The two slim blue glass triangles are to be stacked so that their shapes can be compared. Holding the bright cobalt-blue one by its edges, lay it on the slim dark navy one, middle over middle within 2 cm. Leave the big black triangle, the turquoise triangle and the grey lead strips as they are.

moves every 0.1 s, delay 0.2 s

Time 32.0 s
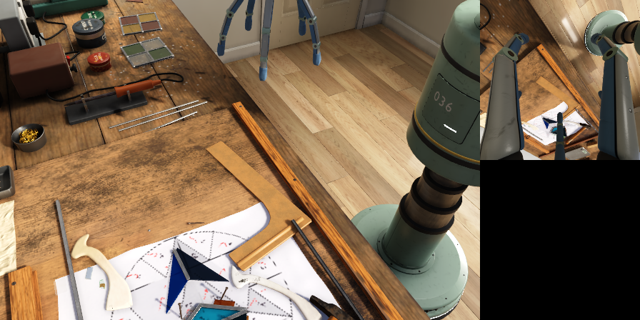C546 R517602430500600500544500410182t500400692i595469692m559581692r441581692l405469692e562496433

hold
Ri504499499l496499499
Ri515495493l485495493
Ri527491486l473491486
Ri530490483l470490483
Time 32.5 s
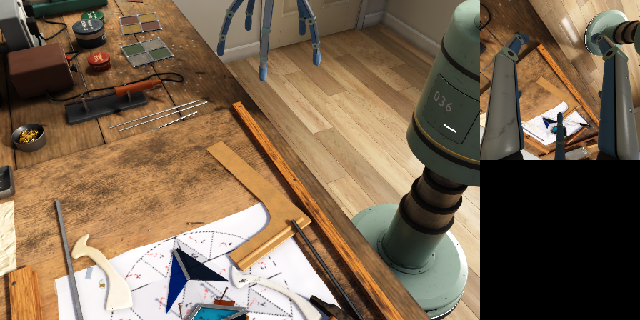C546 R517602430500600500544500410182t500400692i596469691m559581692r441581692l404469691e562496433

Ri525492483l475492483
Ri515495488l485495488
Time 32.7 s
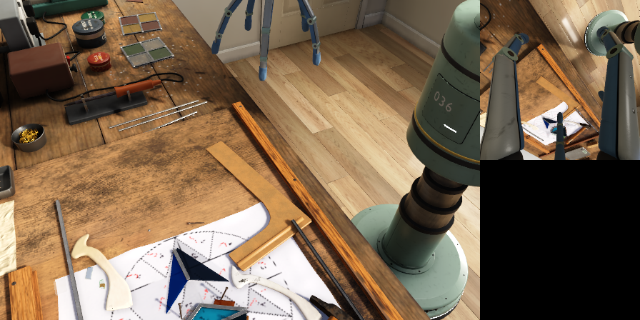C546 R517602430500600500544500410182t500400691i611464684m559581692r441581692l389464684e562496433

Ri506498494l494498494
Ri505498495l495498495
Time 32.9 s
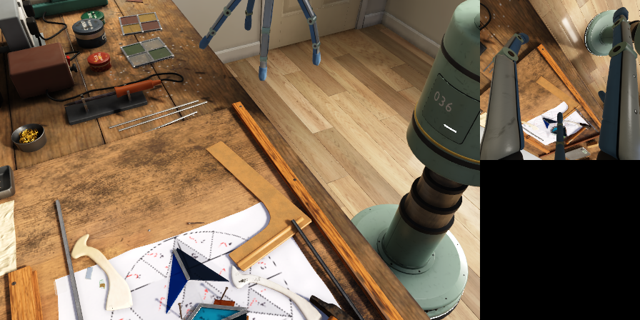C546 R517602430500600500544500410182t500400691i632457672m559581692r441581692l368457672e562496433

Rt500497499i506498494m499498500r498503499l494498494
Rt500481491i501500499m497495501r489516492l494498494
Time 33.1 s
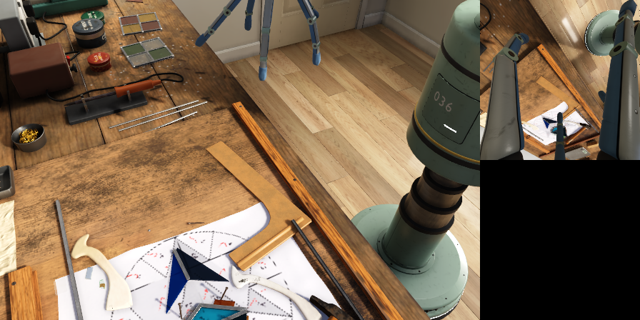C546 R517602430500600500544500410182t500400692i635456669m559581692r441581692l365456669e562496433

Rt500480489i489504510m488484505r489516491l494498494
Rt500480488m488484505r489515490l494498494
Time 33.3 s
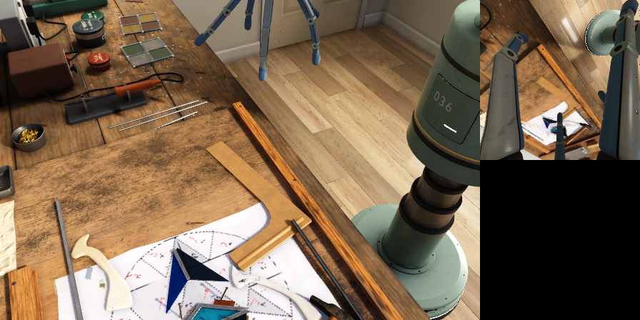C546 R517602430500600500544500410182t500397691i637455667m558579692r440583691l363455667e562496433

Rt500483488i483505512m488483504r489515489
Rt500489492i483506511m488483503r490514488l496499496
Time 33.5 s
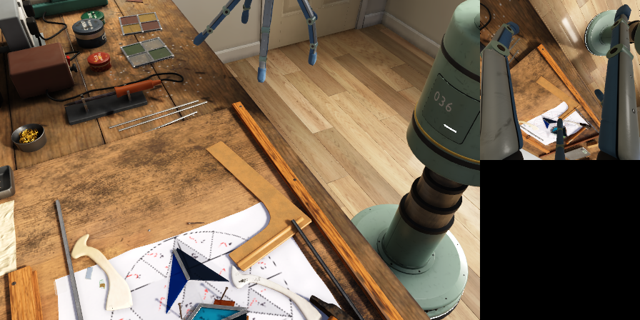C546 R517602430500600500544500410182t500380682i627459675m550569695r430596684l361455665e562496433

Rt500494496i482506511m488483502r492512490
Ri482506509m488483501r494508492
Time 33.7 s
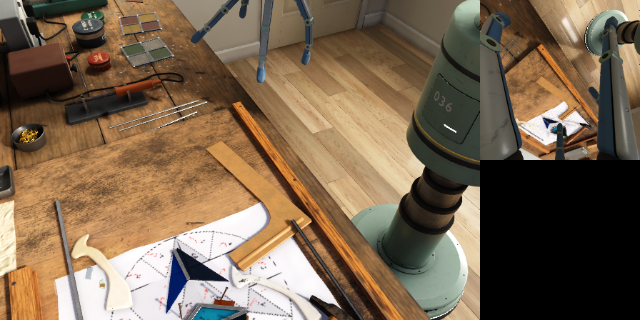C546 R517602430500600500544500410182t500369674i614463685m543559697r423606676l357453661e562496433

Ri484505507m488484500
Rt500497498i485505506m491487499
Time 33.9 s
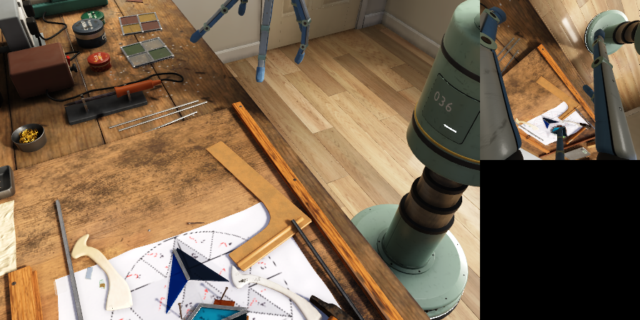C546 R517602430500600500544500410182t500366672i601467692m535548699r418613670l356453660e562496433

Rt500494495i488504504m494491498
Ri491503503m496494498
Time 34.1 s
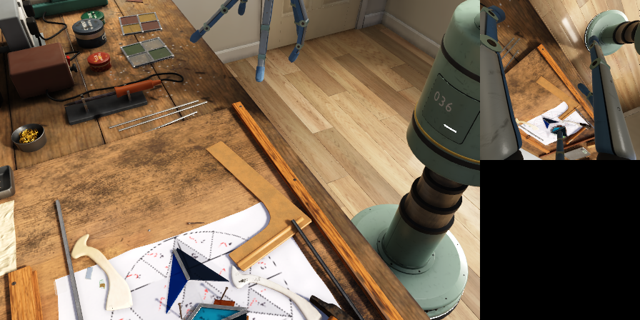C546 R517602430500600500544500410182t500365671i590471697m527537699r416616667l356453660e562496433

Ri492502502m497495498
Ri494502501m497495497
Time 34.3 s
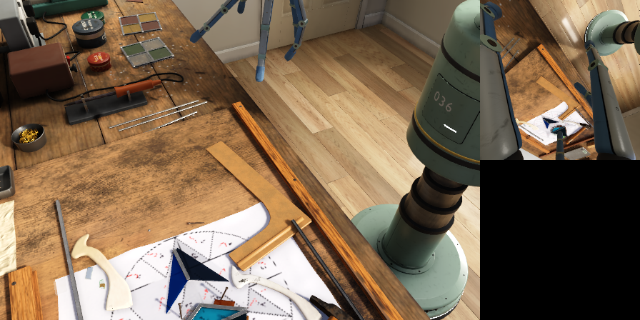C546 R517602430500600500544500410182t500361668i582473700m523532697r416616667l356453660e562496433

R498501495499499500500m497496497
R496502488498497501500i495502501m497496497
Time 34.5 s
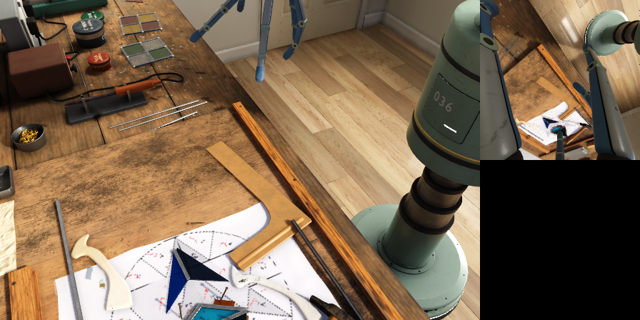C546 R517602430500600500544500410182t500360667i577475701m521529696r416616667l356453660e562496433

R492503480497495502500i493502501m497496497
R490504472495493503500
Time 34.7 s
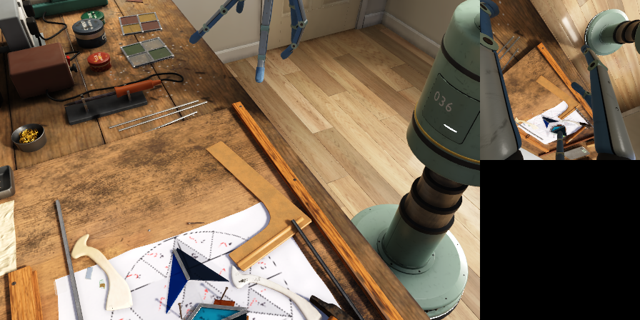C546 R517602429500600499545499411182t500359667i575476701m519525694r416616667l356453660e562497433

R487505464493491504500i495502500
R485506458492489505500i495502500
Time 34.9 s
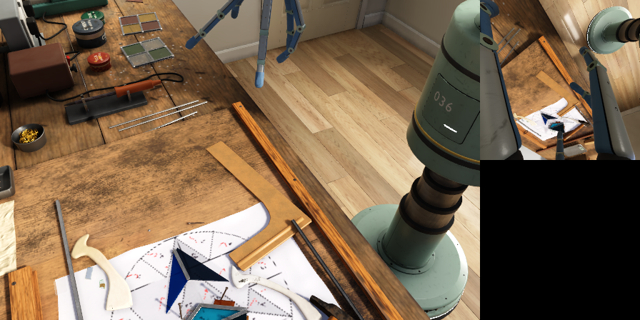C546 R515602424498600497549498413182t500359667i569477702m516523692r416616667l356453660e561497431

R483507454492488505500i494502500
R483508453492488506500i494502500
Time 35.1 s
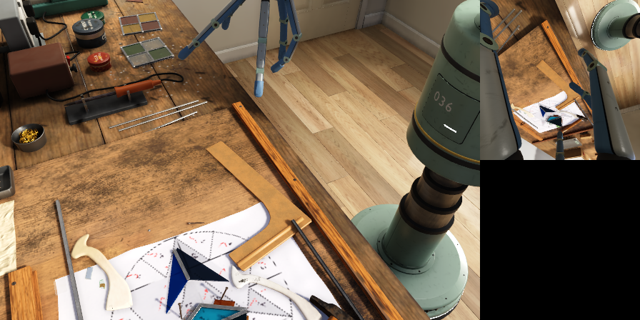C546 R512603415496600491555495417182t500359667i566478702m516522691r416616667l356453660e560499429

R482507453492489507500i494502500
R482506453492489508500i494502499
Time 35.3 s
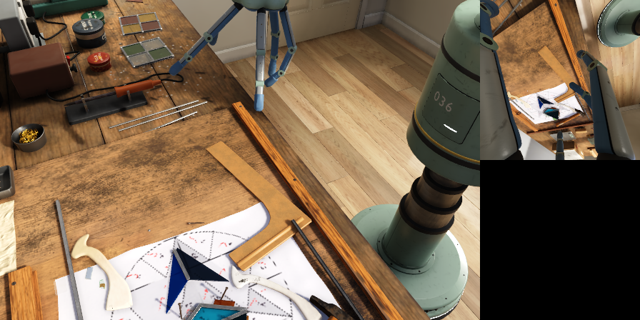C546 R508605405494599485562492422182t500359667i562480702m516522691r416616667l356453660e558501426

R482507453492489508500i494502499
R483507454492489508500i494502499
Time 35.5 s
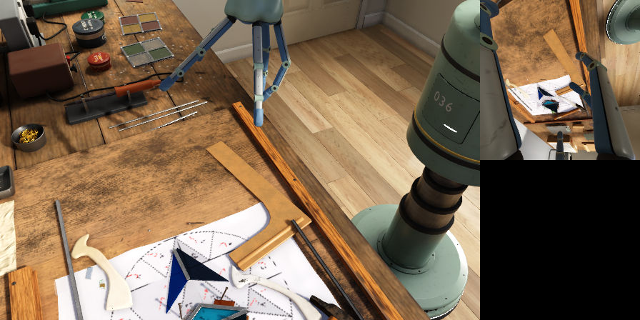C546 R504606394491597479569491428182t500359667i558481702m516522691r416616667l356453660e556504423

R482506454492489509500i493502499
R482507453493489509500i493502499
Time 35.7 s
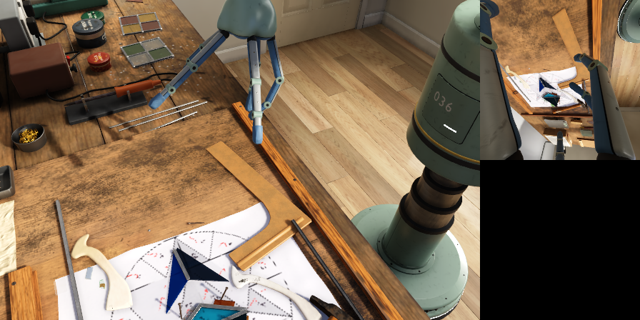C546 R500608384488595473575491435182t500359667i554483701m516522691r416616667l356453660e554507419

R482508453493490509500i493502499
R482507453493490510500i494502498
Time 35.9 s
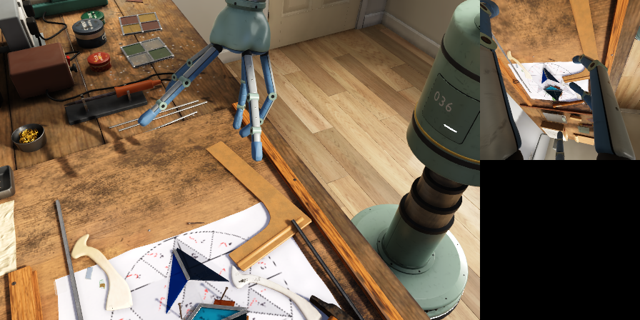C546 R496609373485593467581493442182t500359667i549484701m516522691r416616667l356453660e553511415

R483508453493490510500i495502498
R483508453493490510500i495502498
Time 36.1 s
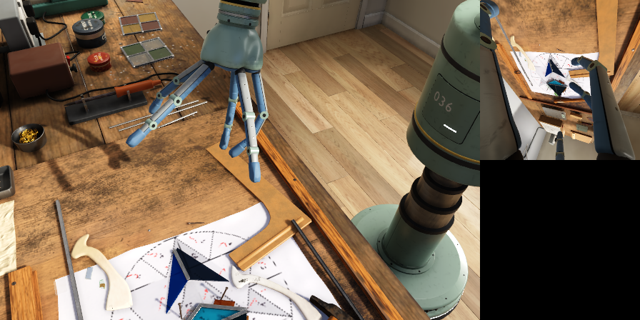C546 R492611363482590461586495449182t500359667i545485700m516522691r416616667l356453660e551515410

R481506453493490511500i494502498
R482508453493490511500i494502498
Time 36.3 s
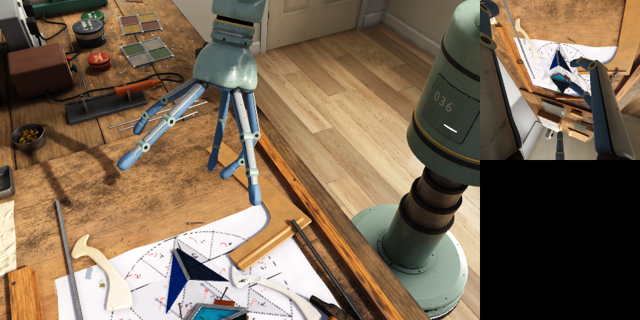C546 R489612352480587455590498456182t500359667i541487699m516522691r416616667l356453660e549520406

R481507453493491512500i494502497
R482508454494491512500i494502497
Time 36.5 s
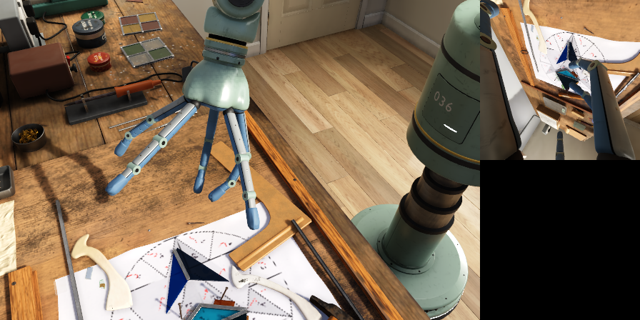C546 R485613342477584450593503463182t500359667i537488697m516522691r416616667l356453660e548526401

R483505456494492512500i494502497
R484507461495494510500i494502497
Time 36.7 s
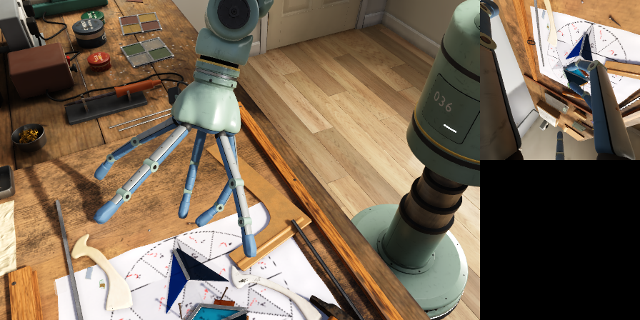C546 R481615331475579445595509470182t500359667i533489695m516522691r416616667l356453659e546533395

R488506470495495508500
R490503477496496507500
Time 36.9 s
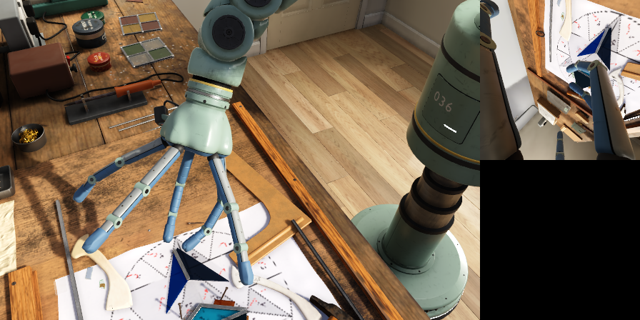C546 R478616322473576440596515475182t500359667i529491693m516522691r416616667l356453659e545540391

R493501486497498505500
R497500493
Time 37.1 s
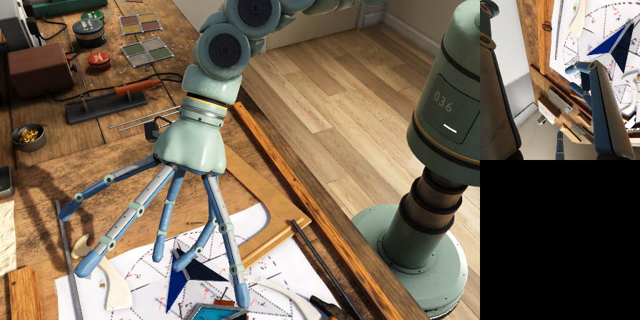C546 R475617316471573438596519478182t500359667i526491692m516522691r416616667l356453659e544547387

hold
hold
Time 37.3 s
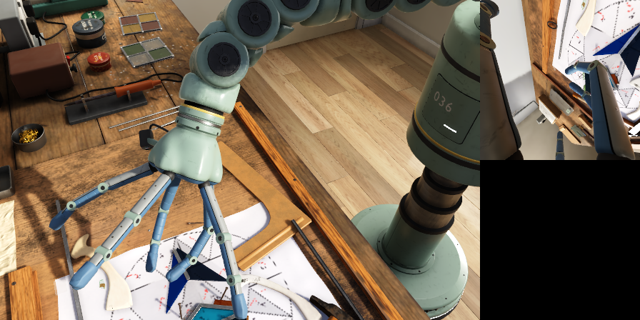C546 R474617313470571436595522479182t500359667i526492692m516522691r416616667l356453659e544551386

R500501500
R500505500e500505500
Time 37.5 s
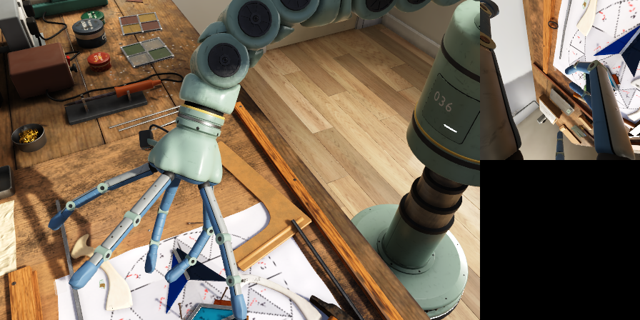C546 R474617313470570436595522479182t500359667i526492692m516522691r416616667l356453659e544551386

R500513500e499513500
R500522500e499521501
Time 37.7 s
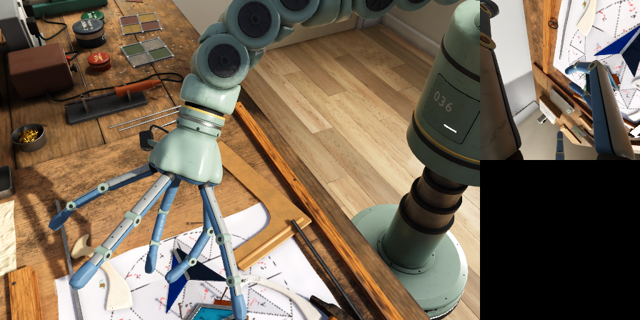C546 R474617313470570436595522479182t500359667i526492692m516522691r416616667l356453659e544551386

R500525500e499526501
R500527500e499527500
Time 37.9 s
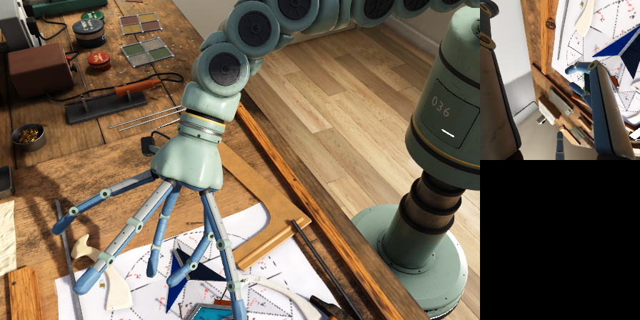C546 R474621313470570436595522479182t500359667i526492692m516522691r416616667l356453659e544554386

R500526500e499526500
R500522501500500500500e500523500
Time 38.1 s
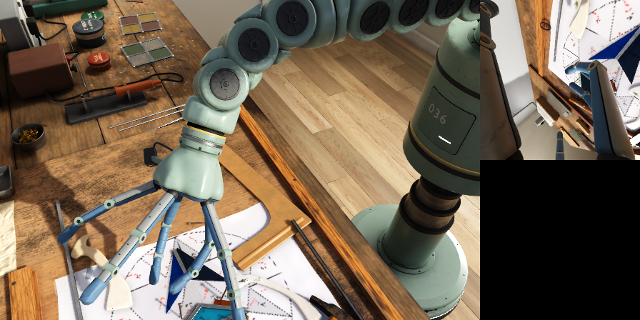C546 R474627313470570436595522479182t500359667i526492692m516522691r416616667l356453659e544560386

R500515500e500516500
R500507500
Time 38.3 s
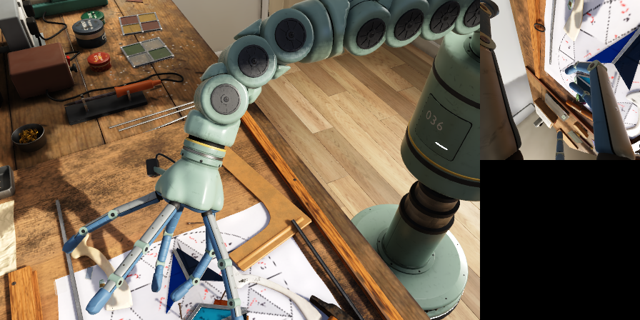C546 R474633313470570436595521479182t500359667i526492692m516522691r416616667l356453659e544565386

hold
hold
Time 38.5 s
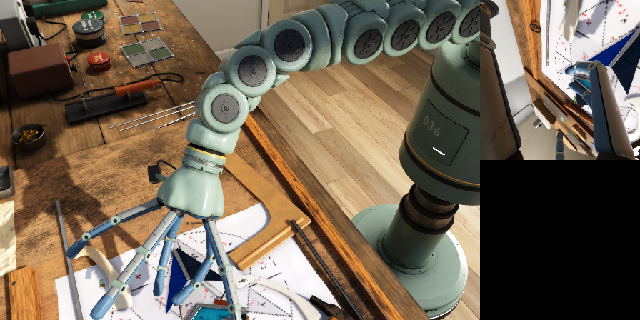C546 R474635313470570436595522479182t500359667i526492692m516522691r416616667l356453659e544569386

hold
hold
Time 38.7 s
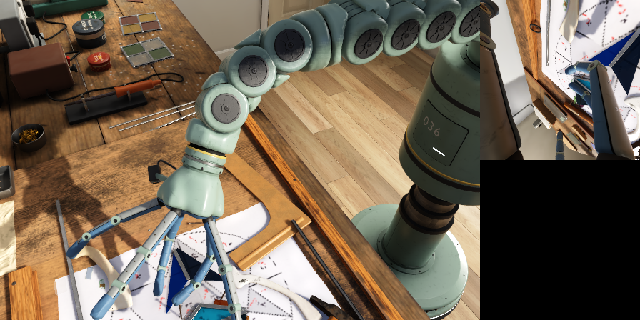C546 R474635313470570436595522479182t500359667i526492692m516522691r416616667l356453659e544569386

R499503504503502499500
R498507508505504498500
R497511509506504497500
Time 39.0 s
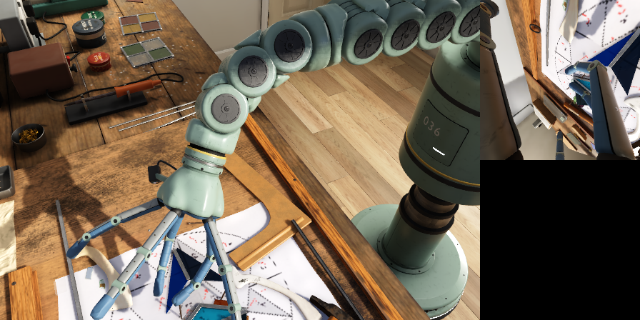C546 R474635313470570436595522479182t500359667i526492692m516522691r416616667l356453659e544569386

R498515509506504497500
R499520506
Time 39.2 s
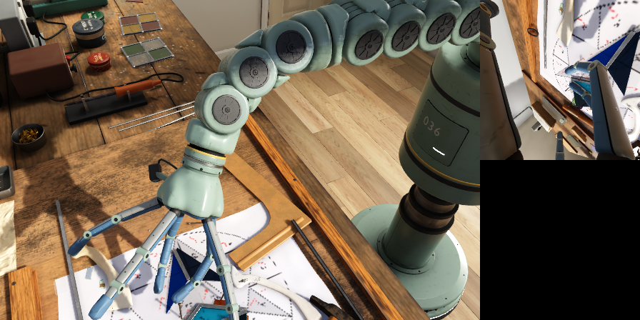C546 R474637315469573439595521477182t500359667i526492692m516522691r416616667l356453659e544569386

R499517501
R500517500
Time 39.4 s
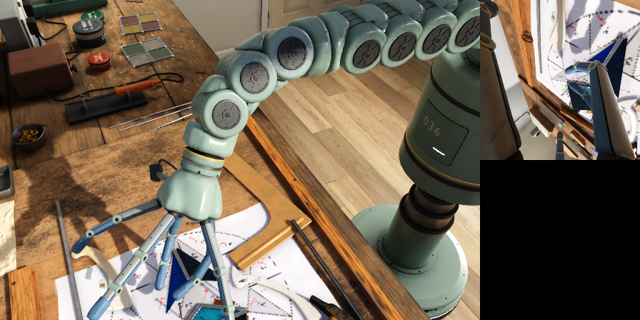C546 R473641317469577444595520475182t500359667i526492692m516522691r416616667l356453659e544573385

R501514500
R501508500
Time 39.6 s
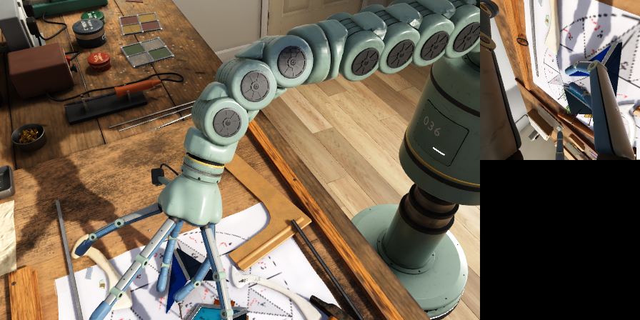C546 R473644318469577444595520475182t500359667i526492692m516522691r416616667l356453659e544576385

R500505500
hold
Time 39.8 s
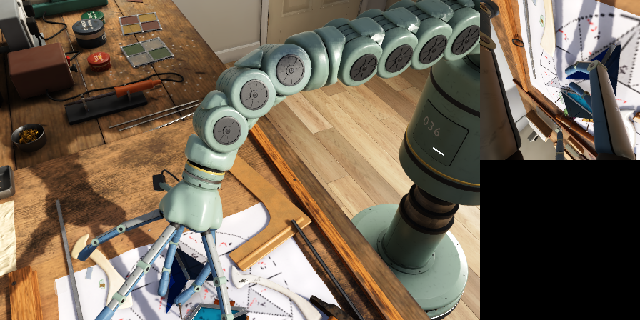C546 R473647317469577444595520475182t500359667i526492692m516522691r416616667l356453659e544578385

R500501500
Ri501500500
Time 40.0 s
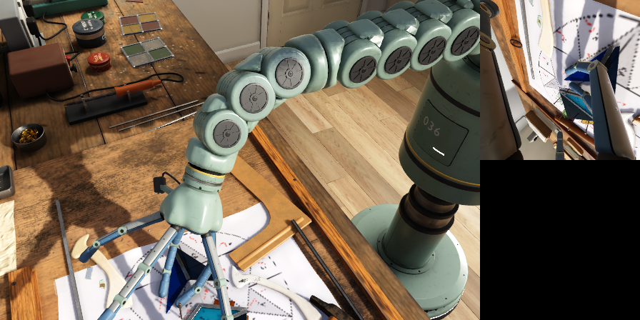C546 R473648318469577444595520475182t500359667i526492692m516522691r416616667l356453659e544578385

Ri502499500
Ri503499500m501501501
Ri504499501
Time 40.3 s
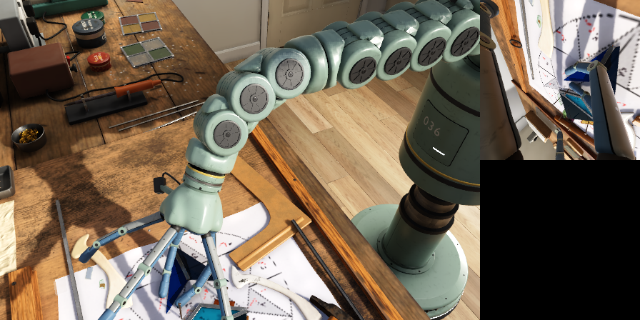C546 R473648318469577444595520475182t500359667i526492691m516522691r416616667l356453659e544579385

Rm501502502
Ri504499502m502502502
R500501500500501500500m502503502
R497501501501504500500m502503501
R494501502501507499500i503499501m503504500
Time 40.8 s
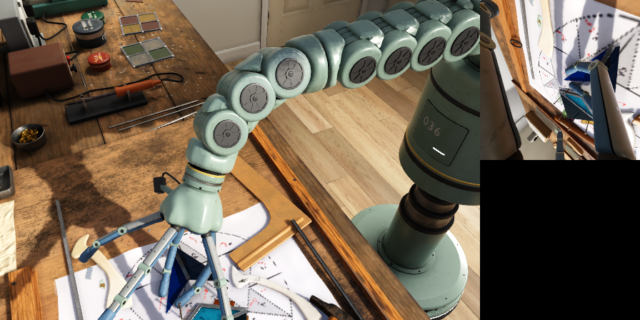C546 R473648318469577444595520475182t500359667i527491691m516522692r416616667l356453659e544578385

R492502504501508500500
R491502505500508500500
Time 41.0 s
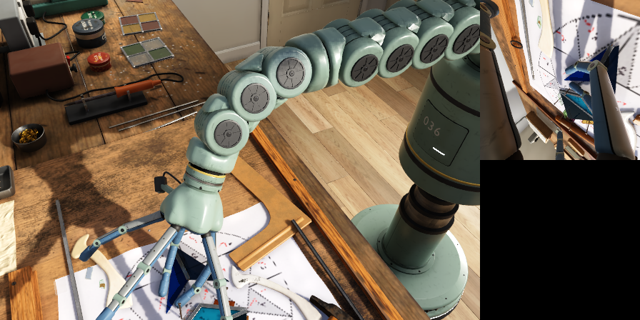C546 R473648318468577445594520472182t500359667i527491692m516522693r416616667l356453659e544577384

R489503507500508501500i497501499m497496499
R486503510500508501500i496501498m495493499
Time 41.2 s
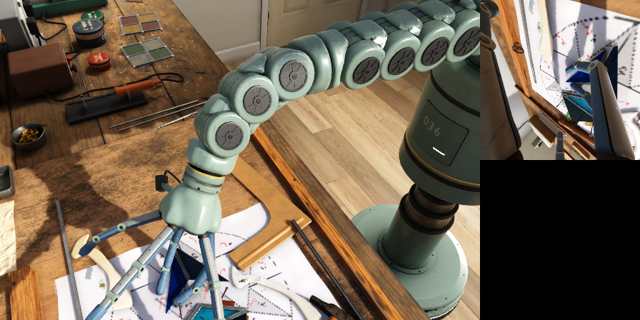C546 R471648318465578447593519467182t500359667i527491692m518524692r416616667l356453659e545577383

R485504514501506501500t500501500i498501499m492489499
R490502511501503501500m497496500
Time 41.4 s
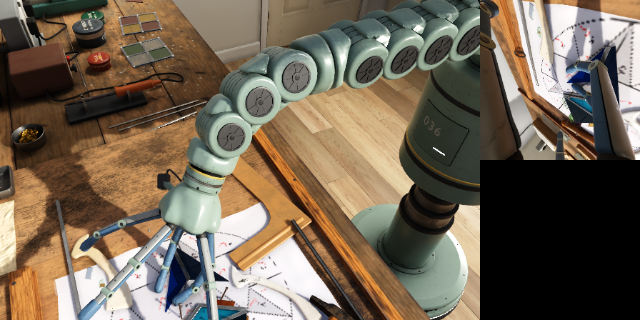C546 R470647319463578449591518462182t500359667i528491692m520527692r416616667l356453659e545577382

R495499512501502500500t500499500i503499501m501502501
R496500513501501499500t500499500i504499502m503504501
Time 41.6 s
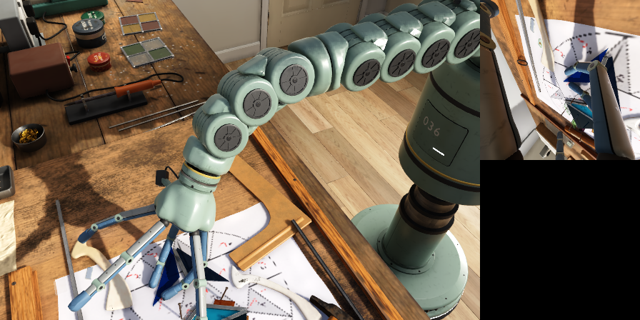C546 R467649322460578451589519458182t500360667i524492691m514519691r416616667l356453659e545579383

R498500514502500499500i506498502
R499501513502499499500t500501500i506498502
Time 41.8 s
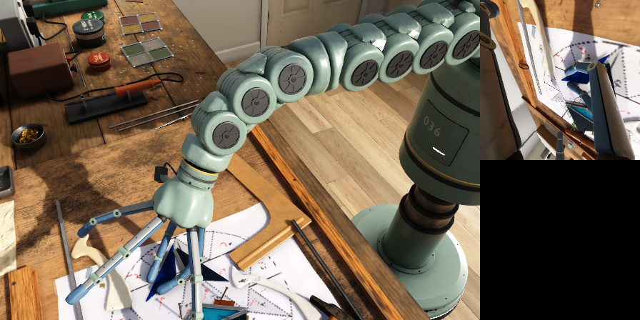C546 R466648325460578452588519457182t500360667i524492691m513518691r416616667l356453659e544579384

R498501512i507498502m501501500
R496501512501500499500i507498501
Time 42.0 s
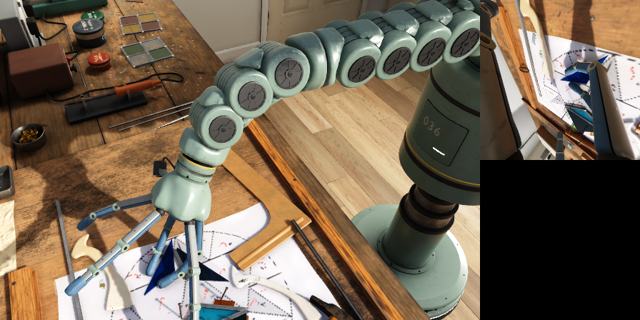C546 R465648328460579453588519457182t500359667i525492692m515521692r416616667l356453659e544578385

R496501510501501499500
R496502509500502499500
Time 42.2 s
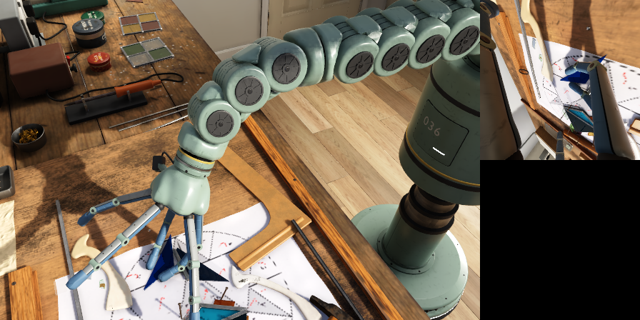C546 R464648330461579454589519458182t500360667i526492692m516521692r416616667l356453659e543577387

R496501508
R496501505500501500500i508498501m501502500
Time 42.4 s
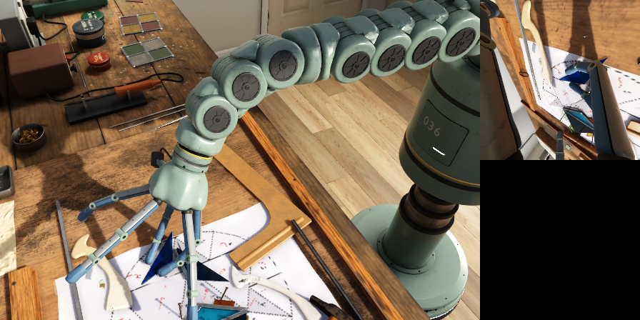C546 R464648332461580455589519457182t500360667i526492691m516521691r416616667l356453659e542578388

R498501502i508497502m502502500
Rm502503501
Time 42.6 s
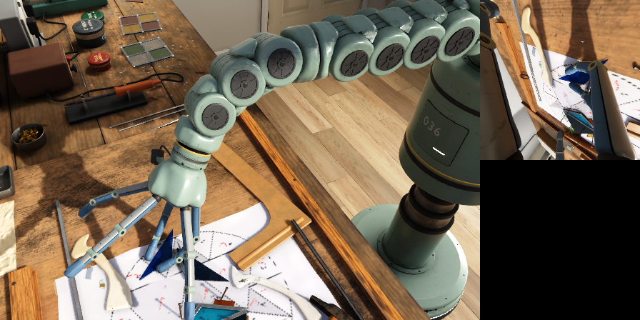C546 R463648334461580455588518456182t500360667i526492691m516521691r416616667l356453659e542578389

Ri508497503m503504501
Rm503504502
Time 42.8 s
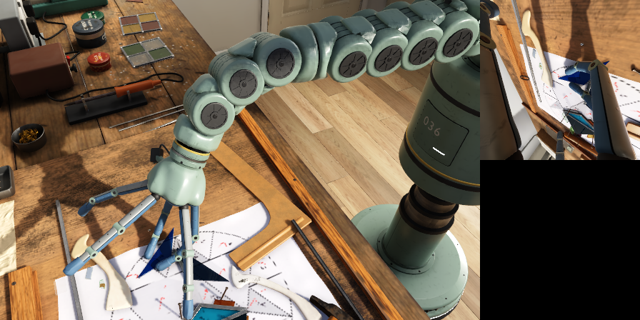C546 R463648335461580455588518456182t500360667i526492691m516521691r416616667l356453659e542579389

R499501500i507498503
R497501503500502500500
R495502506501504500500
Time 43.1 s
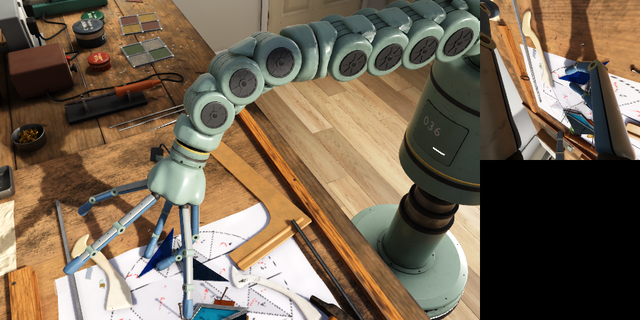C546 R463648335461580455588518456182t500360667i526491691m516522691r416616667l356453659e542578389

R494502509501505500500
R494502510501505500500
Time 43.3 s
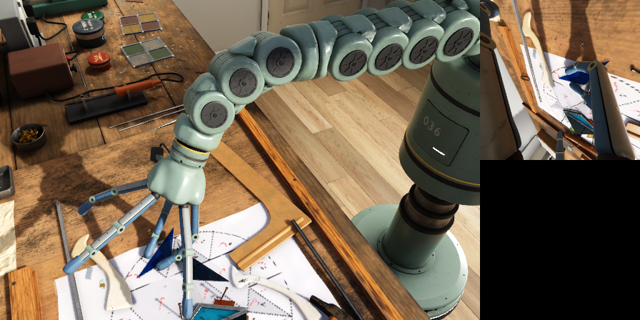C546 R462648335460580455587518455182t500360667i526491692m517523692r416616667l356453659e542578389

R496502511501504499500
R499503511502503498500
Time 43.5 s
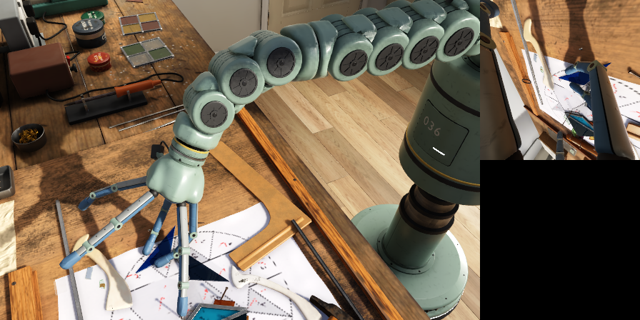C546 R461648337459581457586518452182t500360667i526491692m517523692r416616667l356453659e542578389

R502503510503501497500
R504503509503499497500
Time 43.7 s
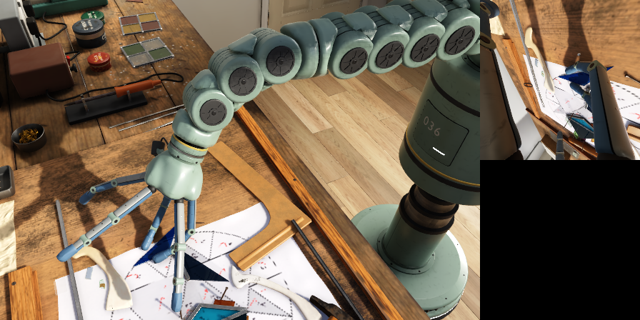C546 R460648339458581459584518450182t500360667i527491692m517523692r416616667l356453659e542577390

R506503509502496497500
R509502509502493498500
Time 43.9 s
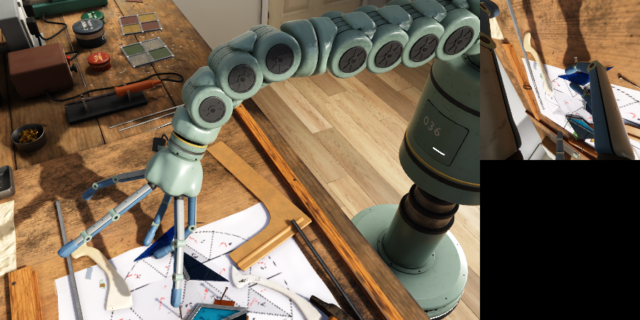C546 R461648342459583461584518449182t500360667i526491692m516523692r416616667l356453659e541578390

R508502511502489499500
R507502513501486499500
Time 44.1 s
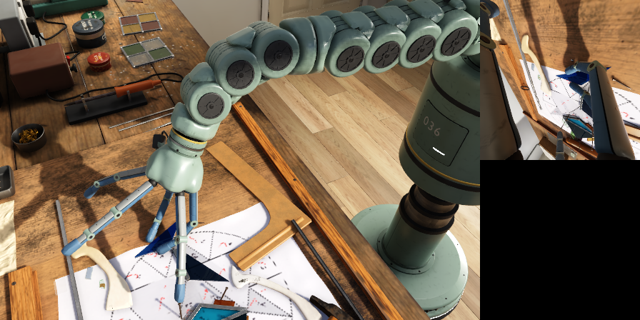C546 R462648343462584462586517451182t500360667i526492692m516522692r416616667l356453659e541577391

R505503517500484500500
R504503519499483500500
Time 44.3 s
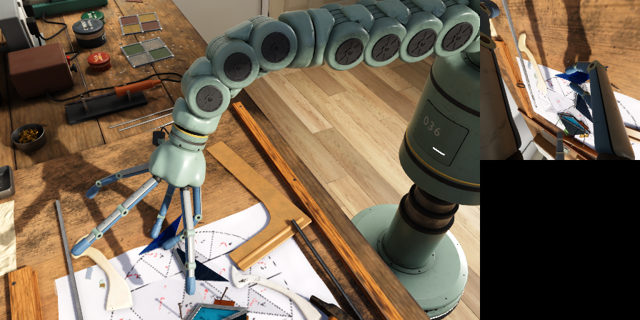C546 R464648345465585460589517458182t500360667i527491692m517523692r416616667l356453659e540575393

R503502520498485501500
R503502522498487500500e489491529
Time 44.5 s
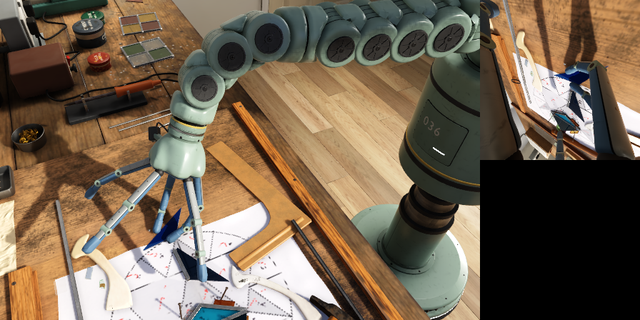C546 R465648349470585456593517468182t500360667i527491692m516523692r416616667l356453659e539577398

R507503519501490499500e491479522
R508502523503494498500e495485516
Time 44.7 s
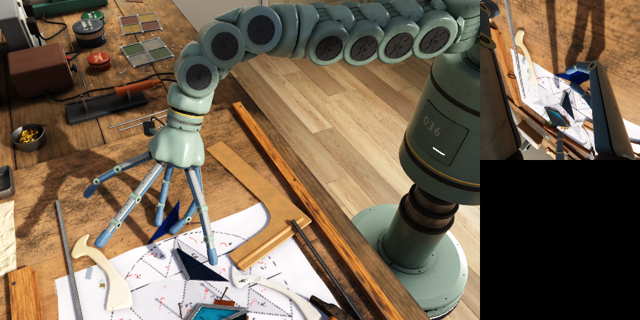C546 R465648353474584452596518479182t500360667i527491693m517523692r416616667l356453659e536581404

R509503519506496497500i499500498m499499499e499493507
R512503519508497496500i498501497m499498498
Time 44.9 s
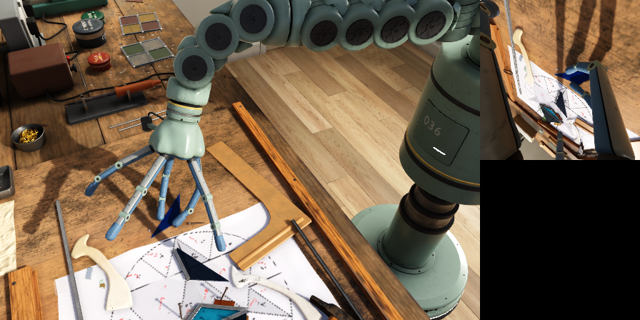C546 R467648357478584451597517486182t500360667i527491692m517523692r416616667l356453659e534575409

R511502519508498496500i499500498
R511502517508497496500i501500500m500501500
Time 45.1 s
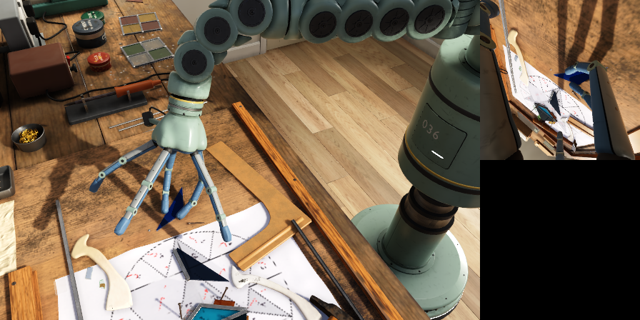C546 R469649361481586453598516489182t500360667i526492692m516522691r416616667l356453659e534573411

R510501518509497496500i501500502m502502502
R510501518509498496500i501500503m503504503
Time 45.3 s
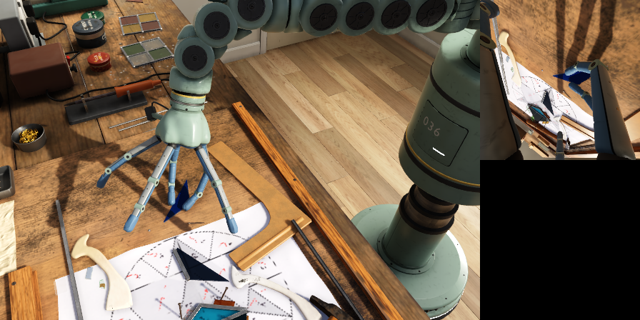C546 R471649365484589458599514492182t500360667i525492690m515520690r416616667l356453659e534570411

R512502516508499497500m503504503
R511502514507500497500i502499503m504506503
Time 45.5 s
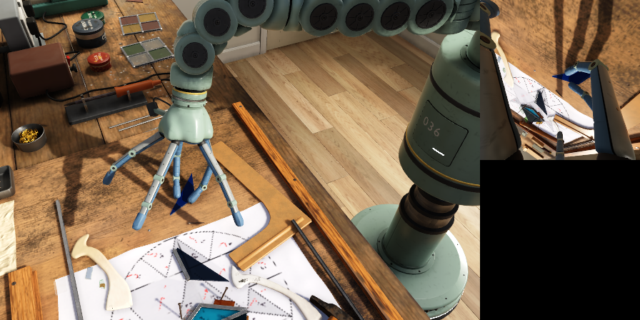C546 R474649370487592464599512495182t500360667i525492690m515520690r416616667l356453659e534571411

R511503512504501498500i504499502m505507503
R509503512i505498501
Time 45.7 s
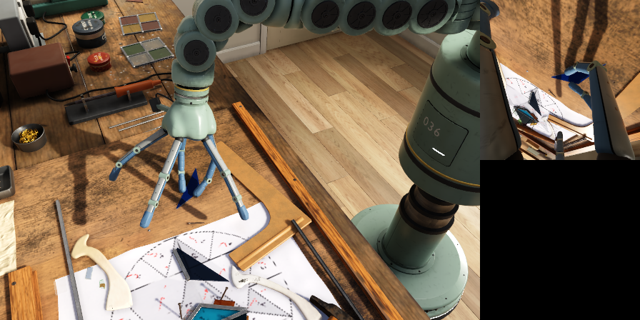C546 R476649373489594469599511496182t500360667i525492692m515521691r416616667l356453659e535568410

R509503510501501499500
R506503507i501500499m500500499
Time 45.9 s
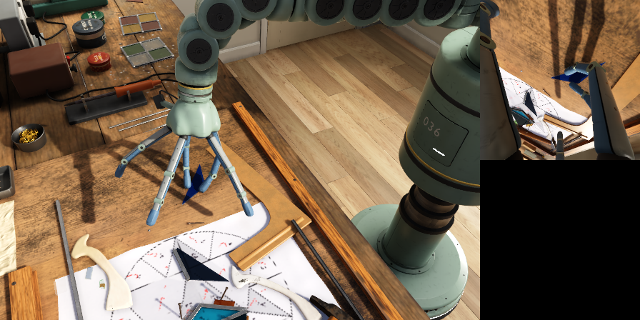C546 R478649376490595472599509496182t500360667i524492692m516522692r416616667l356453659e536564409

R503500502i501500498m500500498
R500497499500501500500m501501498
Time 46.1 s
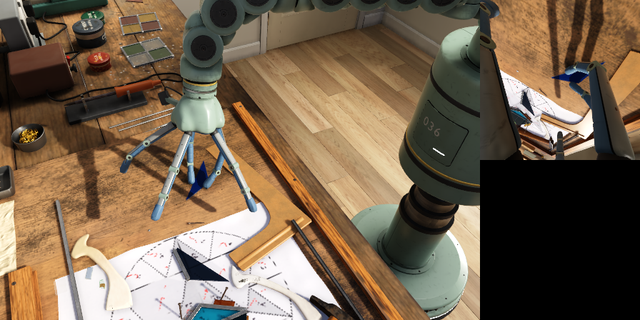C546 R480649378490596472599509495182t500360667i526492692m516522692r416616667l356453659e537560411

R500494499503501500500i501500499m501501499
R502492503507502499500i500500501m500501501
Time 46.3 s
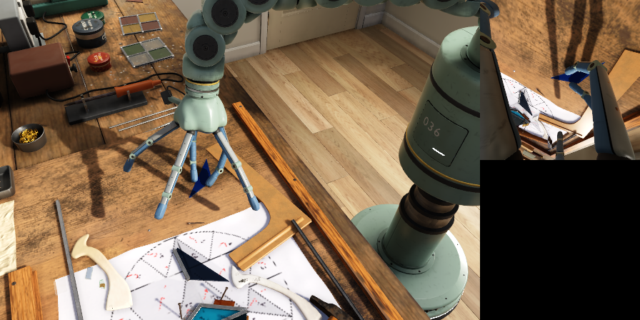C546 R481650379491596473600509495182t500360667i526492691m516522691r416616667l356453659e537559411

R503492507510503498500
R503492509511504498500
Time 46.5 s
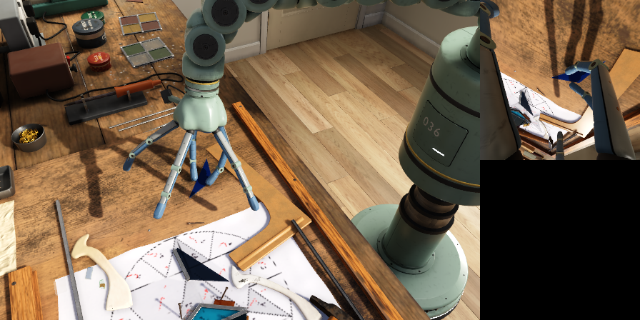C546 R481649379490596475599509494182t500360667i526491690m516522690r416616667l356453659e537558410

R503492510512504499500
R504494509511504498500
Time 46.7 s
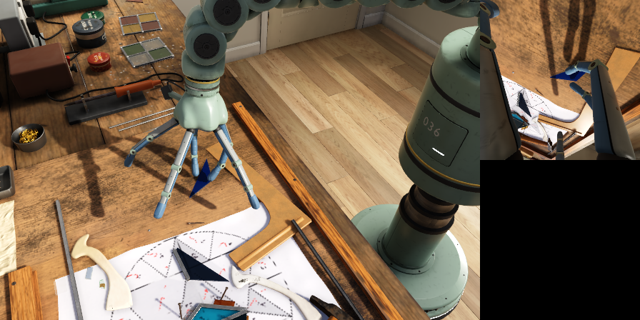C546 R482647381491598482599508493182t500360667i527491691m517523691r416616667l356453659e538558407

R503495507509503498500
R503498506507502499500
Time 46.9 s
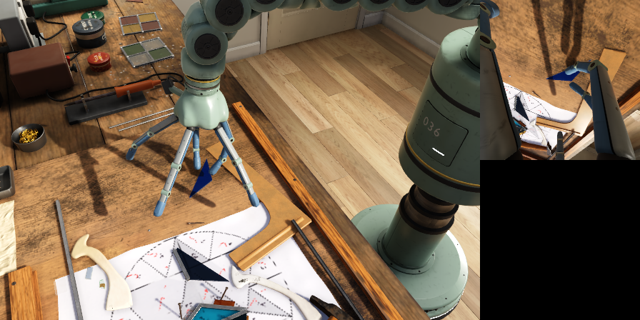C546 R482646384491599490599508490182t500360667i526491691m516523691r416616667l356453659e538557404

R502499503504501500500
hold
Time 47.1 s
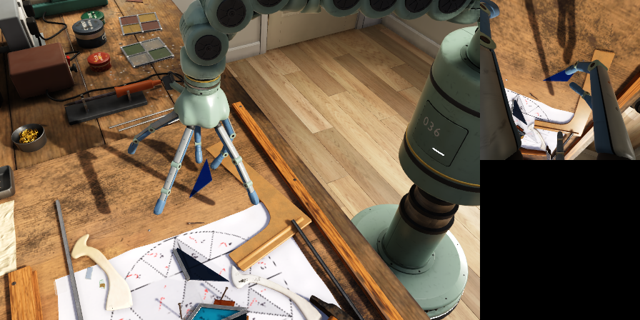C546 R483644386492600497599507488182t500360667i526491691m516523691r416616667l356453659e538559401

hold
hold
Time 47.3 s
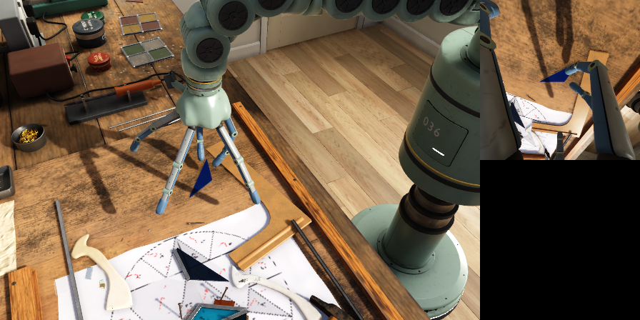C546 R484644387492600500599508488182t500360667i526491691m516523691r416616667l356453659e539558400

hold
R500501500500501499500t500545525i595469487m505507488r529461525l506502506
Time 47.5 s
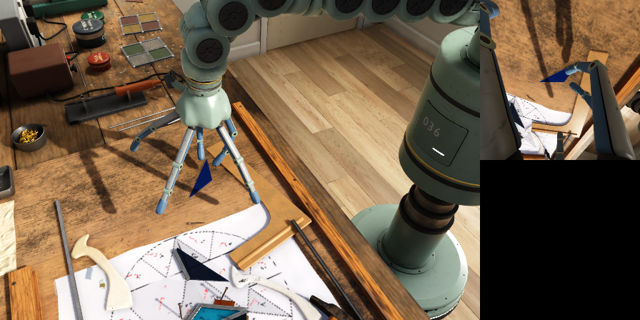C546 R483644387492600501599508488182t500360667i526491691m516523691r416616667l356453659e539559400

R500502500t500551525i612464474m502503476r532456525
R500503500500502499500m500500478r525466516
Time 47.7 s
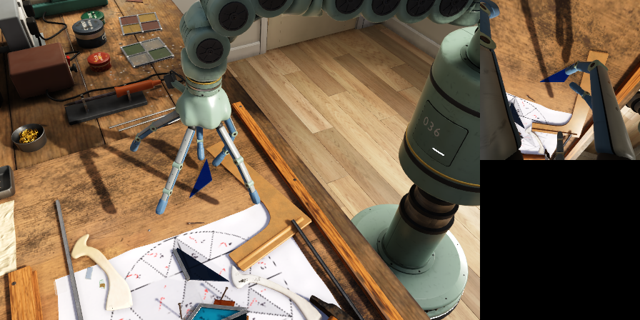C546 R483644387492600501599508488182t500360667i526491691m516523691r416616667l356453659e539559400

R500500500500502500500t500513503m497496488r511485503
R500501499500502500500t500505500m498498496r507490500
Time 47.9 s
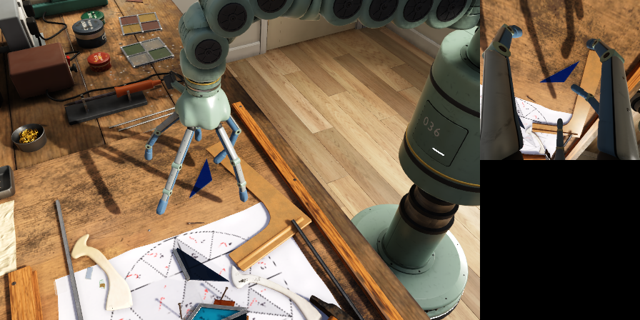C546 R483645387493600501599507487143t500400689i610464685m518525678r440583689l361455664e538561400

R500501499500502500500t500504500m498498499r507491500
R499501500500502500500t500508500r507490500e499498503
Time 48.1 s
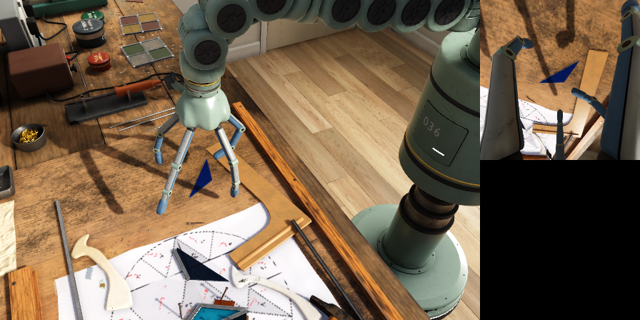C546 R483645387493600501599507485124t500411692i637456667m517523666r448571692l361455665e538562400

R500502500500502500500t500512500r507490500e499496504
R500502500500502500500t500515499r507490500
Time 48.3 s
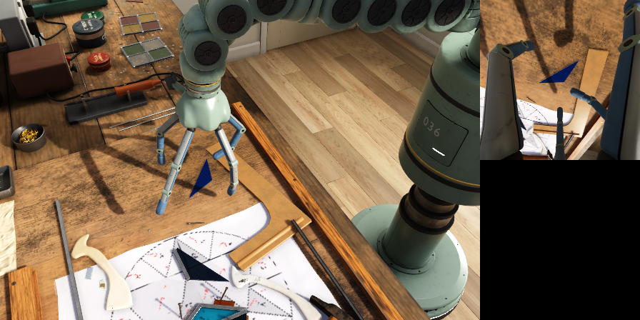C546 R484645387493600501598507484115t500414692i638455666m516521665r453564691l361455665e538562400

R500502500500502500500t500516499r507490500
R500501500500502500500t500516500r507490500
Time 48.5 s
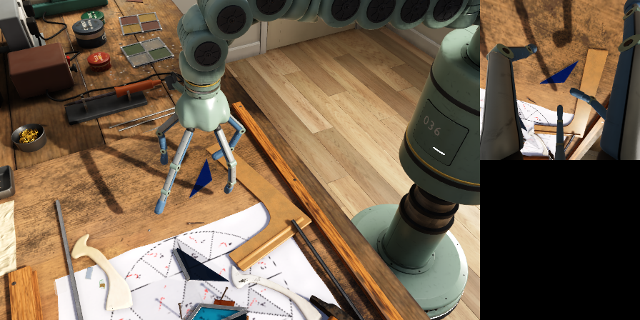C546 R484645387493600501598507482104t500422692i638455666m515521665r458558691l362455665e538562400

R500501500500502500500t500516500r507490500
R500502500500502500500t500513500r507490500
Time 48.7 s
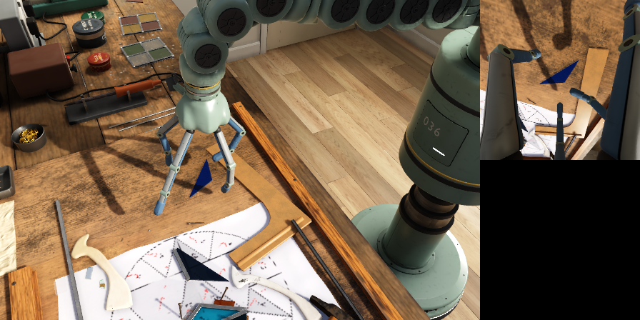C546 R484646387494600502598507481092t500433691i638455666m515521665r463551691l362455665e538562400

R500501501500502500500t500512500r507490500
R500501500500502500500t500512495r507490495
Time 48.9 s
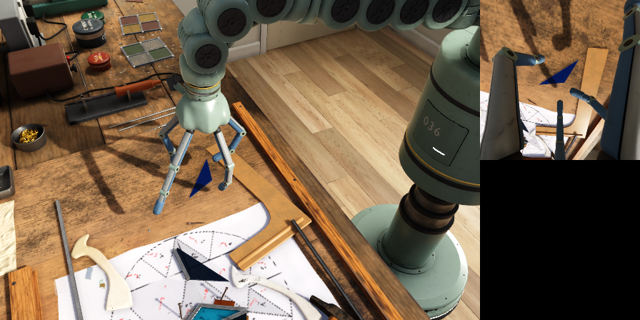C546 R484646387494600502598507479079t500444691i638455666m515521665r467545691l362455665e538562400

R500502500500502499500t500512487r507490486
Rt500511481r507491478
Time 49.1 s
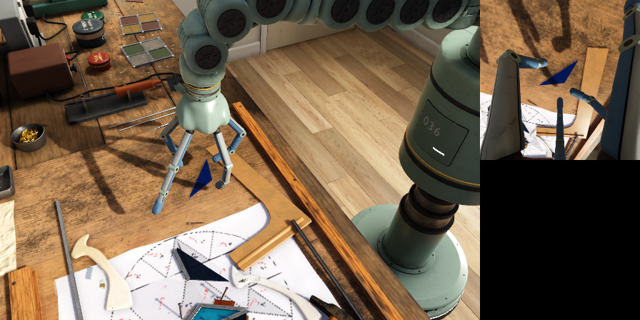C546 R484646387494600502597507478068t500452691i638455666m515521665r472539691l362455665e538562400

Rt500511481r506491481
Rt500509488r505493489
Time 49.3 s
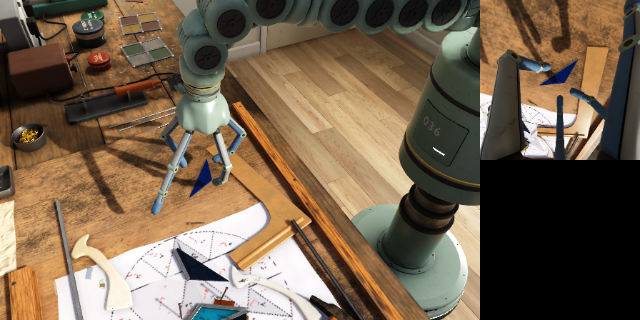C546 R483646387494600502597506476055t500462684i638455666m515521665r478531685l362455665e537565400

Rr502498496
Rt500502501r501499499
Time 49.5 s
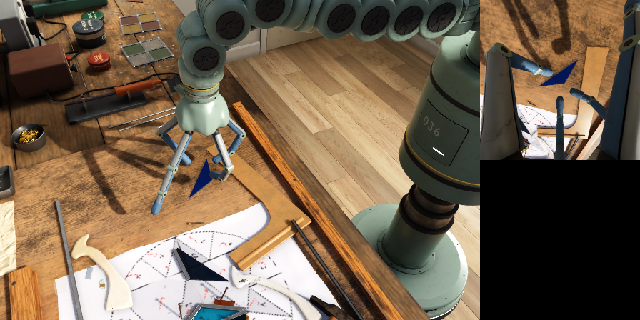C546 R484647387494600502597506476045t500469670i638455666m515521665r482524669l362455665e537566400

Rt500499508i497501503m497495498r504495498l504501503
Rt500493506i501500500m500500501r501499500l501500500
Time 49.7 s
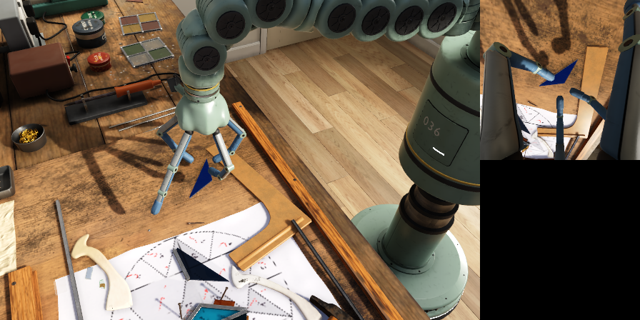C546 R484647387495600502597506476039t500474665i638455666m515521665r485521665l362455665e537566400

Rt500499497m501501501l499500499
Rt500505493m501501501r499501501
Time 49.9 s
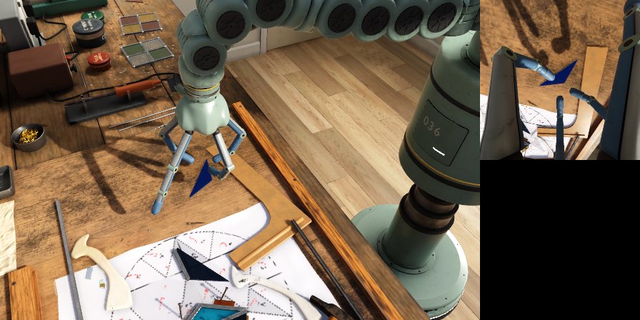C546 R484647387495600502597506476037t500474669i637455666m514519665r486520665l363455666e537566400

R500502499t500505495m501501500r499501501
R500505499i503499497
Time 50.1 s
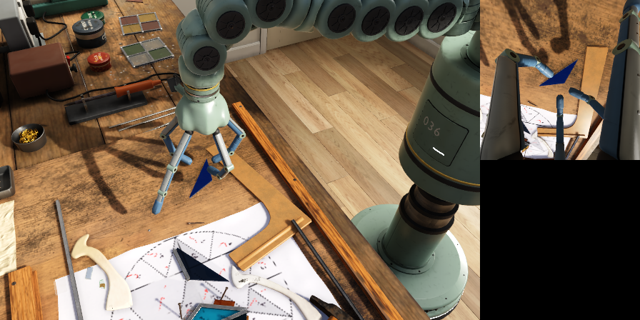C546 R484647387495600502597506476040t500470670i637455666m514520666r486519665l363455666e537566400

R500508500i503499497
R500510500
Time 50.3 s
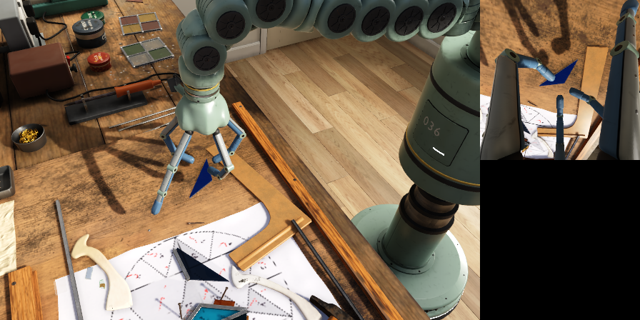C546 R484647387495600502597506476037t500475665i636456668m514520666r486520665l362455665e537566400

R500513500499500499500
R500515500e495516506
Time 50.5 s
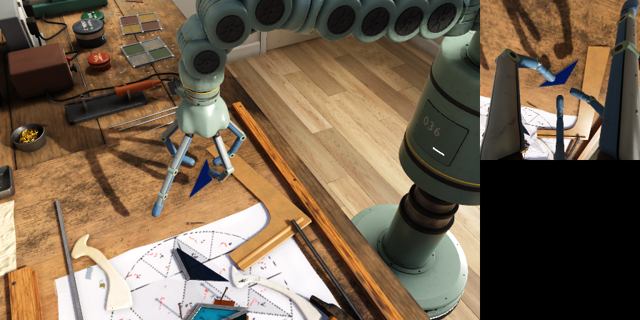C546 R484649387495600502597506476038t500475665i637456667m515521666r485520666l362455665e537567400

R500515501e496510505
R502512500e498505503
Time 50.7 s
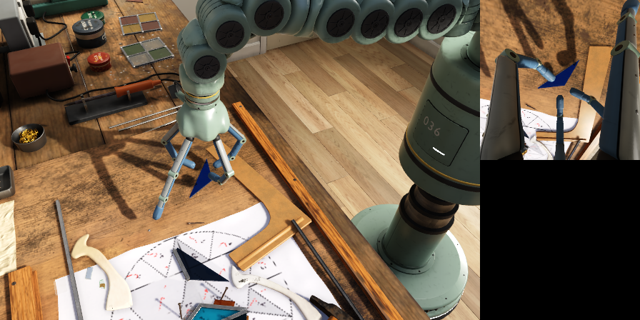C546 R484651387495600501597505476038t500475665i637456667m515521666r485520666l362455665e537570400

R500509499500501500500e500504501
R499506500e499502499
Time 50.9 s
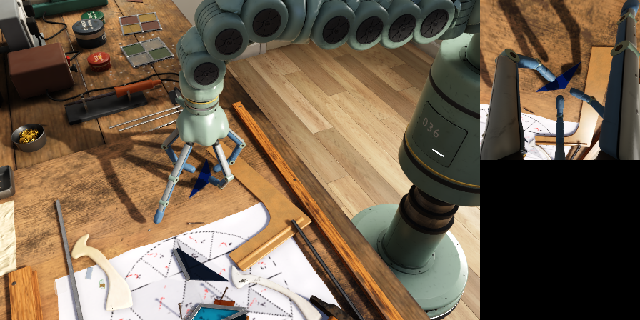C546 R484654387495600501597505476038t500475665i637456667m515521666r485520666l362455665e536572402

R499506500e501502498
R500507500e501503498
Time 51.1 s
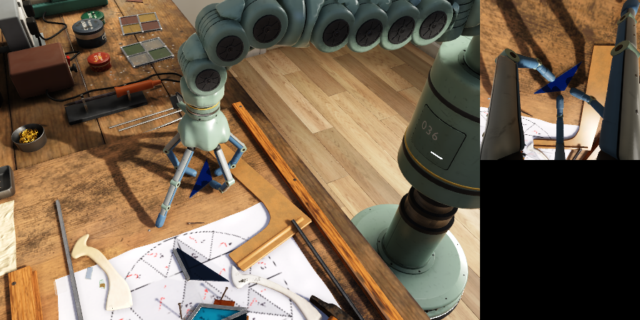C546 R484656387496600501597504476038t500475665i637456667m515521666r485520666l362455665e536573402

Re500501498
Re499501501
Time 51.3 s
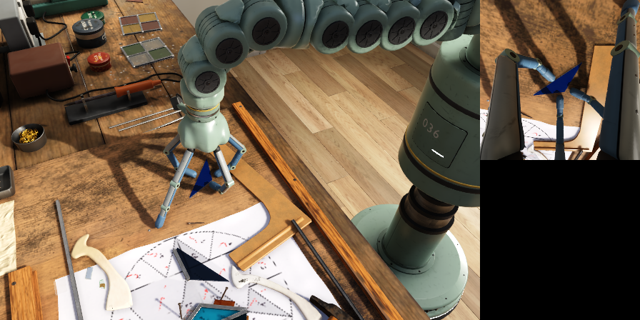C546 R484658387496600501597504475038t500475665i637456667m515521665r485520665l362455665e536574401

R499502500m500500501e500501500
Re500500499
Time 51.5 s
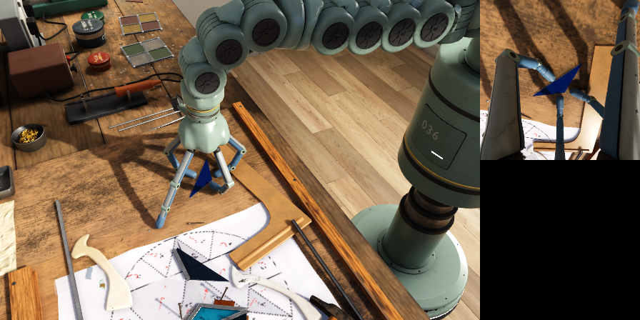C546 R484658387496600501597505475038t500475665i637456667m515521665r485520665l362455665e536574401

Re500500500
R499502500500500500500e499501499
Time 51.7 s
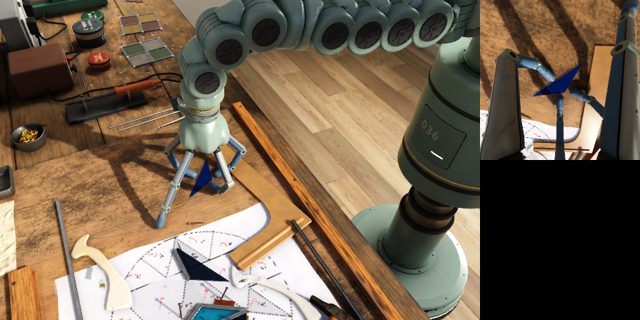C546 R484658387496600501597504475037t500475665i637456667m515520665r485520665l362455665e536574401

Re499501500
Rr499501501
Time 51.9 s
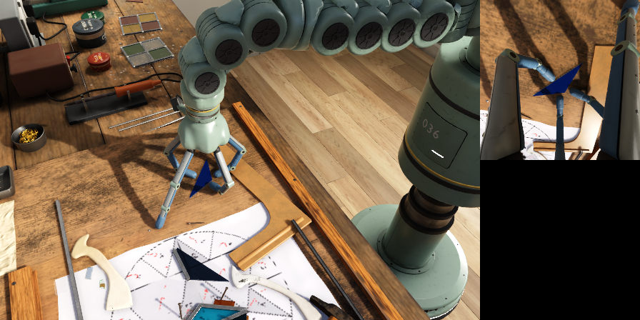C546 R484658387496600501597504475037t500475665i637456667m515520665r485520665l362455665e536574401

hold
Rt500501500i502499498m500500501r500500501
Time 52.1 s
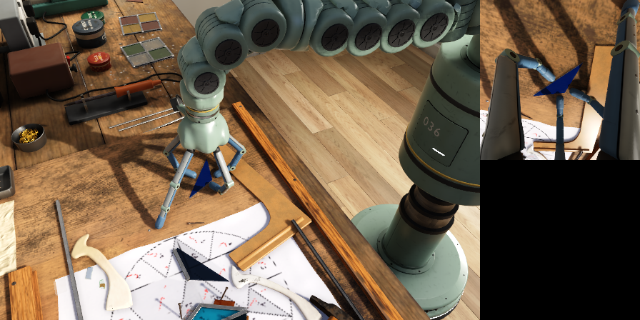C546 R484658387496600501597504475037t500475665i637456667m515520665r485520665l362455665e536575401

R500502500t500505500m498497501r502497501
hold
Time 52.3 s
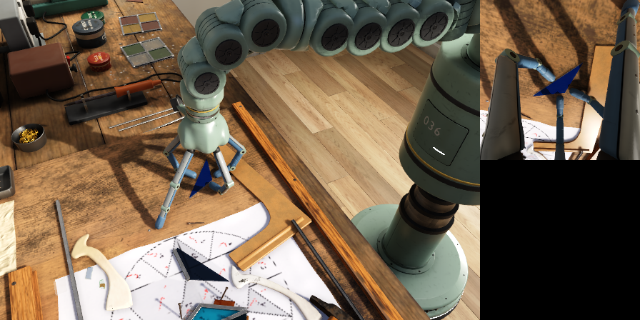C546 R484658387496600501597504475037t500475665i637456667m515520665r485520665l362455665e536575401

R499502500m498497501r502497501
Rt500502500m498497501r502497501
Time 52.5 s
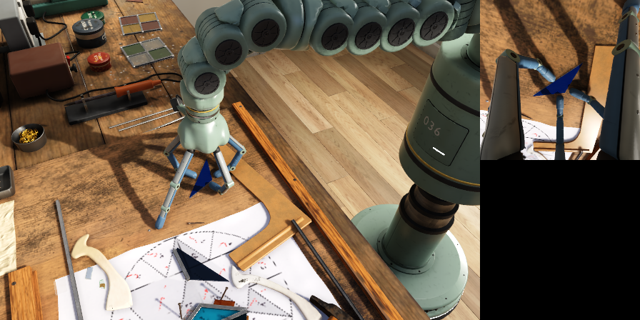C546 R484658387496600501597504475035t500477665i638455666m514520664r486519665l362455665e536574401

Rt500502500m498497501r502497501
Rt500499500m498497501r502497501
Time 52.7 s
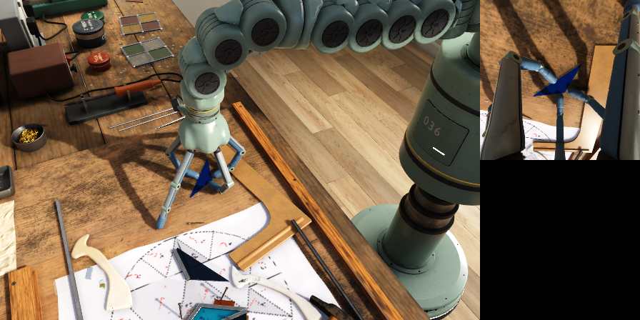C546 R484658387496600501597504475029t500480665i639455665m513517664r488517664l362455665e536574401

Rm500500501r500500501
Rt500502498i498501502m499499499r501499499l503501503
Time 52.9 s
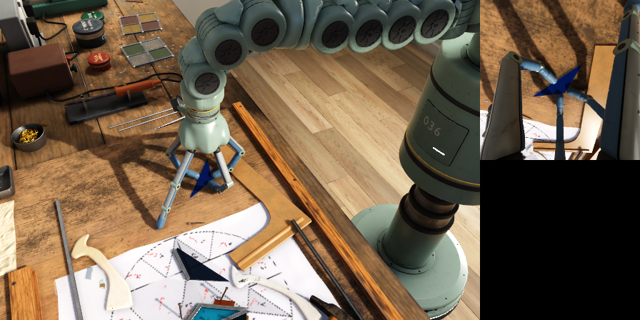C546 R484658387496600501597504475026t500481665i639455665m511515665r489515665l362455665e536574401

Rt500504498i493502506m499498499r501498499l508503507
Ri490503509l509503507
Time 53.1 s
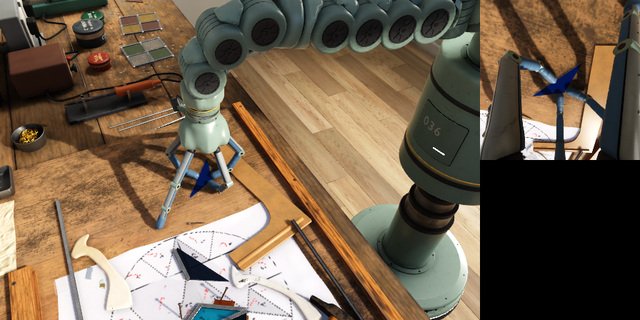C546 R484658387496600501597504475025t500479665i639455665m511515665r489515665l362455665e536573401

Rm498498499r502497499l509503507
Rt500503499i491503507m498497499l509503507
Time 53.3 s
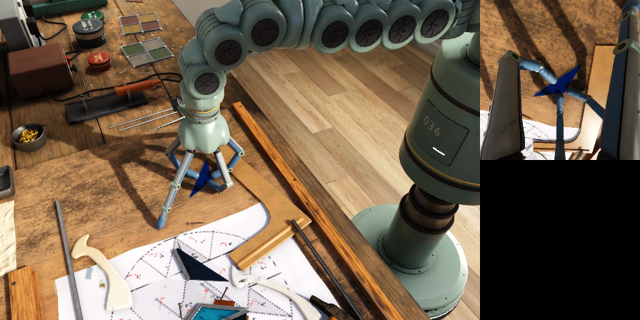C546 R484658387496600501597504475025t500481664i636456668m511515664r489515664l364456668e536573401

Ri489504509l509503507
Rl509503507
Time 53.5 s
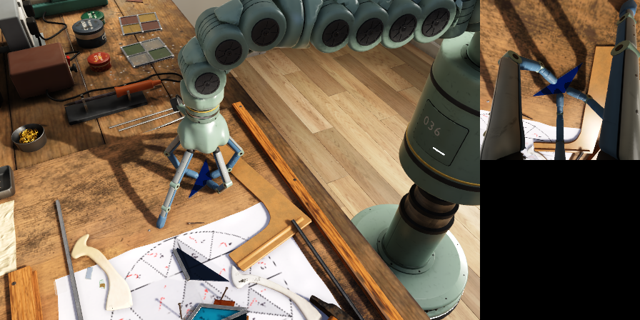C546 R483658387495600501597505475025t500481665i634456669m511515664r489515664l367457670e536573401

hold
Rl509503507
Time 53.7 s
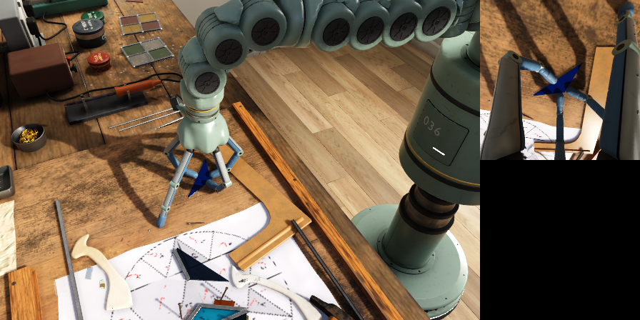C546 R483658387495600501597506475024t500481665i633457671m511515665r490514664l369457671e536572401

hold
R502502500
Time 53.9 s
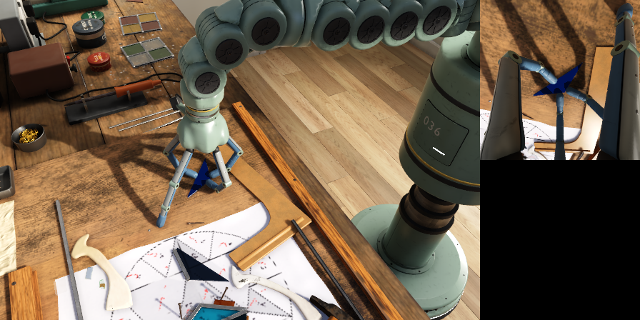C546 R483658387494600501597506475024t500481665i632457672m511515665r490514665l370458672e536572401

R502499500
R503496501i491503507l509503507
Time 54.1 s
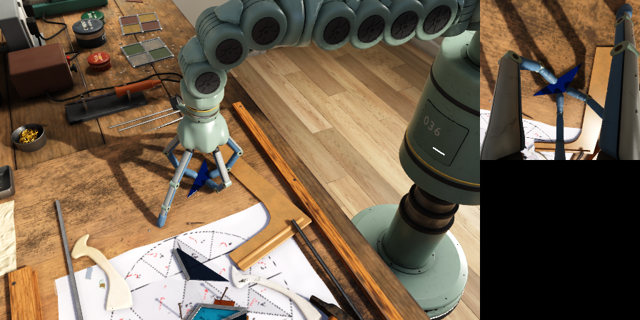C546 R483657387494600501597506475024t500481665i632457672m511515665r490514665l370458672e536572401

R504492501
R504489501i493502505l510503506
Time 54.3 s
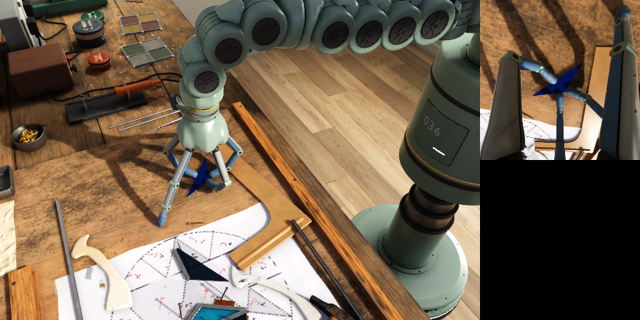C546 R483657387495600501597505475024t500481665i630458673m511515665r490514665l371458673e536574401

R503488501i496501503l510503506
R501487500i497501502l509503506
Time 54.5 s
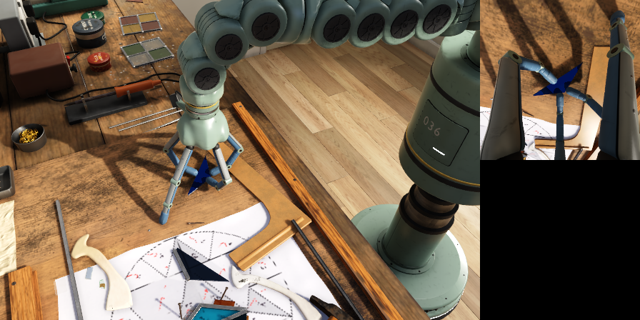C546 R484655387495600501597505475024t500481665i623460678m511515665r490514665l378460679e536570401

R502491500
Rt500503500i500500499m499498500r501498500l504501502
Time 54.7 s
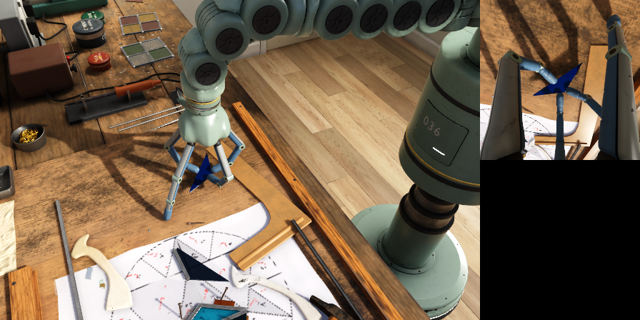C546 R484653387495600501597505475024t500481665i621461680m510514665r490514664l384462682e537567402

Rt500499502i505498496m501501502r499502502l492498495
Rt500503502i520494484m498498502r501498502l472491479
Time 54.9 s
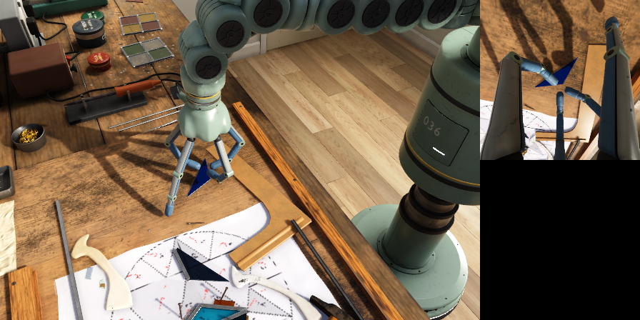C546 R485651387495600501597505475019t500484664i619461682m509512664r491512663l389464686e537565402

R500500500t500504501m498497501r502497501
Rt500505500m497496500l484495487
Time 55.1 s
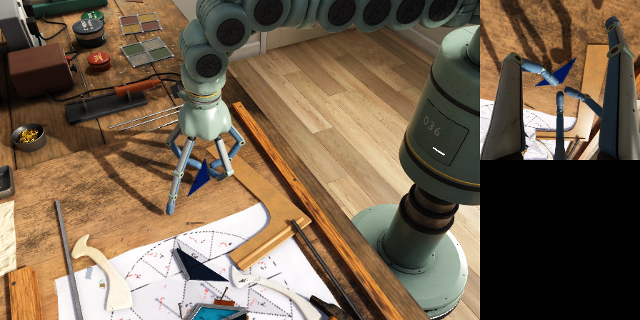C546 R485650387495600501597505475017t500485664i620461680m509512664r491512664l388464685e537564402

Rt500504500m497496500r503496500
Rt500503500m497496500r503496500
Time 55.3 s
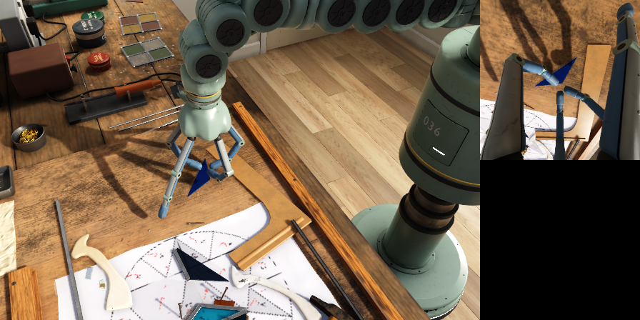C546 R485650387496600501597505475013t500487665i635456668m507510665r492511665l366457669e537565402

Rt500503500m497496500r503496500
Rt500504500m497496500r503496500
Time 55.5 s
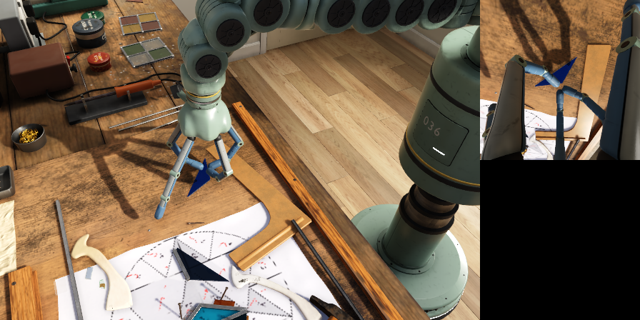C546 R485650387496600501597504475008t500490665i638455666m506508665r494509665l362455665e537565402

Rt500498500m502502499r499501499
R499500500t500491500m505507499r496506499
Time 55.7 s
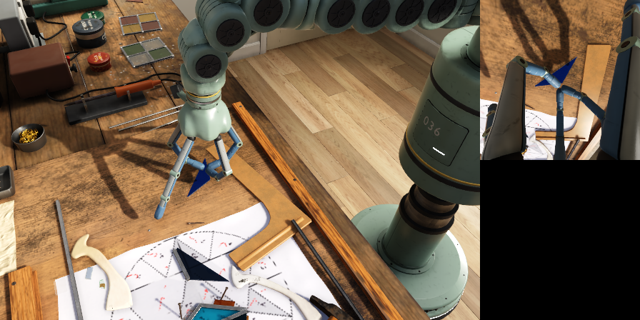C546 R485650387496600501597504475004t500492665i638455666m505506666r495507666l362455665e537565402

R498500500500499500500t500485501m508511499r493510499
R497501501t500486500m508512500r492511500
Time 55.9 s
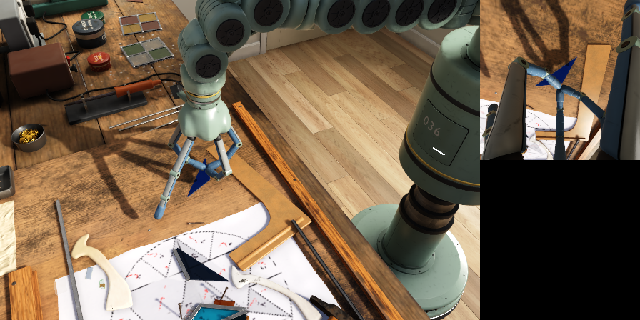C546 R485650387496600501597504475003t500493665i638455666m505506667r495507667l362455665e537565402

R497501501500498501500
R497500501r497504500
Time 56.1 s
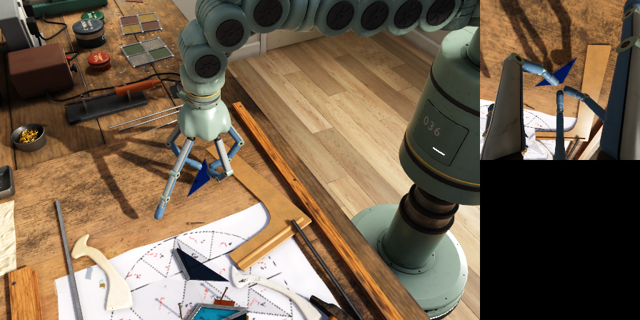C546 R484651387496600501597504476020t500483666i638455666m509513666r491513666l362455665e537567402

R497499500500499501500
R498503500500499500500
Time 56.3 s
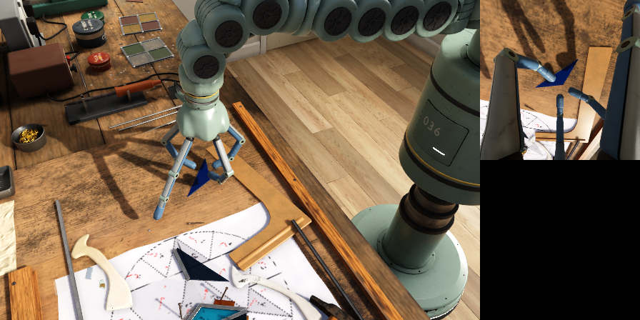C546 R484651387495600501597505477035t500475666i638455666m514519666r486519666l362455665e536568402

R500505500
R500509500e500504499
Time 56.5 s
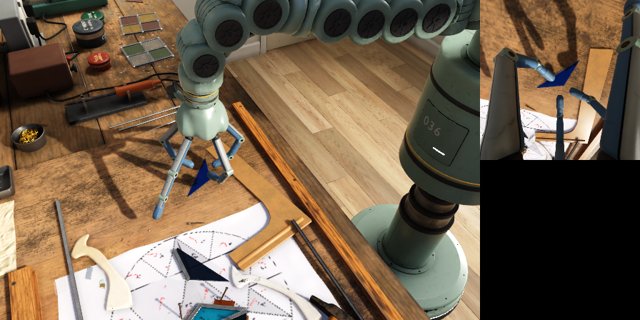C546 R483651387494600501597506478038t500475665i638455666m515520666r485520666l362455665e536569402

R499509499e499499498
R499510500e499501499
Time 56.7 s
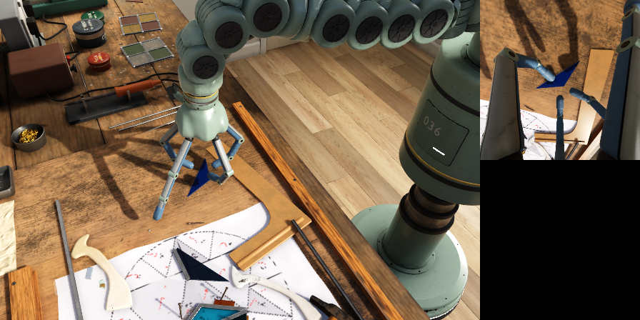C546 R483652387495600501598505479038t500475665i638455666m515520666r485520666l362455665e536572402

R499511500e499504500
R499507500e499499500
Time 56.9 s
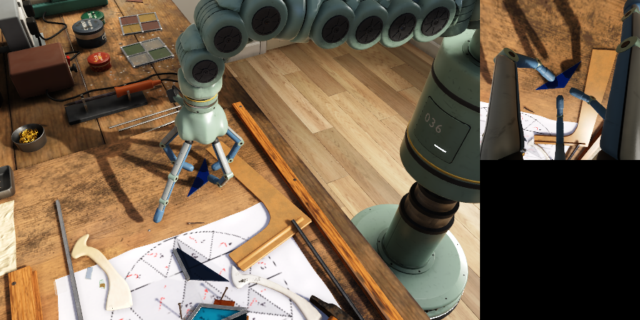C546 R483653387495600501598505479038t500475665i638455666m515520666r485520666l362455665e536571402

R499505500e499502499
R499505500e499505500
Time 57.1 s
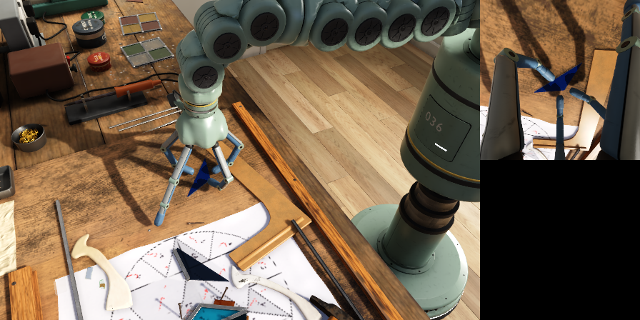C546 R483656387495600501598505479038t500475665i638455666m515520666r485520666l362455665e536573402

R500503500e499501500
R501501500
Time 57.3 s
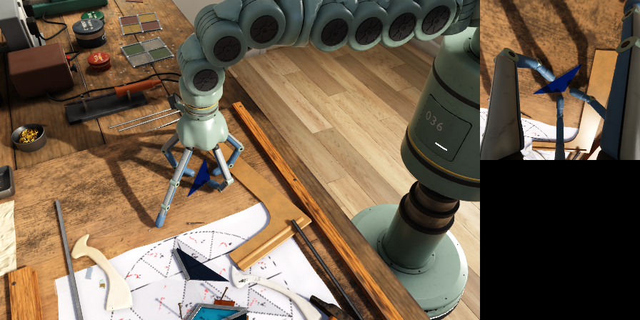C546 R483657387495600501598505479038t500475665i638455666m515520666r485520666l362455665e536573402

R502501499500500499500
R504501498
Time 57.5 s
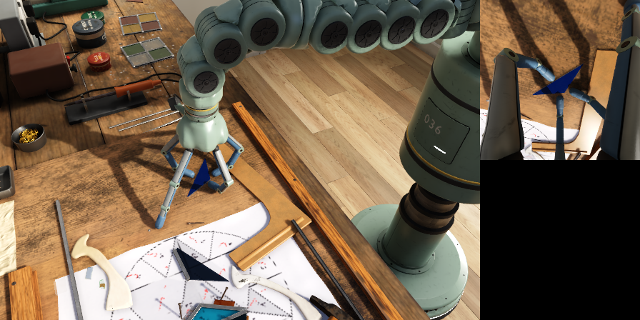C546 R483658387495600501598505479037t500475665i638455666m515520665r485520665l362455665e536574402

R504501498500500499500
R506501498499500498500
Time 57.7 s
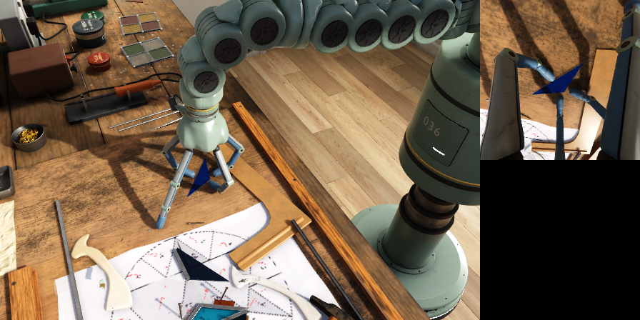C546 R483658387496600501598505479037t500475665i638455666m515520665r485520665l362455665e536574402

R507503498499500497500
R506502499500500497500
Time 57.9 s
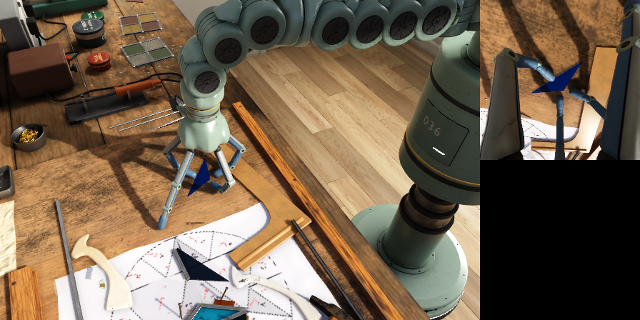C546 R484658387496600501598504479038t500475665i638455666m515520665r485520665l362455665e536572401

R504501499500500498500e499505499
R502502499e499500500
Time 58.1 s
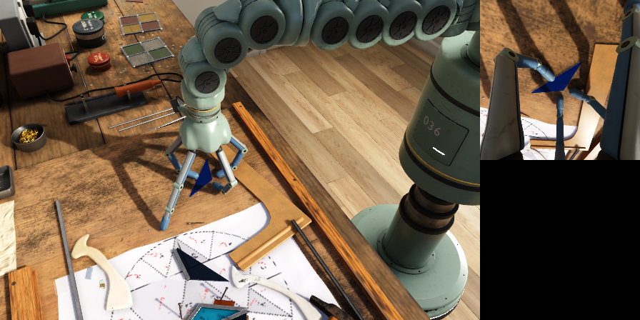C546 R486658386498600500598502479037t500475665i638455666m514520665r486520665l362455665e536572402

Re500504499
hold
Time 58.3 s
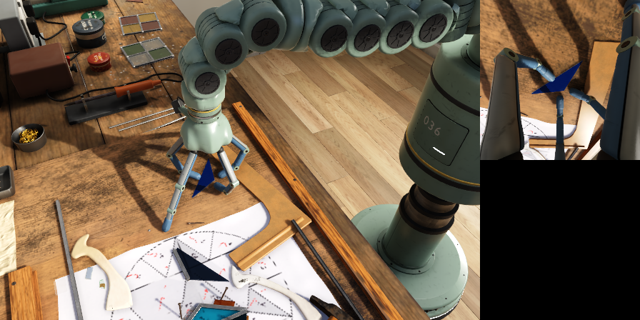C546 R487658386499600500598501479037t500475665i638455666m514520665r486520665l362455665e536574401

hold
hold
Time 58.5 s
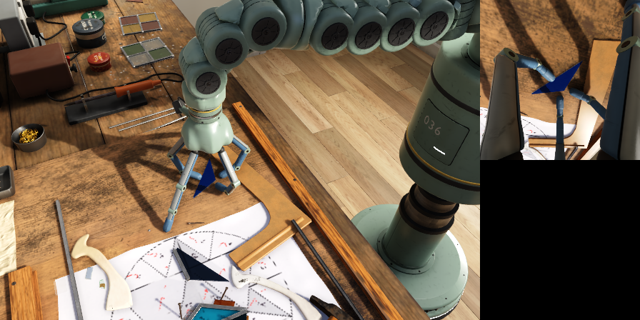C546 R487658386500600500598500479037t500475665i639455665m514520665r486520665l362455665e536575401

Rt500507501m498497501r502497501
hold
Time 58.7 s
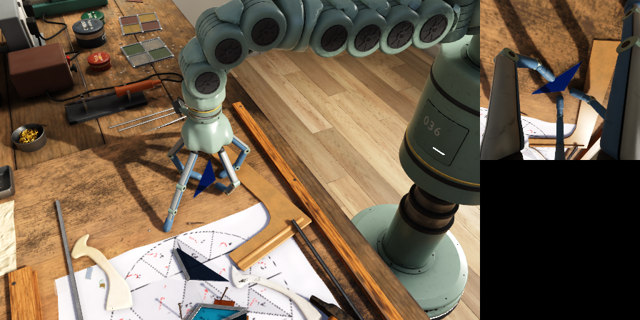C546 R487658386500600500598500479037t500475665i639455665m515520665r486520665l362455665e536575401

Rm497496501r503496501
Rm497496500r503496500
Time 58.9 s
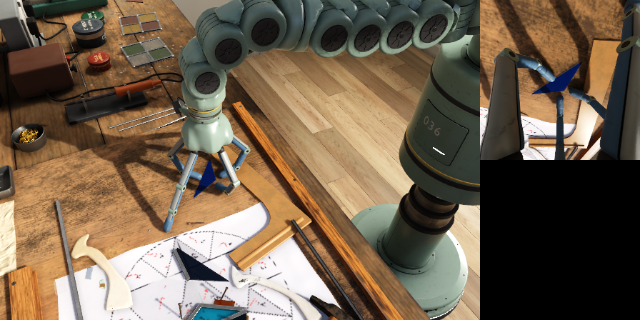C546 R487658386500600500598500479035t500477665i639455665m514519665r486519665l362455665e536575401

Rt500496500m500500501r503496500
Rm501501500r503496500
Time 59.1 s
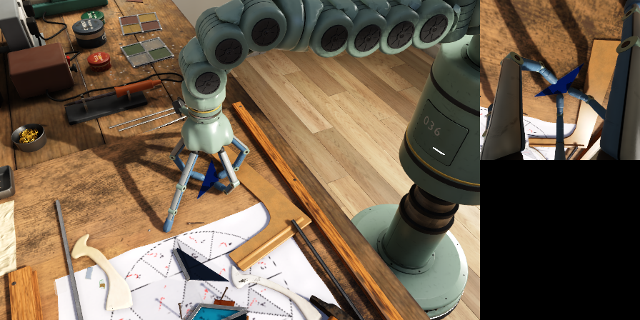C546 R487658386500600500598500479028t500481665i639455665m512517665r488517665l362455665e536575401

Rt500500499i498501501m499499500r500499500l502500502
Rt500504499i493502506m498497499r501499499l507502506
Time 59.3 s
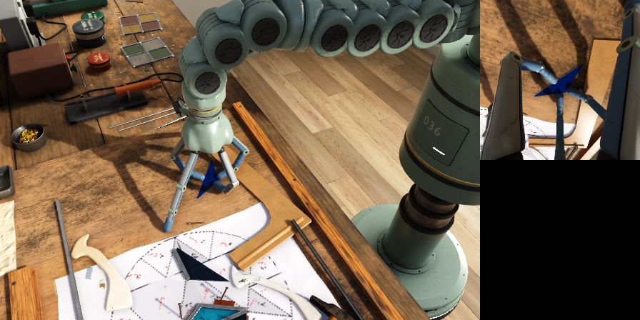C546 R487658386500600500598500479026t500481665i639455665m512516665r489515665l362455665e536575401

Ri491503508l509503508
Rt500504499m498497499r502498499
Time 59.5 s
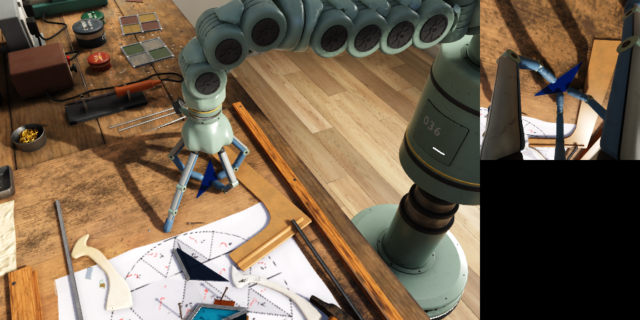C546 R487658386500600500598500479026t500479665i638455665m512516665r491513665l362455665e536575401

Ri491503507l509503507
Ri491503507m497497499l509503507
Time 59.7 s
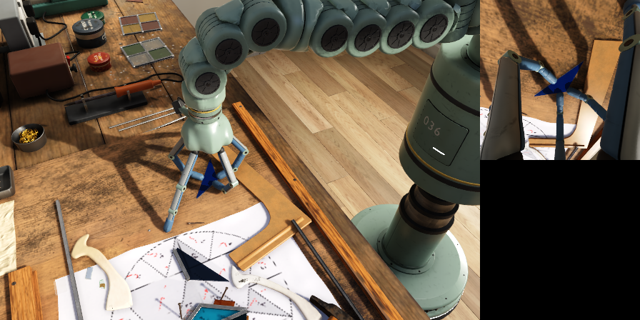C546 R487658386499600500598501479025t500480665i637456667m511516665r490513664l364456667e536575401

Ri491503507l509503507
hold
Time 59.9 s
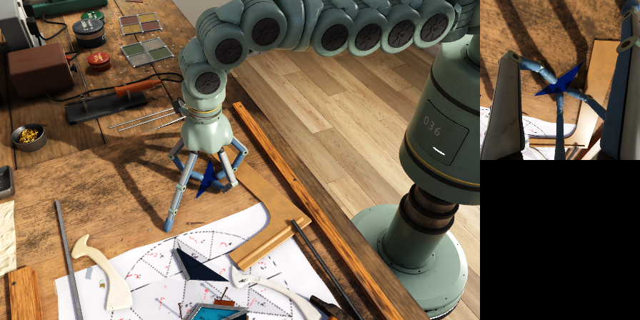C546 R487658386499600500598501479024t500480665i636456668m511516665r490513665l365456668e536575401

hold
R502500501
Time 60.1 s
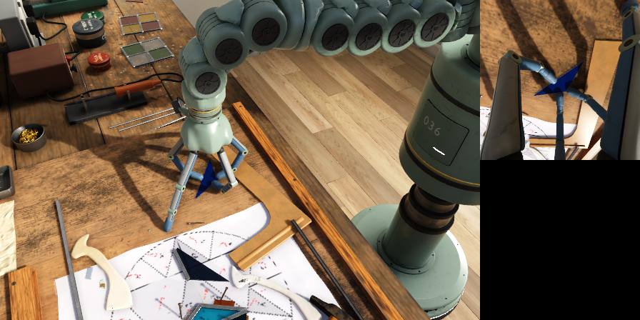C546 R486658386499600500598501479024t500480665i635456668m511515665r490513665l366456669e536574401

R502497501t500504498i491503507m497497498l509503507
R503494502i491503507m497497498l509503507
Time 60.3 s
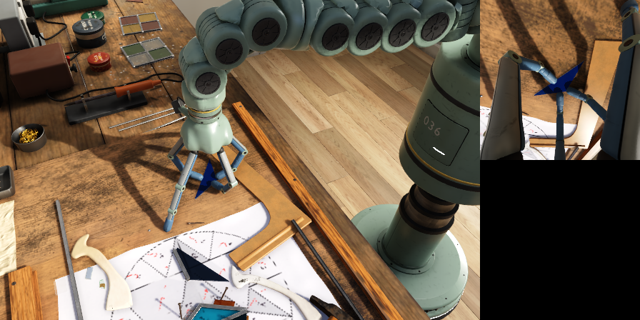C546 R486658386499600500598501479024t500480665i634456668m511515665r490513665l366456669e536574401

R502491501i491503507m497497498l509503507
R503487501i491503507m497497498l509503507
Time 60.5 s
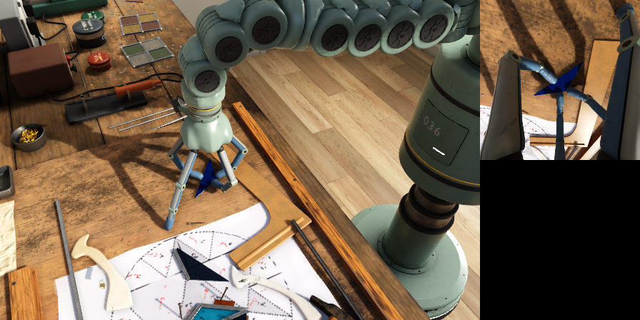C546 R487657386499600500598501479024t500480665i631458672m511515665r490513665l370458672e536575401

R502488501i490503506m497497498l510503506
R503488501i490503506m497497498l510503506
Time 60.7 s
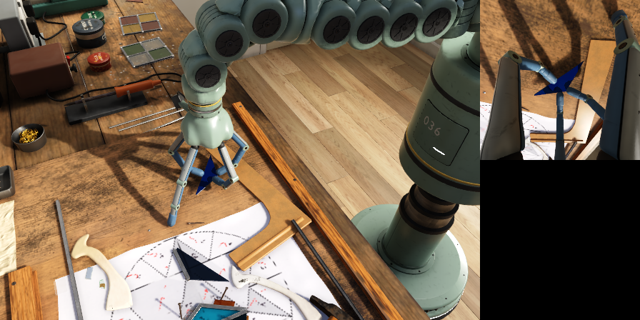C546 R487655386500600500598501479024t500480665i624460677m511515665r490513665l376460677e536572401

R501493500i491503505m496498498l509503505e499495505
Ri494502504m496498498l506502504e500499504
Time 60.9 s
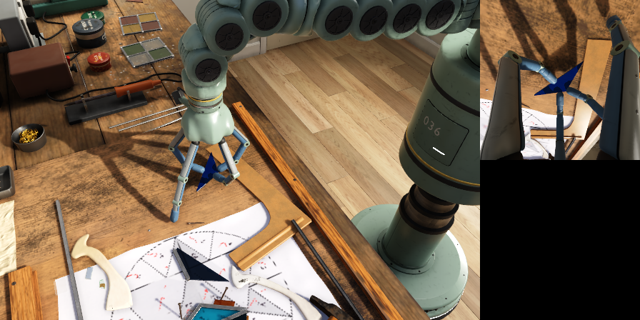C546 R488652386500600500598500479024t500480665i618462681m511515665r490513665l383462681e536568401

Ri496501503m496498498l504501503
R500500499m496498498
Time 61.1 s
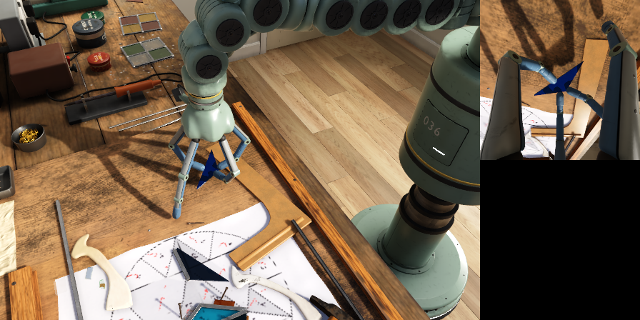C546 R488651386500600500598500478024t500480665i612464684m511515665r490513665l388464684e536566402

Rm496498498
Rm496498498
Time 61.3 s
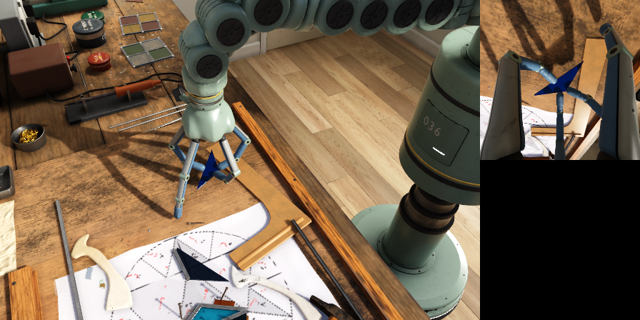C546 R488651386500600500598500479024t500480665i610464686m511515665r490513665l390464686e536566402

R501500500m496498498
Rm496498498
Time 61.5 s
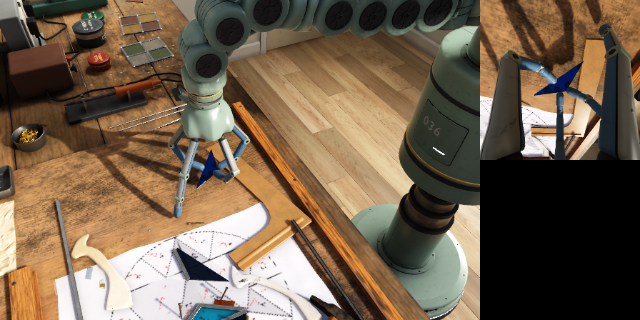C546 R488651386500600500598500478024t500480665i609464686m511515665r490513665l391464686e536567402

Rm496498498
R500500499t500503498m496498498r501499500
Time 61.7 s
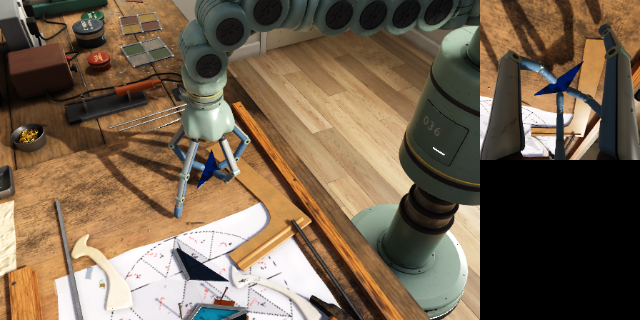C546 R488651386500600500598500479024t500480665i609464686m511515665r490513665l391465686e536566402

R500500496500499501500t500503499i503499498m497499499r501500500l497499498
R500500491499498501500t500502499i506498496m497499499r501500500l494498496
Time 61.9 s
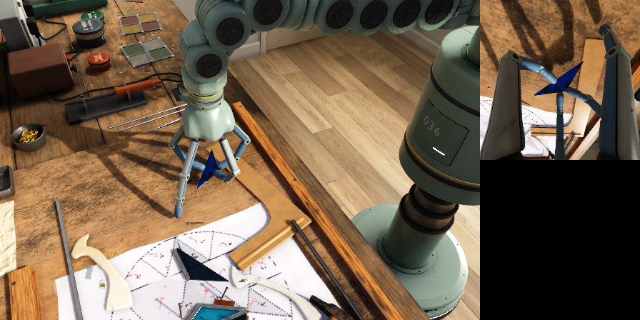C546 R488651386500600500598500479024t500480665i609464686m511515665r490513665l391465686e536566402

R499499486499497502500i508497495m498499499r501500500l492497495
R499500482499496503500i509497495m498499499r501500500l491497495
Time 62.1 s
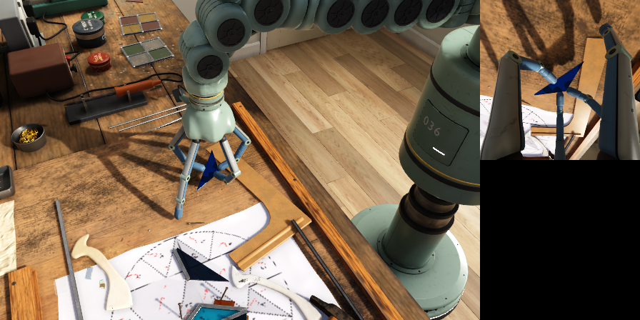C546 R488651385499600500598501479024t500480665i611464685m511515665r490513665l389464685e537565402

R500498477499495505500t500501499i508497495m498499499l492497495
R501499475498494505500i506498496m498500499l493498496
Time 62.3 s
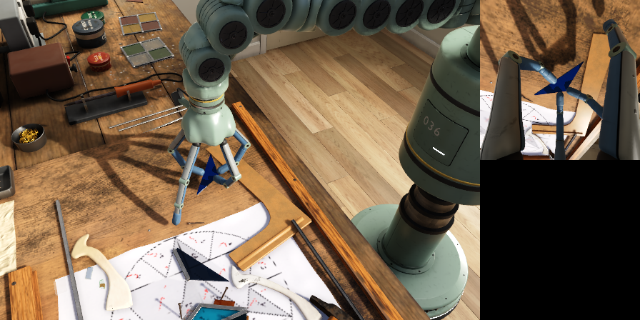C546 R488651382498600499598502482024t500480665i617462682m511515665r490513665l383462682e537565401

R500499472498494505500i505498496m498500500l495498496
R500498470498494505500t500501500i504499497l496499497
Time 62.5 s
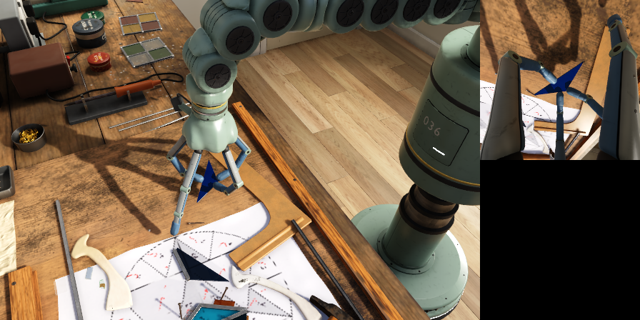C546 R488650377495600498599505486024t500480665i622460679m511515665r490513665l378460679e539563398

R501499468499493506500i504499497l497499497
R501499469499493506500t500502500m498499500
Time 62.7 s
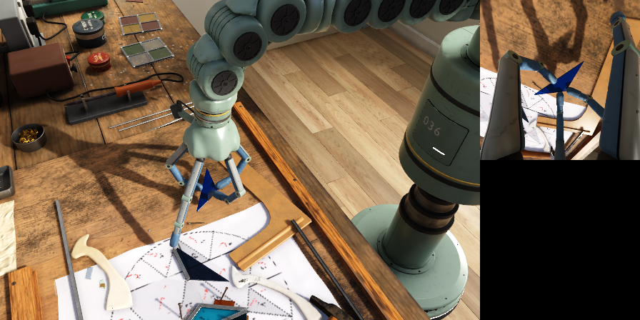C546 R487650370491600496599508490024t500480665i625459676m511515665r490513665l375459676e540561396

R501499469499493506500m498499499l498499498
R500499468498493506500i502500499m498499499
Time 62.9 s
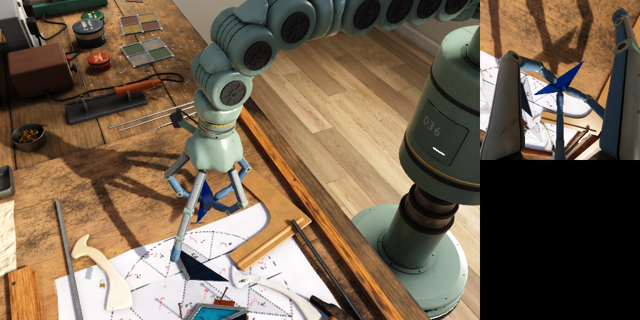C546 R487650364487599495599513495024t500480665i627459675m511515665r490513665l373459675e542561392

R499499469498494506500m498499499
R500500469499494506500m498499499
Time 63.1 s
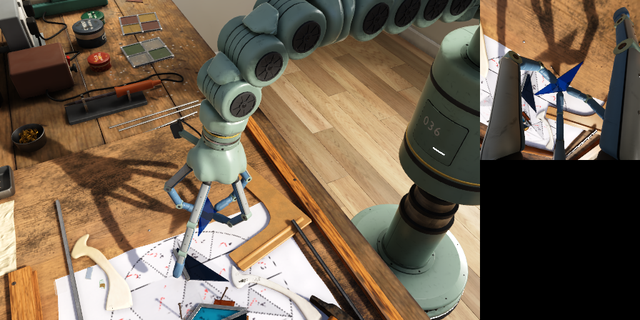C546 R487649357483598494599517500024t500480666i628458674m511515666r490513665l372458673e544561389

R500501469499493506500l499500500
R500502470499493506500
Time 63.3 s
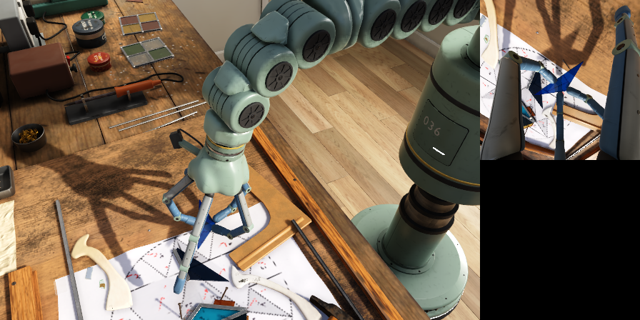C546 R487649350479598492598521505024t500480666i630458673m511515666r490513665l371458673e545562385

R499503473500494506500
R500505476500495505500
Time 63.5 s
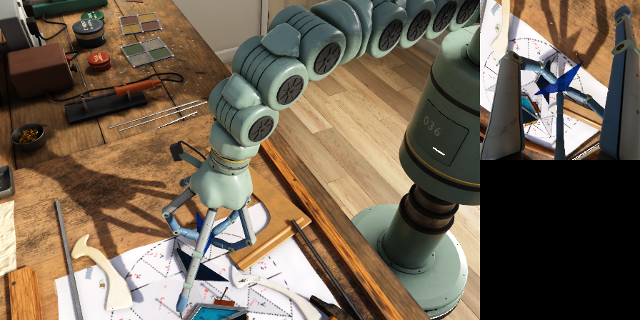C546 R487650343476597490596525510024t500480666i630458673m511515666r490513665l370458673e547564382

R499508485
R499511493499499501500
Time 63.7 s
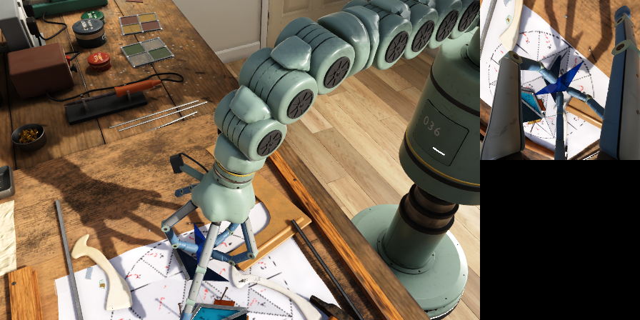C546 R487650337472596489595529514024t500480666i630458673m511515666r490513665l370458673e549567378

R498510497
R499507499
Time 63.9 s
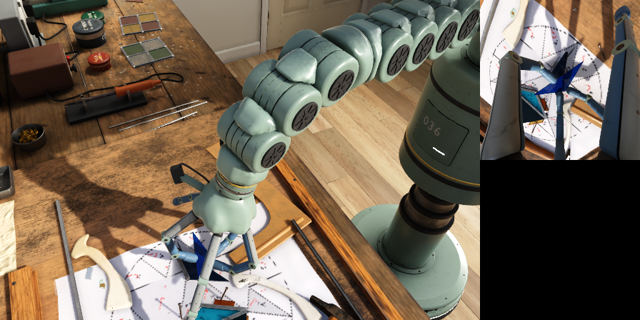C546 R487652335472595489594530515024t500480666i630458673m511515666r490513665l370458673e550571376

R499505499500500501500
R500504500
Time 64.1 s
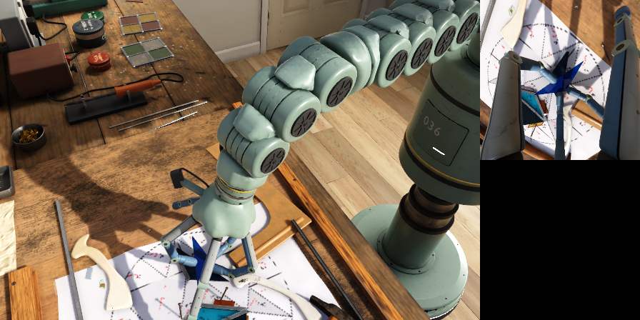C546 R486654334471595488594530515024t500480666i630458673m511515666r490513665l370458673e549573376

hold
R500502500
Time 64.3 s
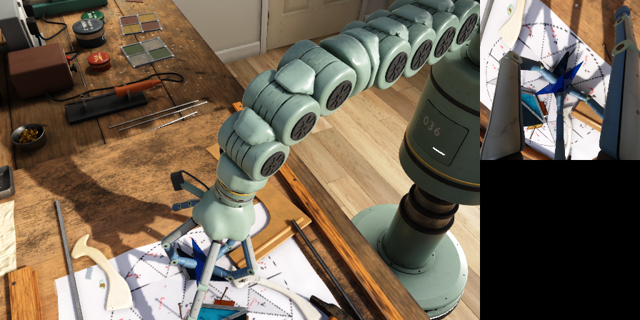C546 R486655334471595488594531515024t500480666i630458673m511515666r490513665l370458673e550573376

hold
hold
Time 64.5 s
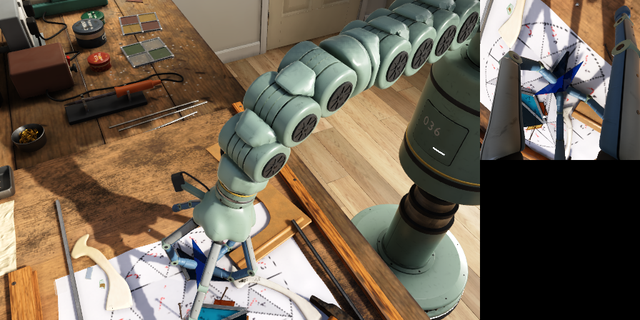C546 R486655334470595488594531515024t500480666i630458673m511515666r490513665l370458673e550573376

hold
Rt500501499m499499499
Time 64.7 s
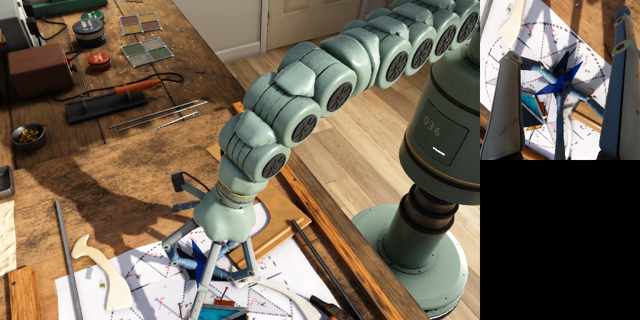C546 R486656334470595488594531515024t500480666i630458673m511515666r490513665l370458673e550573376

Rt500499500m500499500
Rm501501500r499501500
Rt500498500m501502500r499502500
Rt500497500i503499497m502503500r496505500l497499497
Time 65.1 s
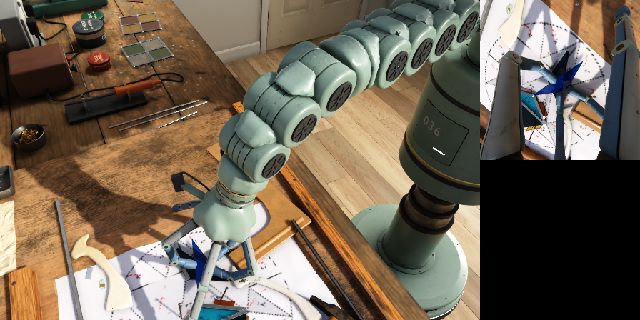C546 R486656334470595488594531515024t500480666i630458673m511515665r490513665l370458673e550573376

Ri504499496l496499496
Ri504499497
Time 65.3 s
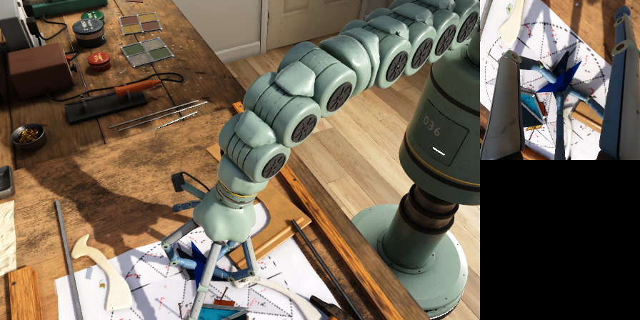C546 R486656334470595488594531515027t500479666i630458673m512516666r489515665l370458673e550573376

hold
hold
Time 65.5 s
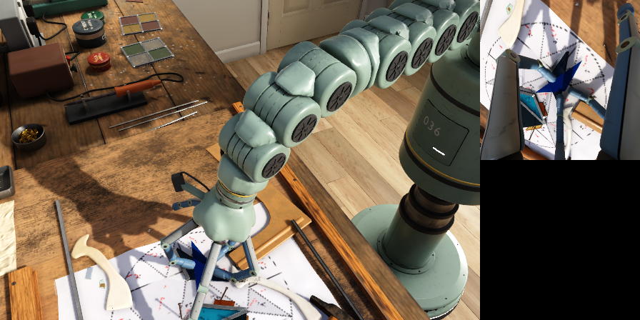C546 R486656334470595488594531515032t500477666i633457670m513518666r487518665l367457670e550573376

hold
Rr499501501
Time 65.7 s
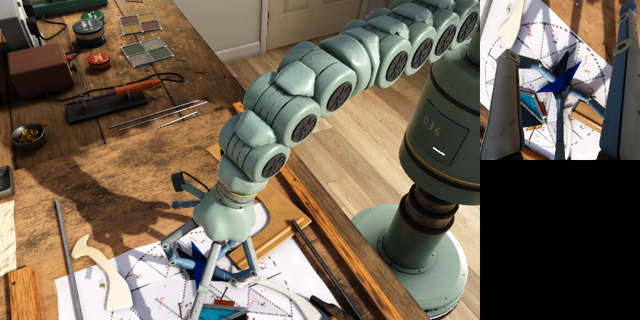C546 R486656334471595488594531515033t500477666i634456669m513518666r487518665l367457669e550573376

hold
R500499500
R501497500
R502493501
R503487502i502499498l498499498
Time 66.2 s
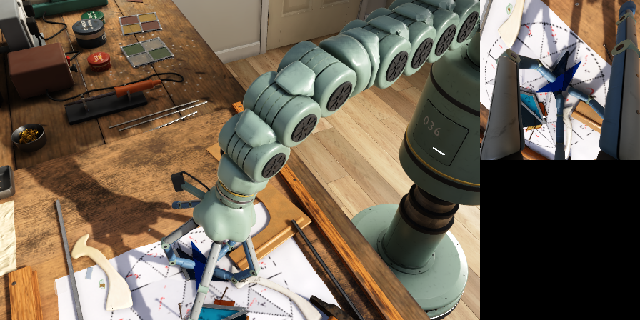C546 R486656334471595488594531515033t500477666i634456670m513518666r487518665l366457669e550573376

R505480503i503499497l496499497
R507473503500500499500i503499497
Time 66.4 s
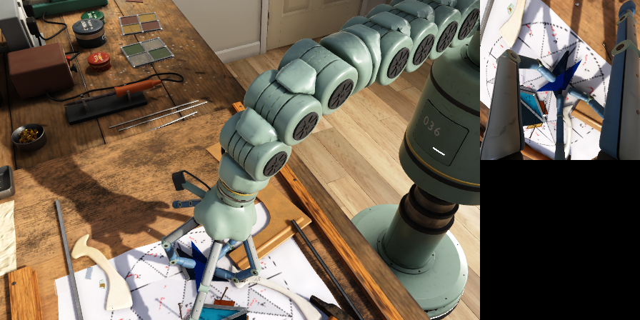C546 R487655334471595488594531515033t500477666i634456670m513518666r486519666l366457669e550571376

R511467506501500498500i502499498
R515461509502500496500r500499500l499500499
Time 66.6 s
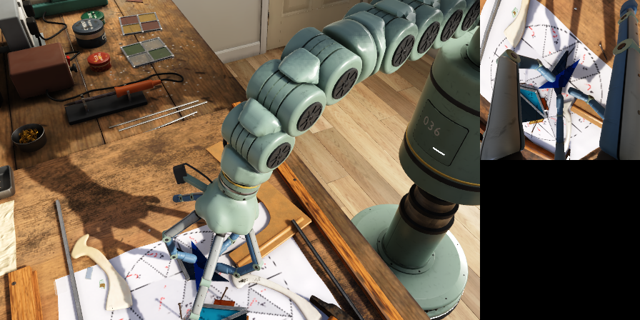C546 R488650335470595488594531515033t500477666i636456668m513518666r486519666l364456667e551565377

R518462512502500494500i501500499
R517468512502500494500
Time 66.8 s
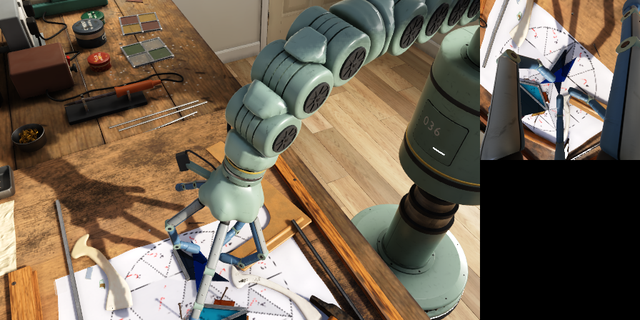C546 R490644336471595488594530515033t500477666i637455666m513518666r486519666l362455666e552558378

R513475510502500495500
R510482507502500496500
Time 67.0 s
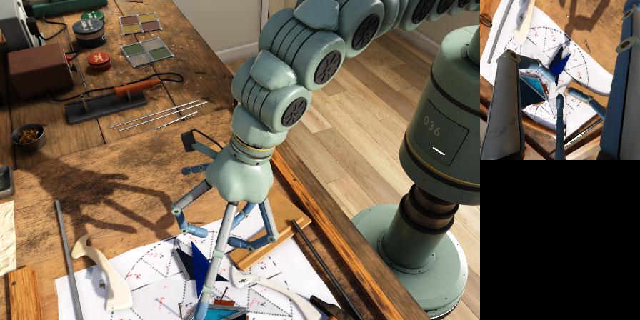C546 R494635339474596490595527516033t500477666i638455666m513518666r487519666l362455666e554550379

R506491504501500496500
R502496501
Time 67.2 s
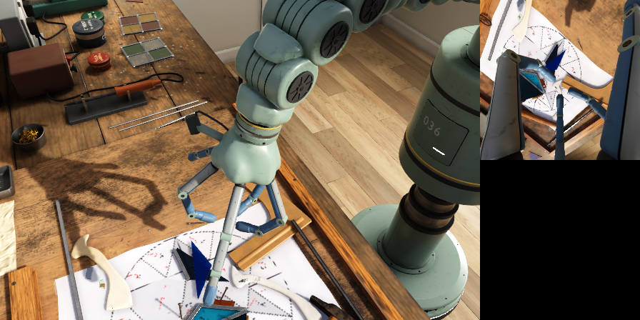C546 R497629341477597491596524516033t500477666i638455666m513518666r487518666l362455665e555545381

hold
hold
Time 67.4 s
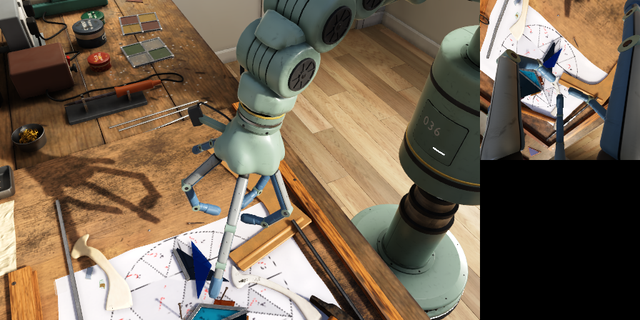C546 R499627342480598492596522516033t500477666i638455666m513518666r487518666l362455665e555544381

hold
hold
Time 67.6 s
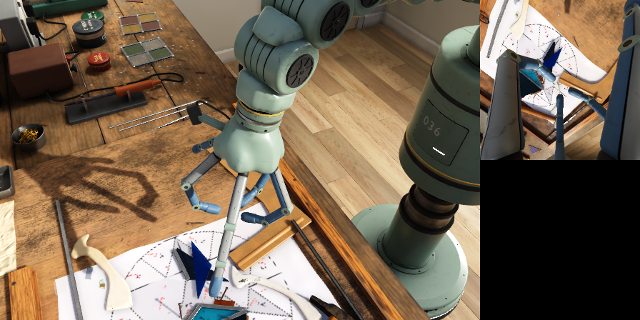C546 R499627342480598491596521516033t500477666i638455666m513518666r487518666l362455665e554544381

hold
hold
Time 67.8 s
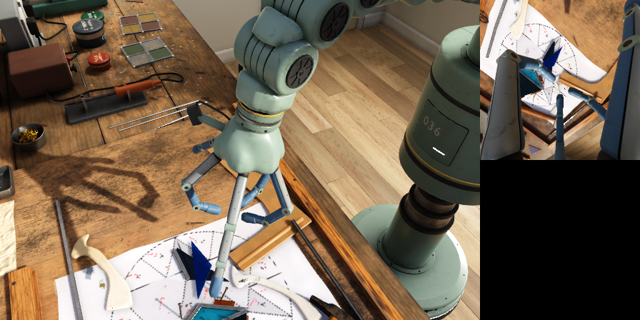C546 R499627342481598492597521516033t500477666i638455666m513518666r487518666l362455665e554544381

hold
hold
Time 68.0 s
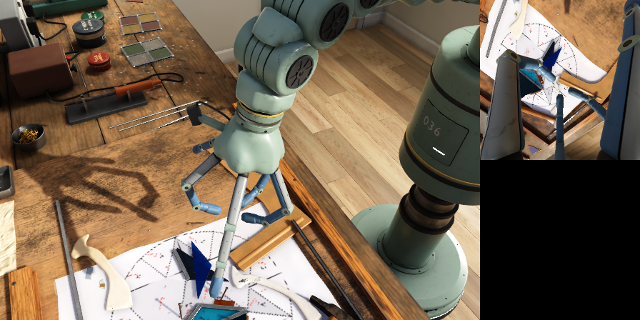C546 R499627342481598492597521516033t500477666i638455666m513518666r487518666l362455665e554544381

hold
hold
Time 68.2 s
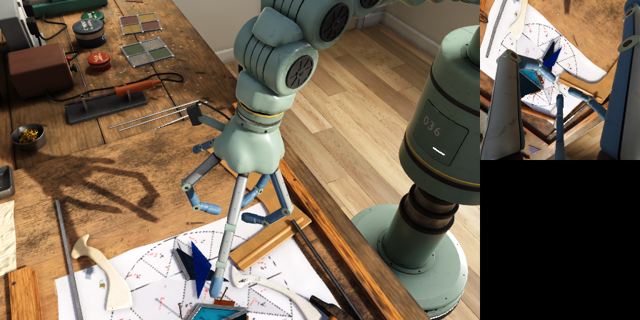C546 R499627342481598492597521516033t500477666i638455666m513518666r487518666l362455665e554544381

hold
hold
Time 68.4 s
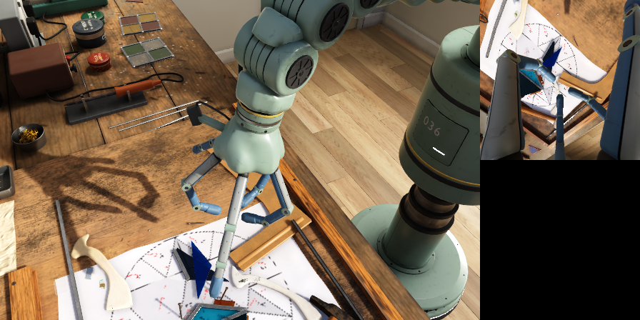C546 R499627342481598492597521516033t500477666i638455666m513518666r487518666l362455665e554544381

done
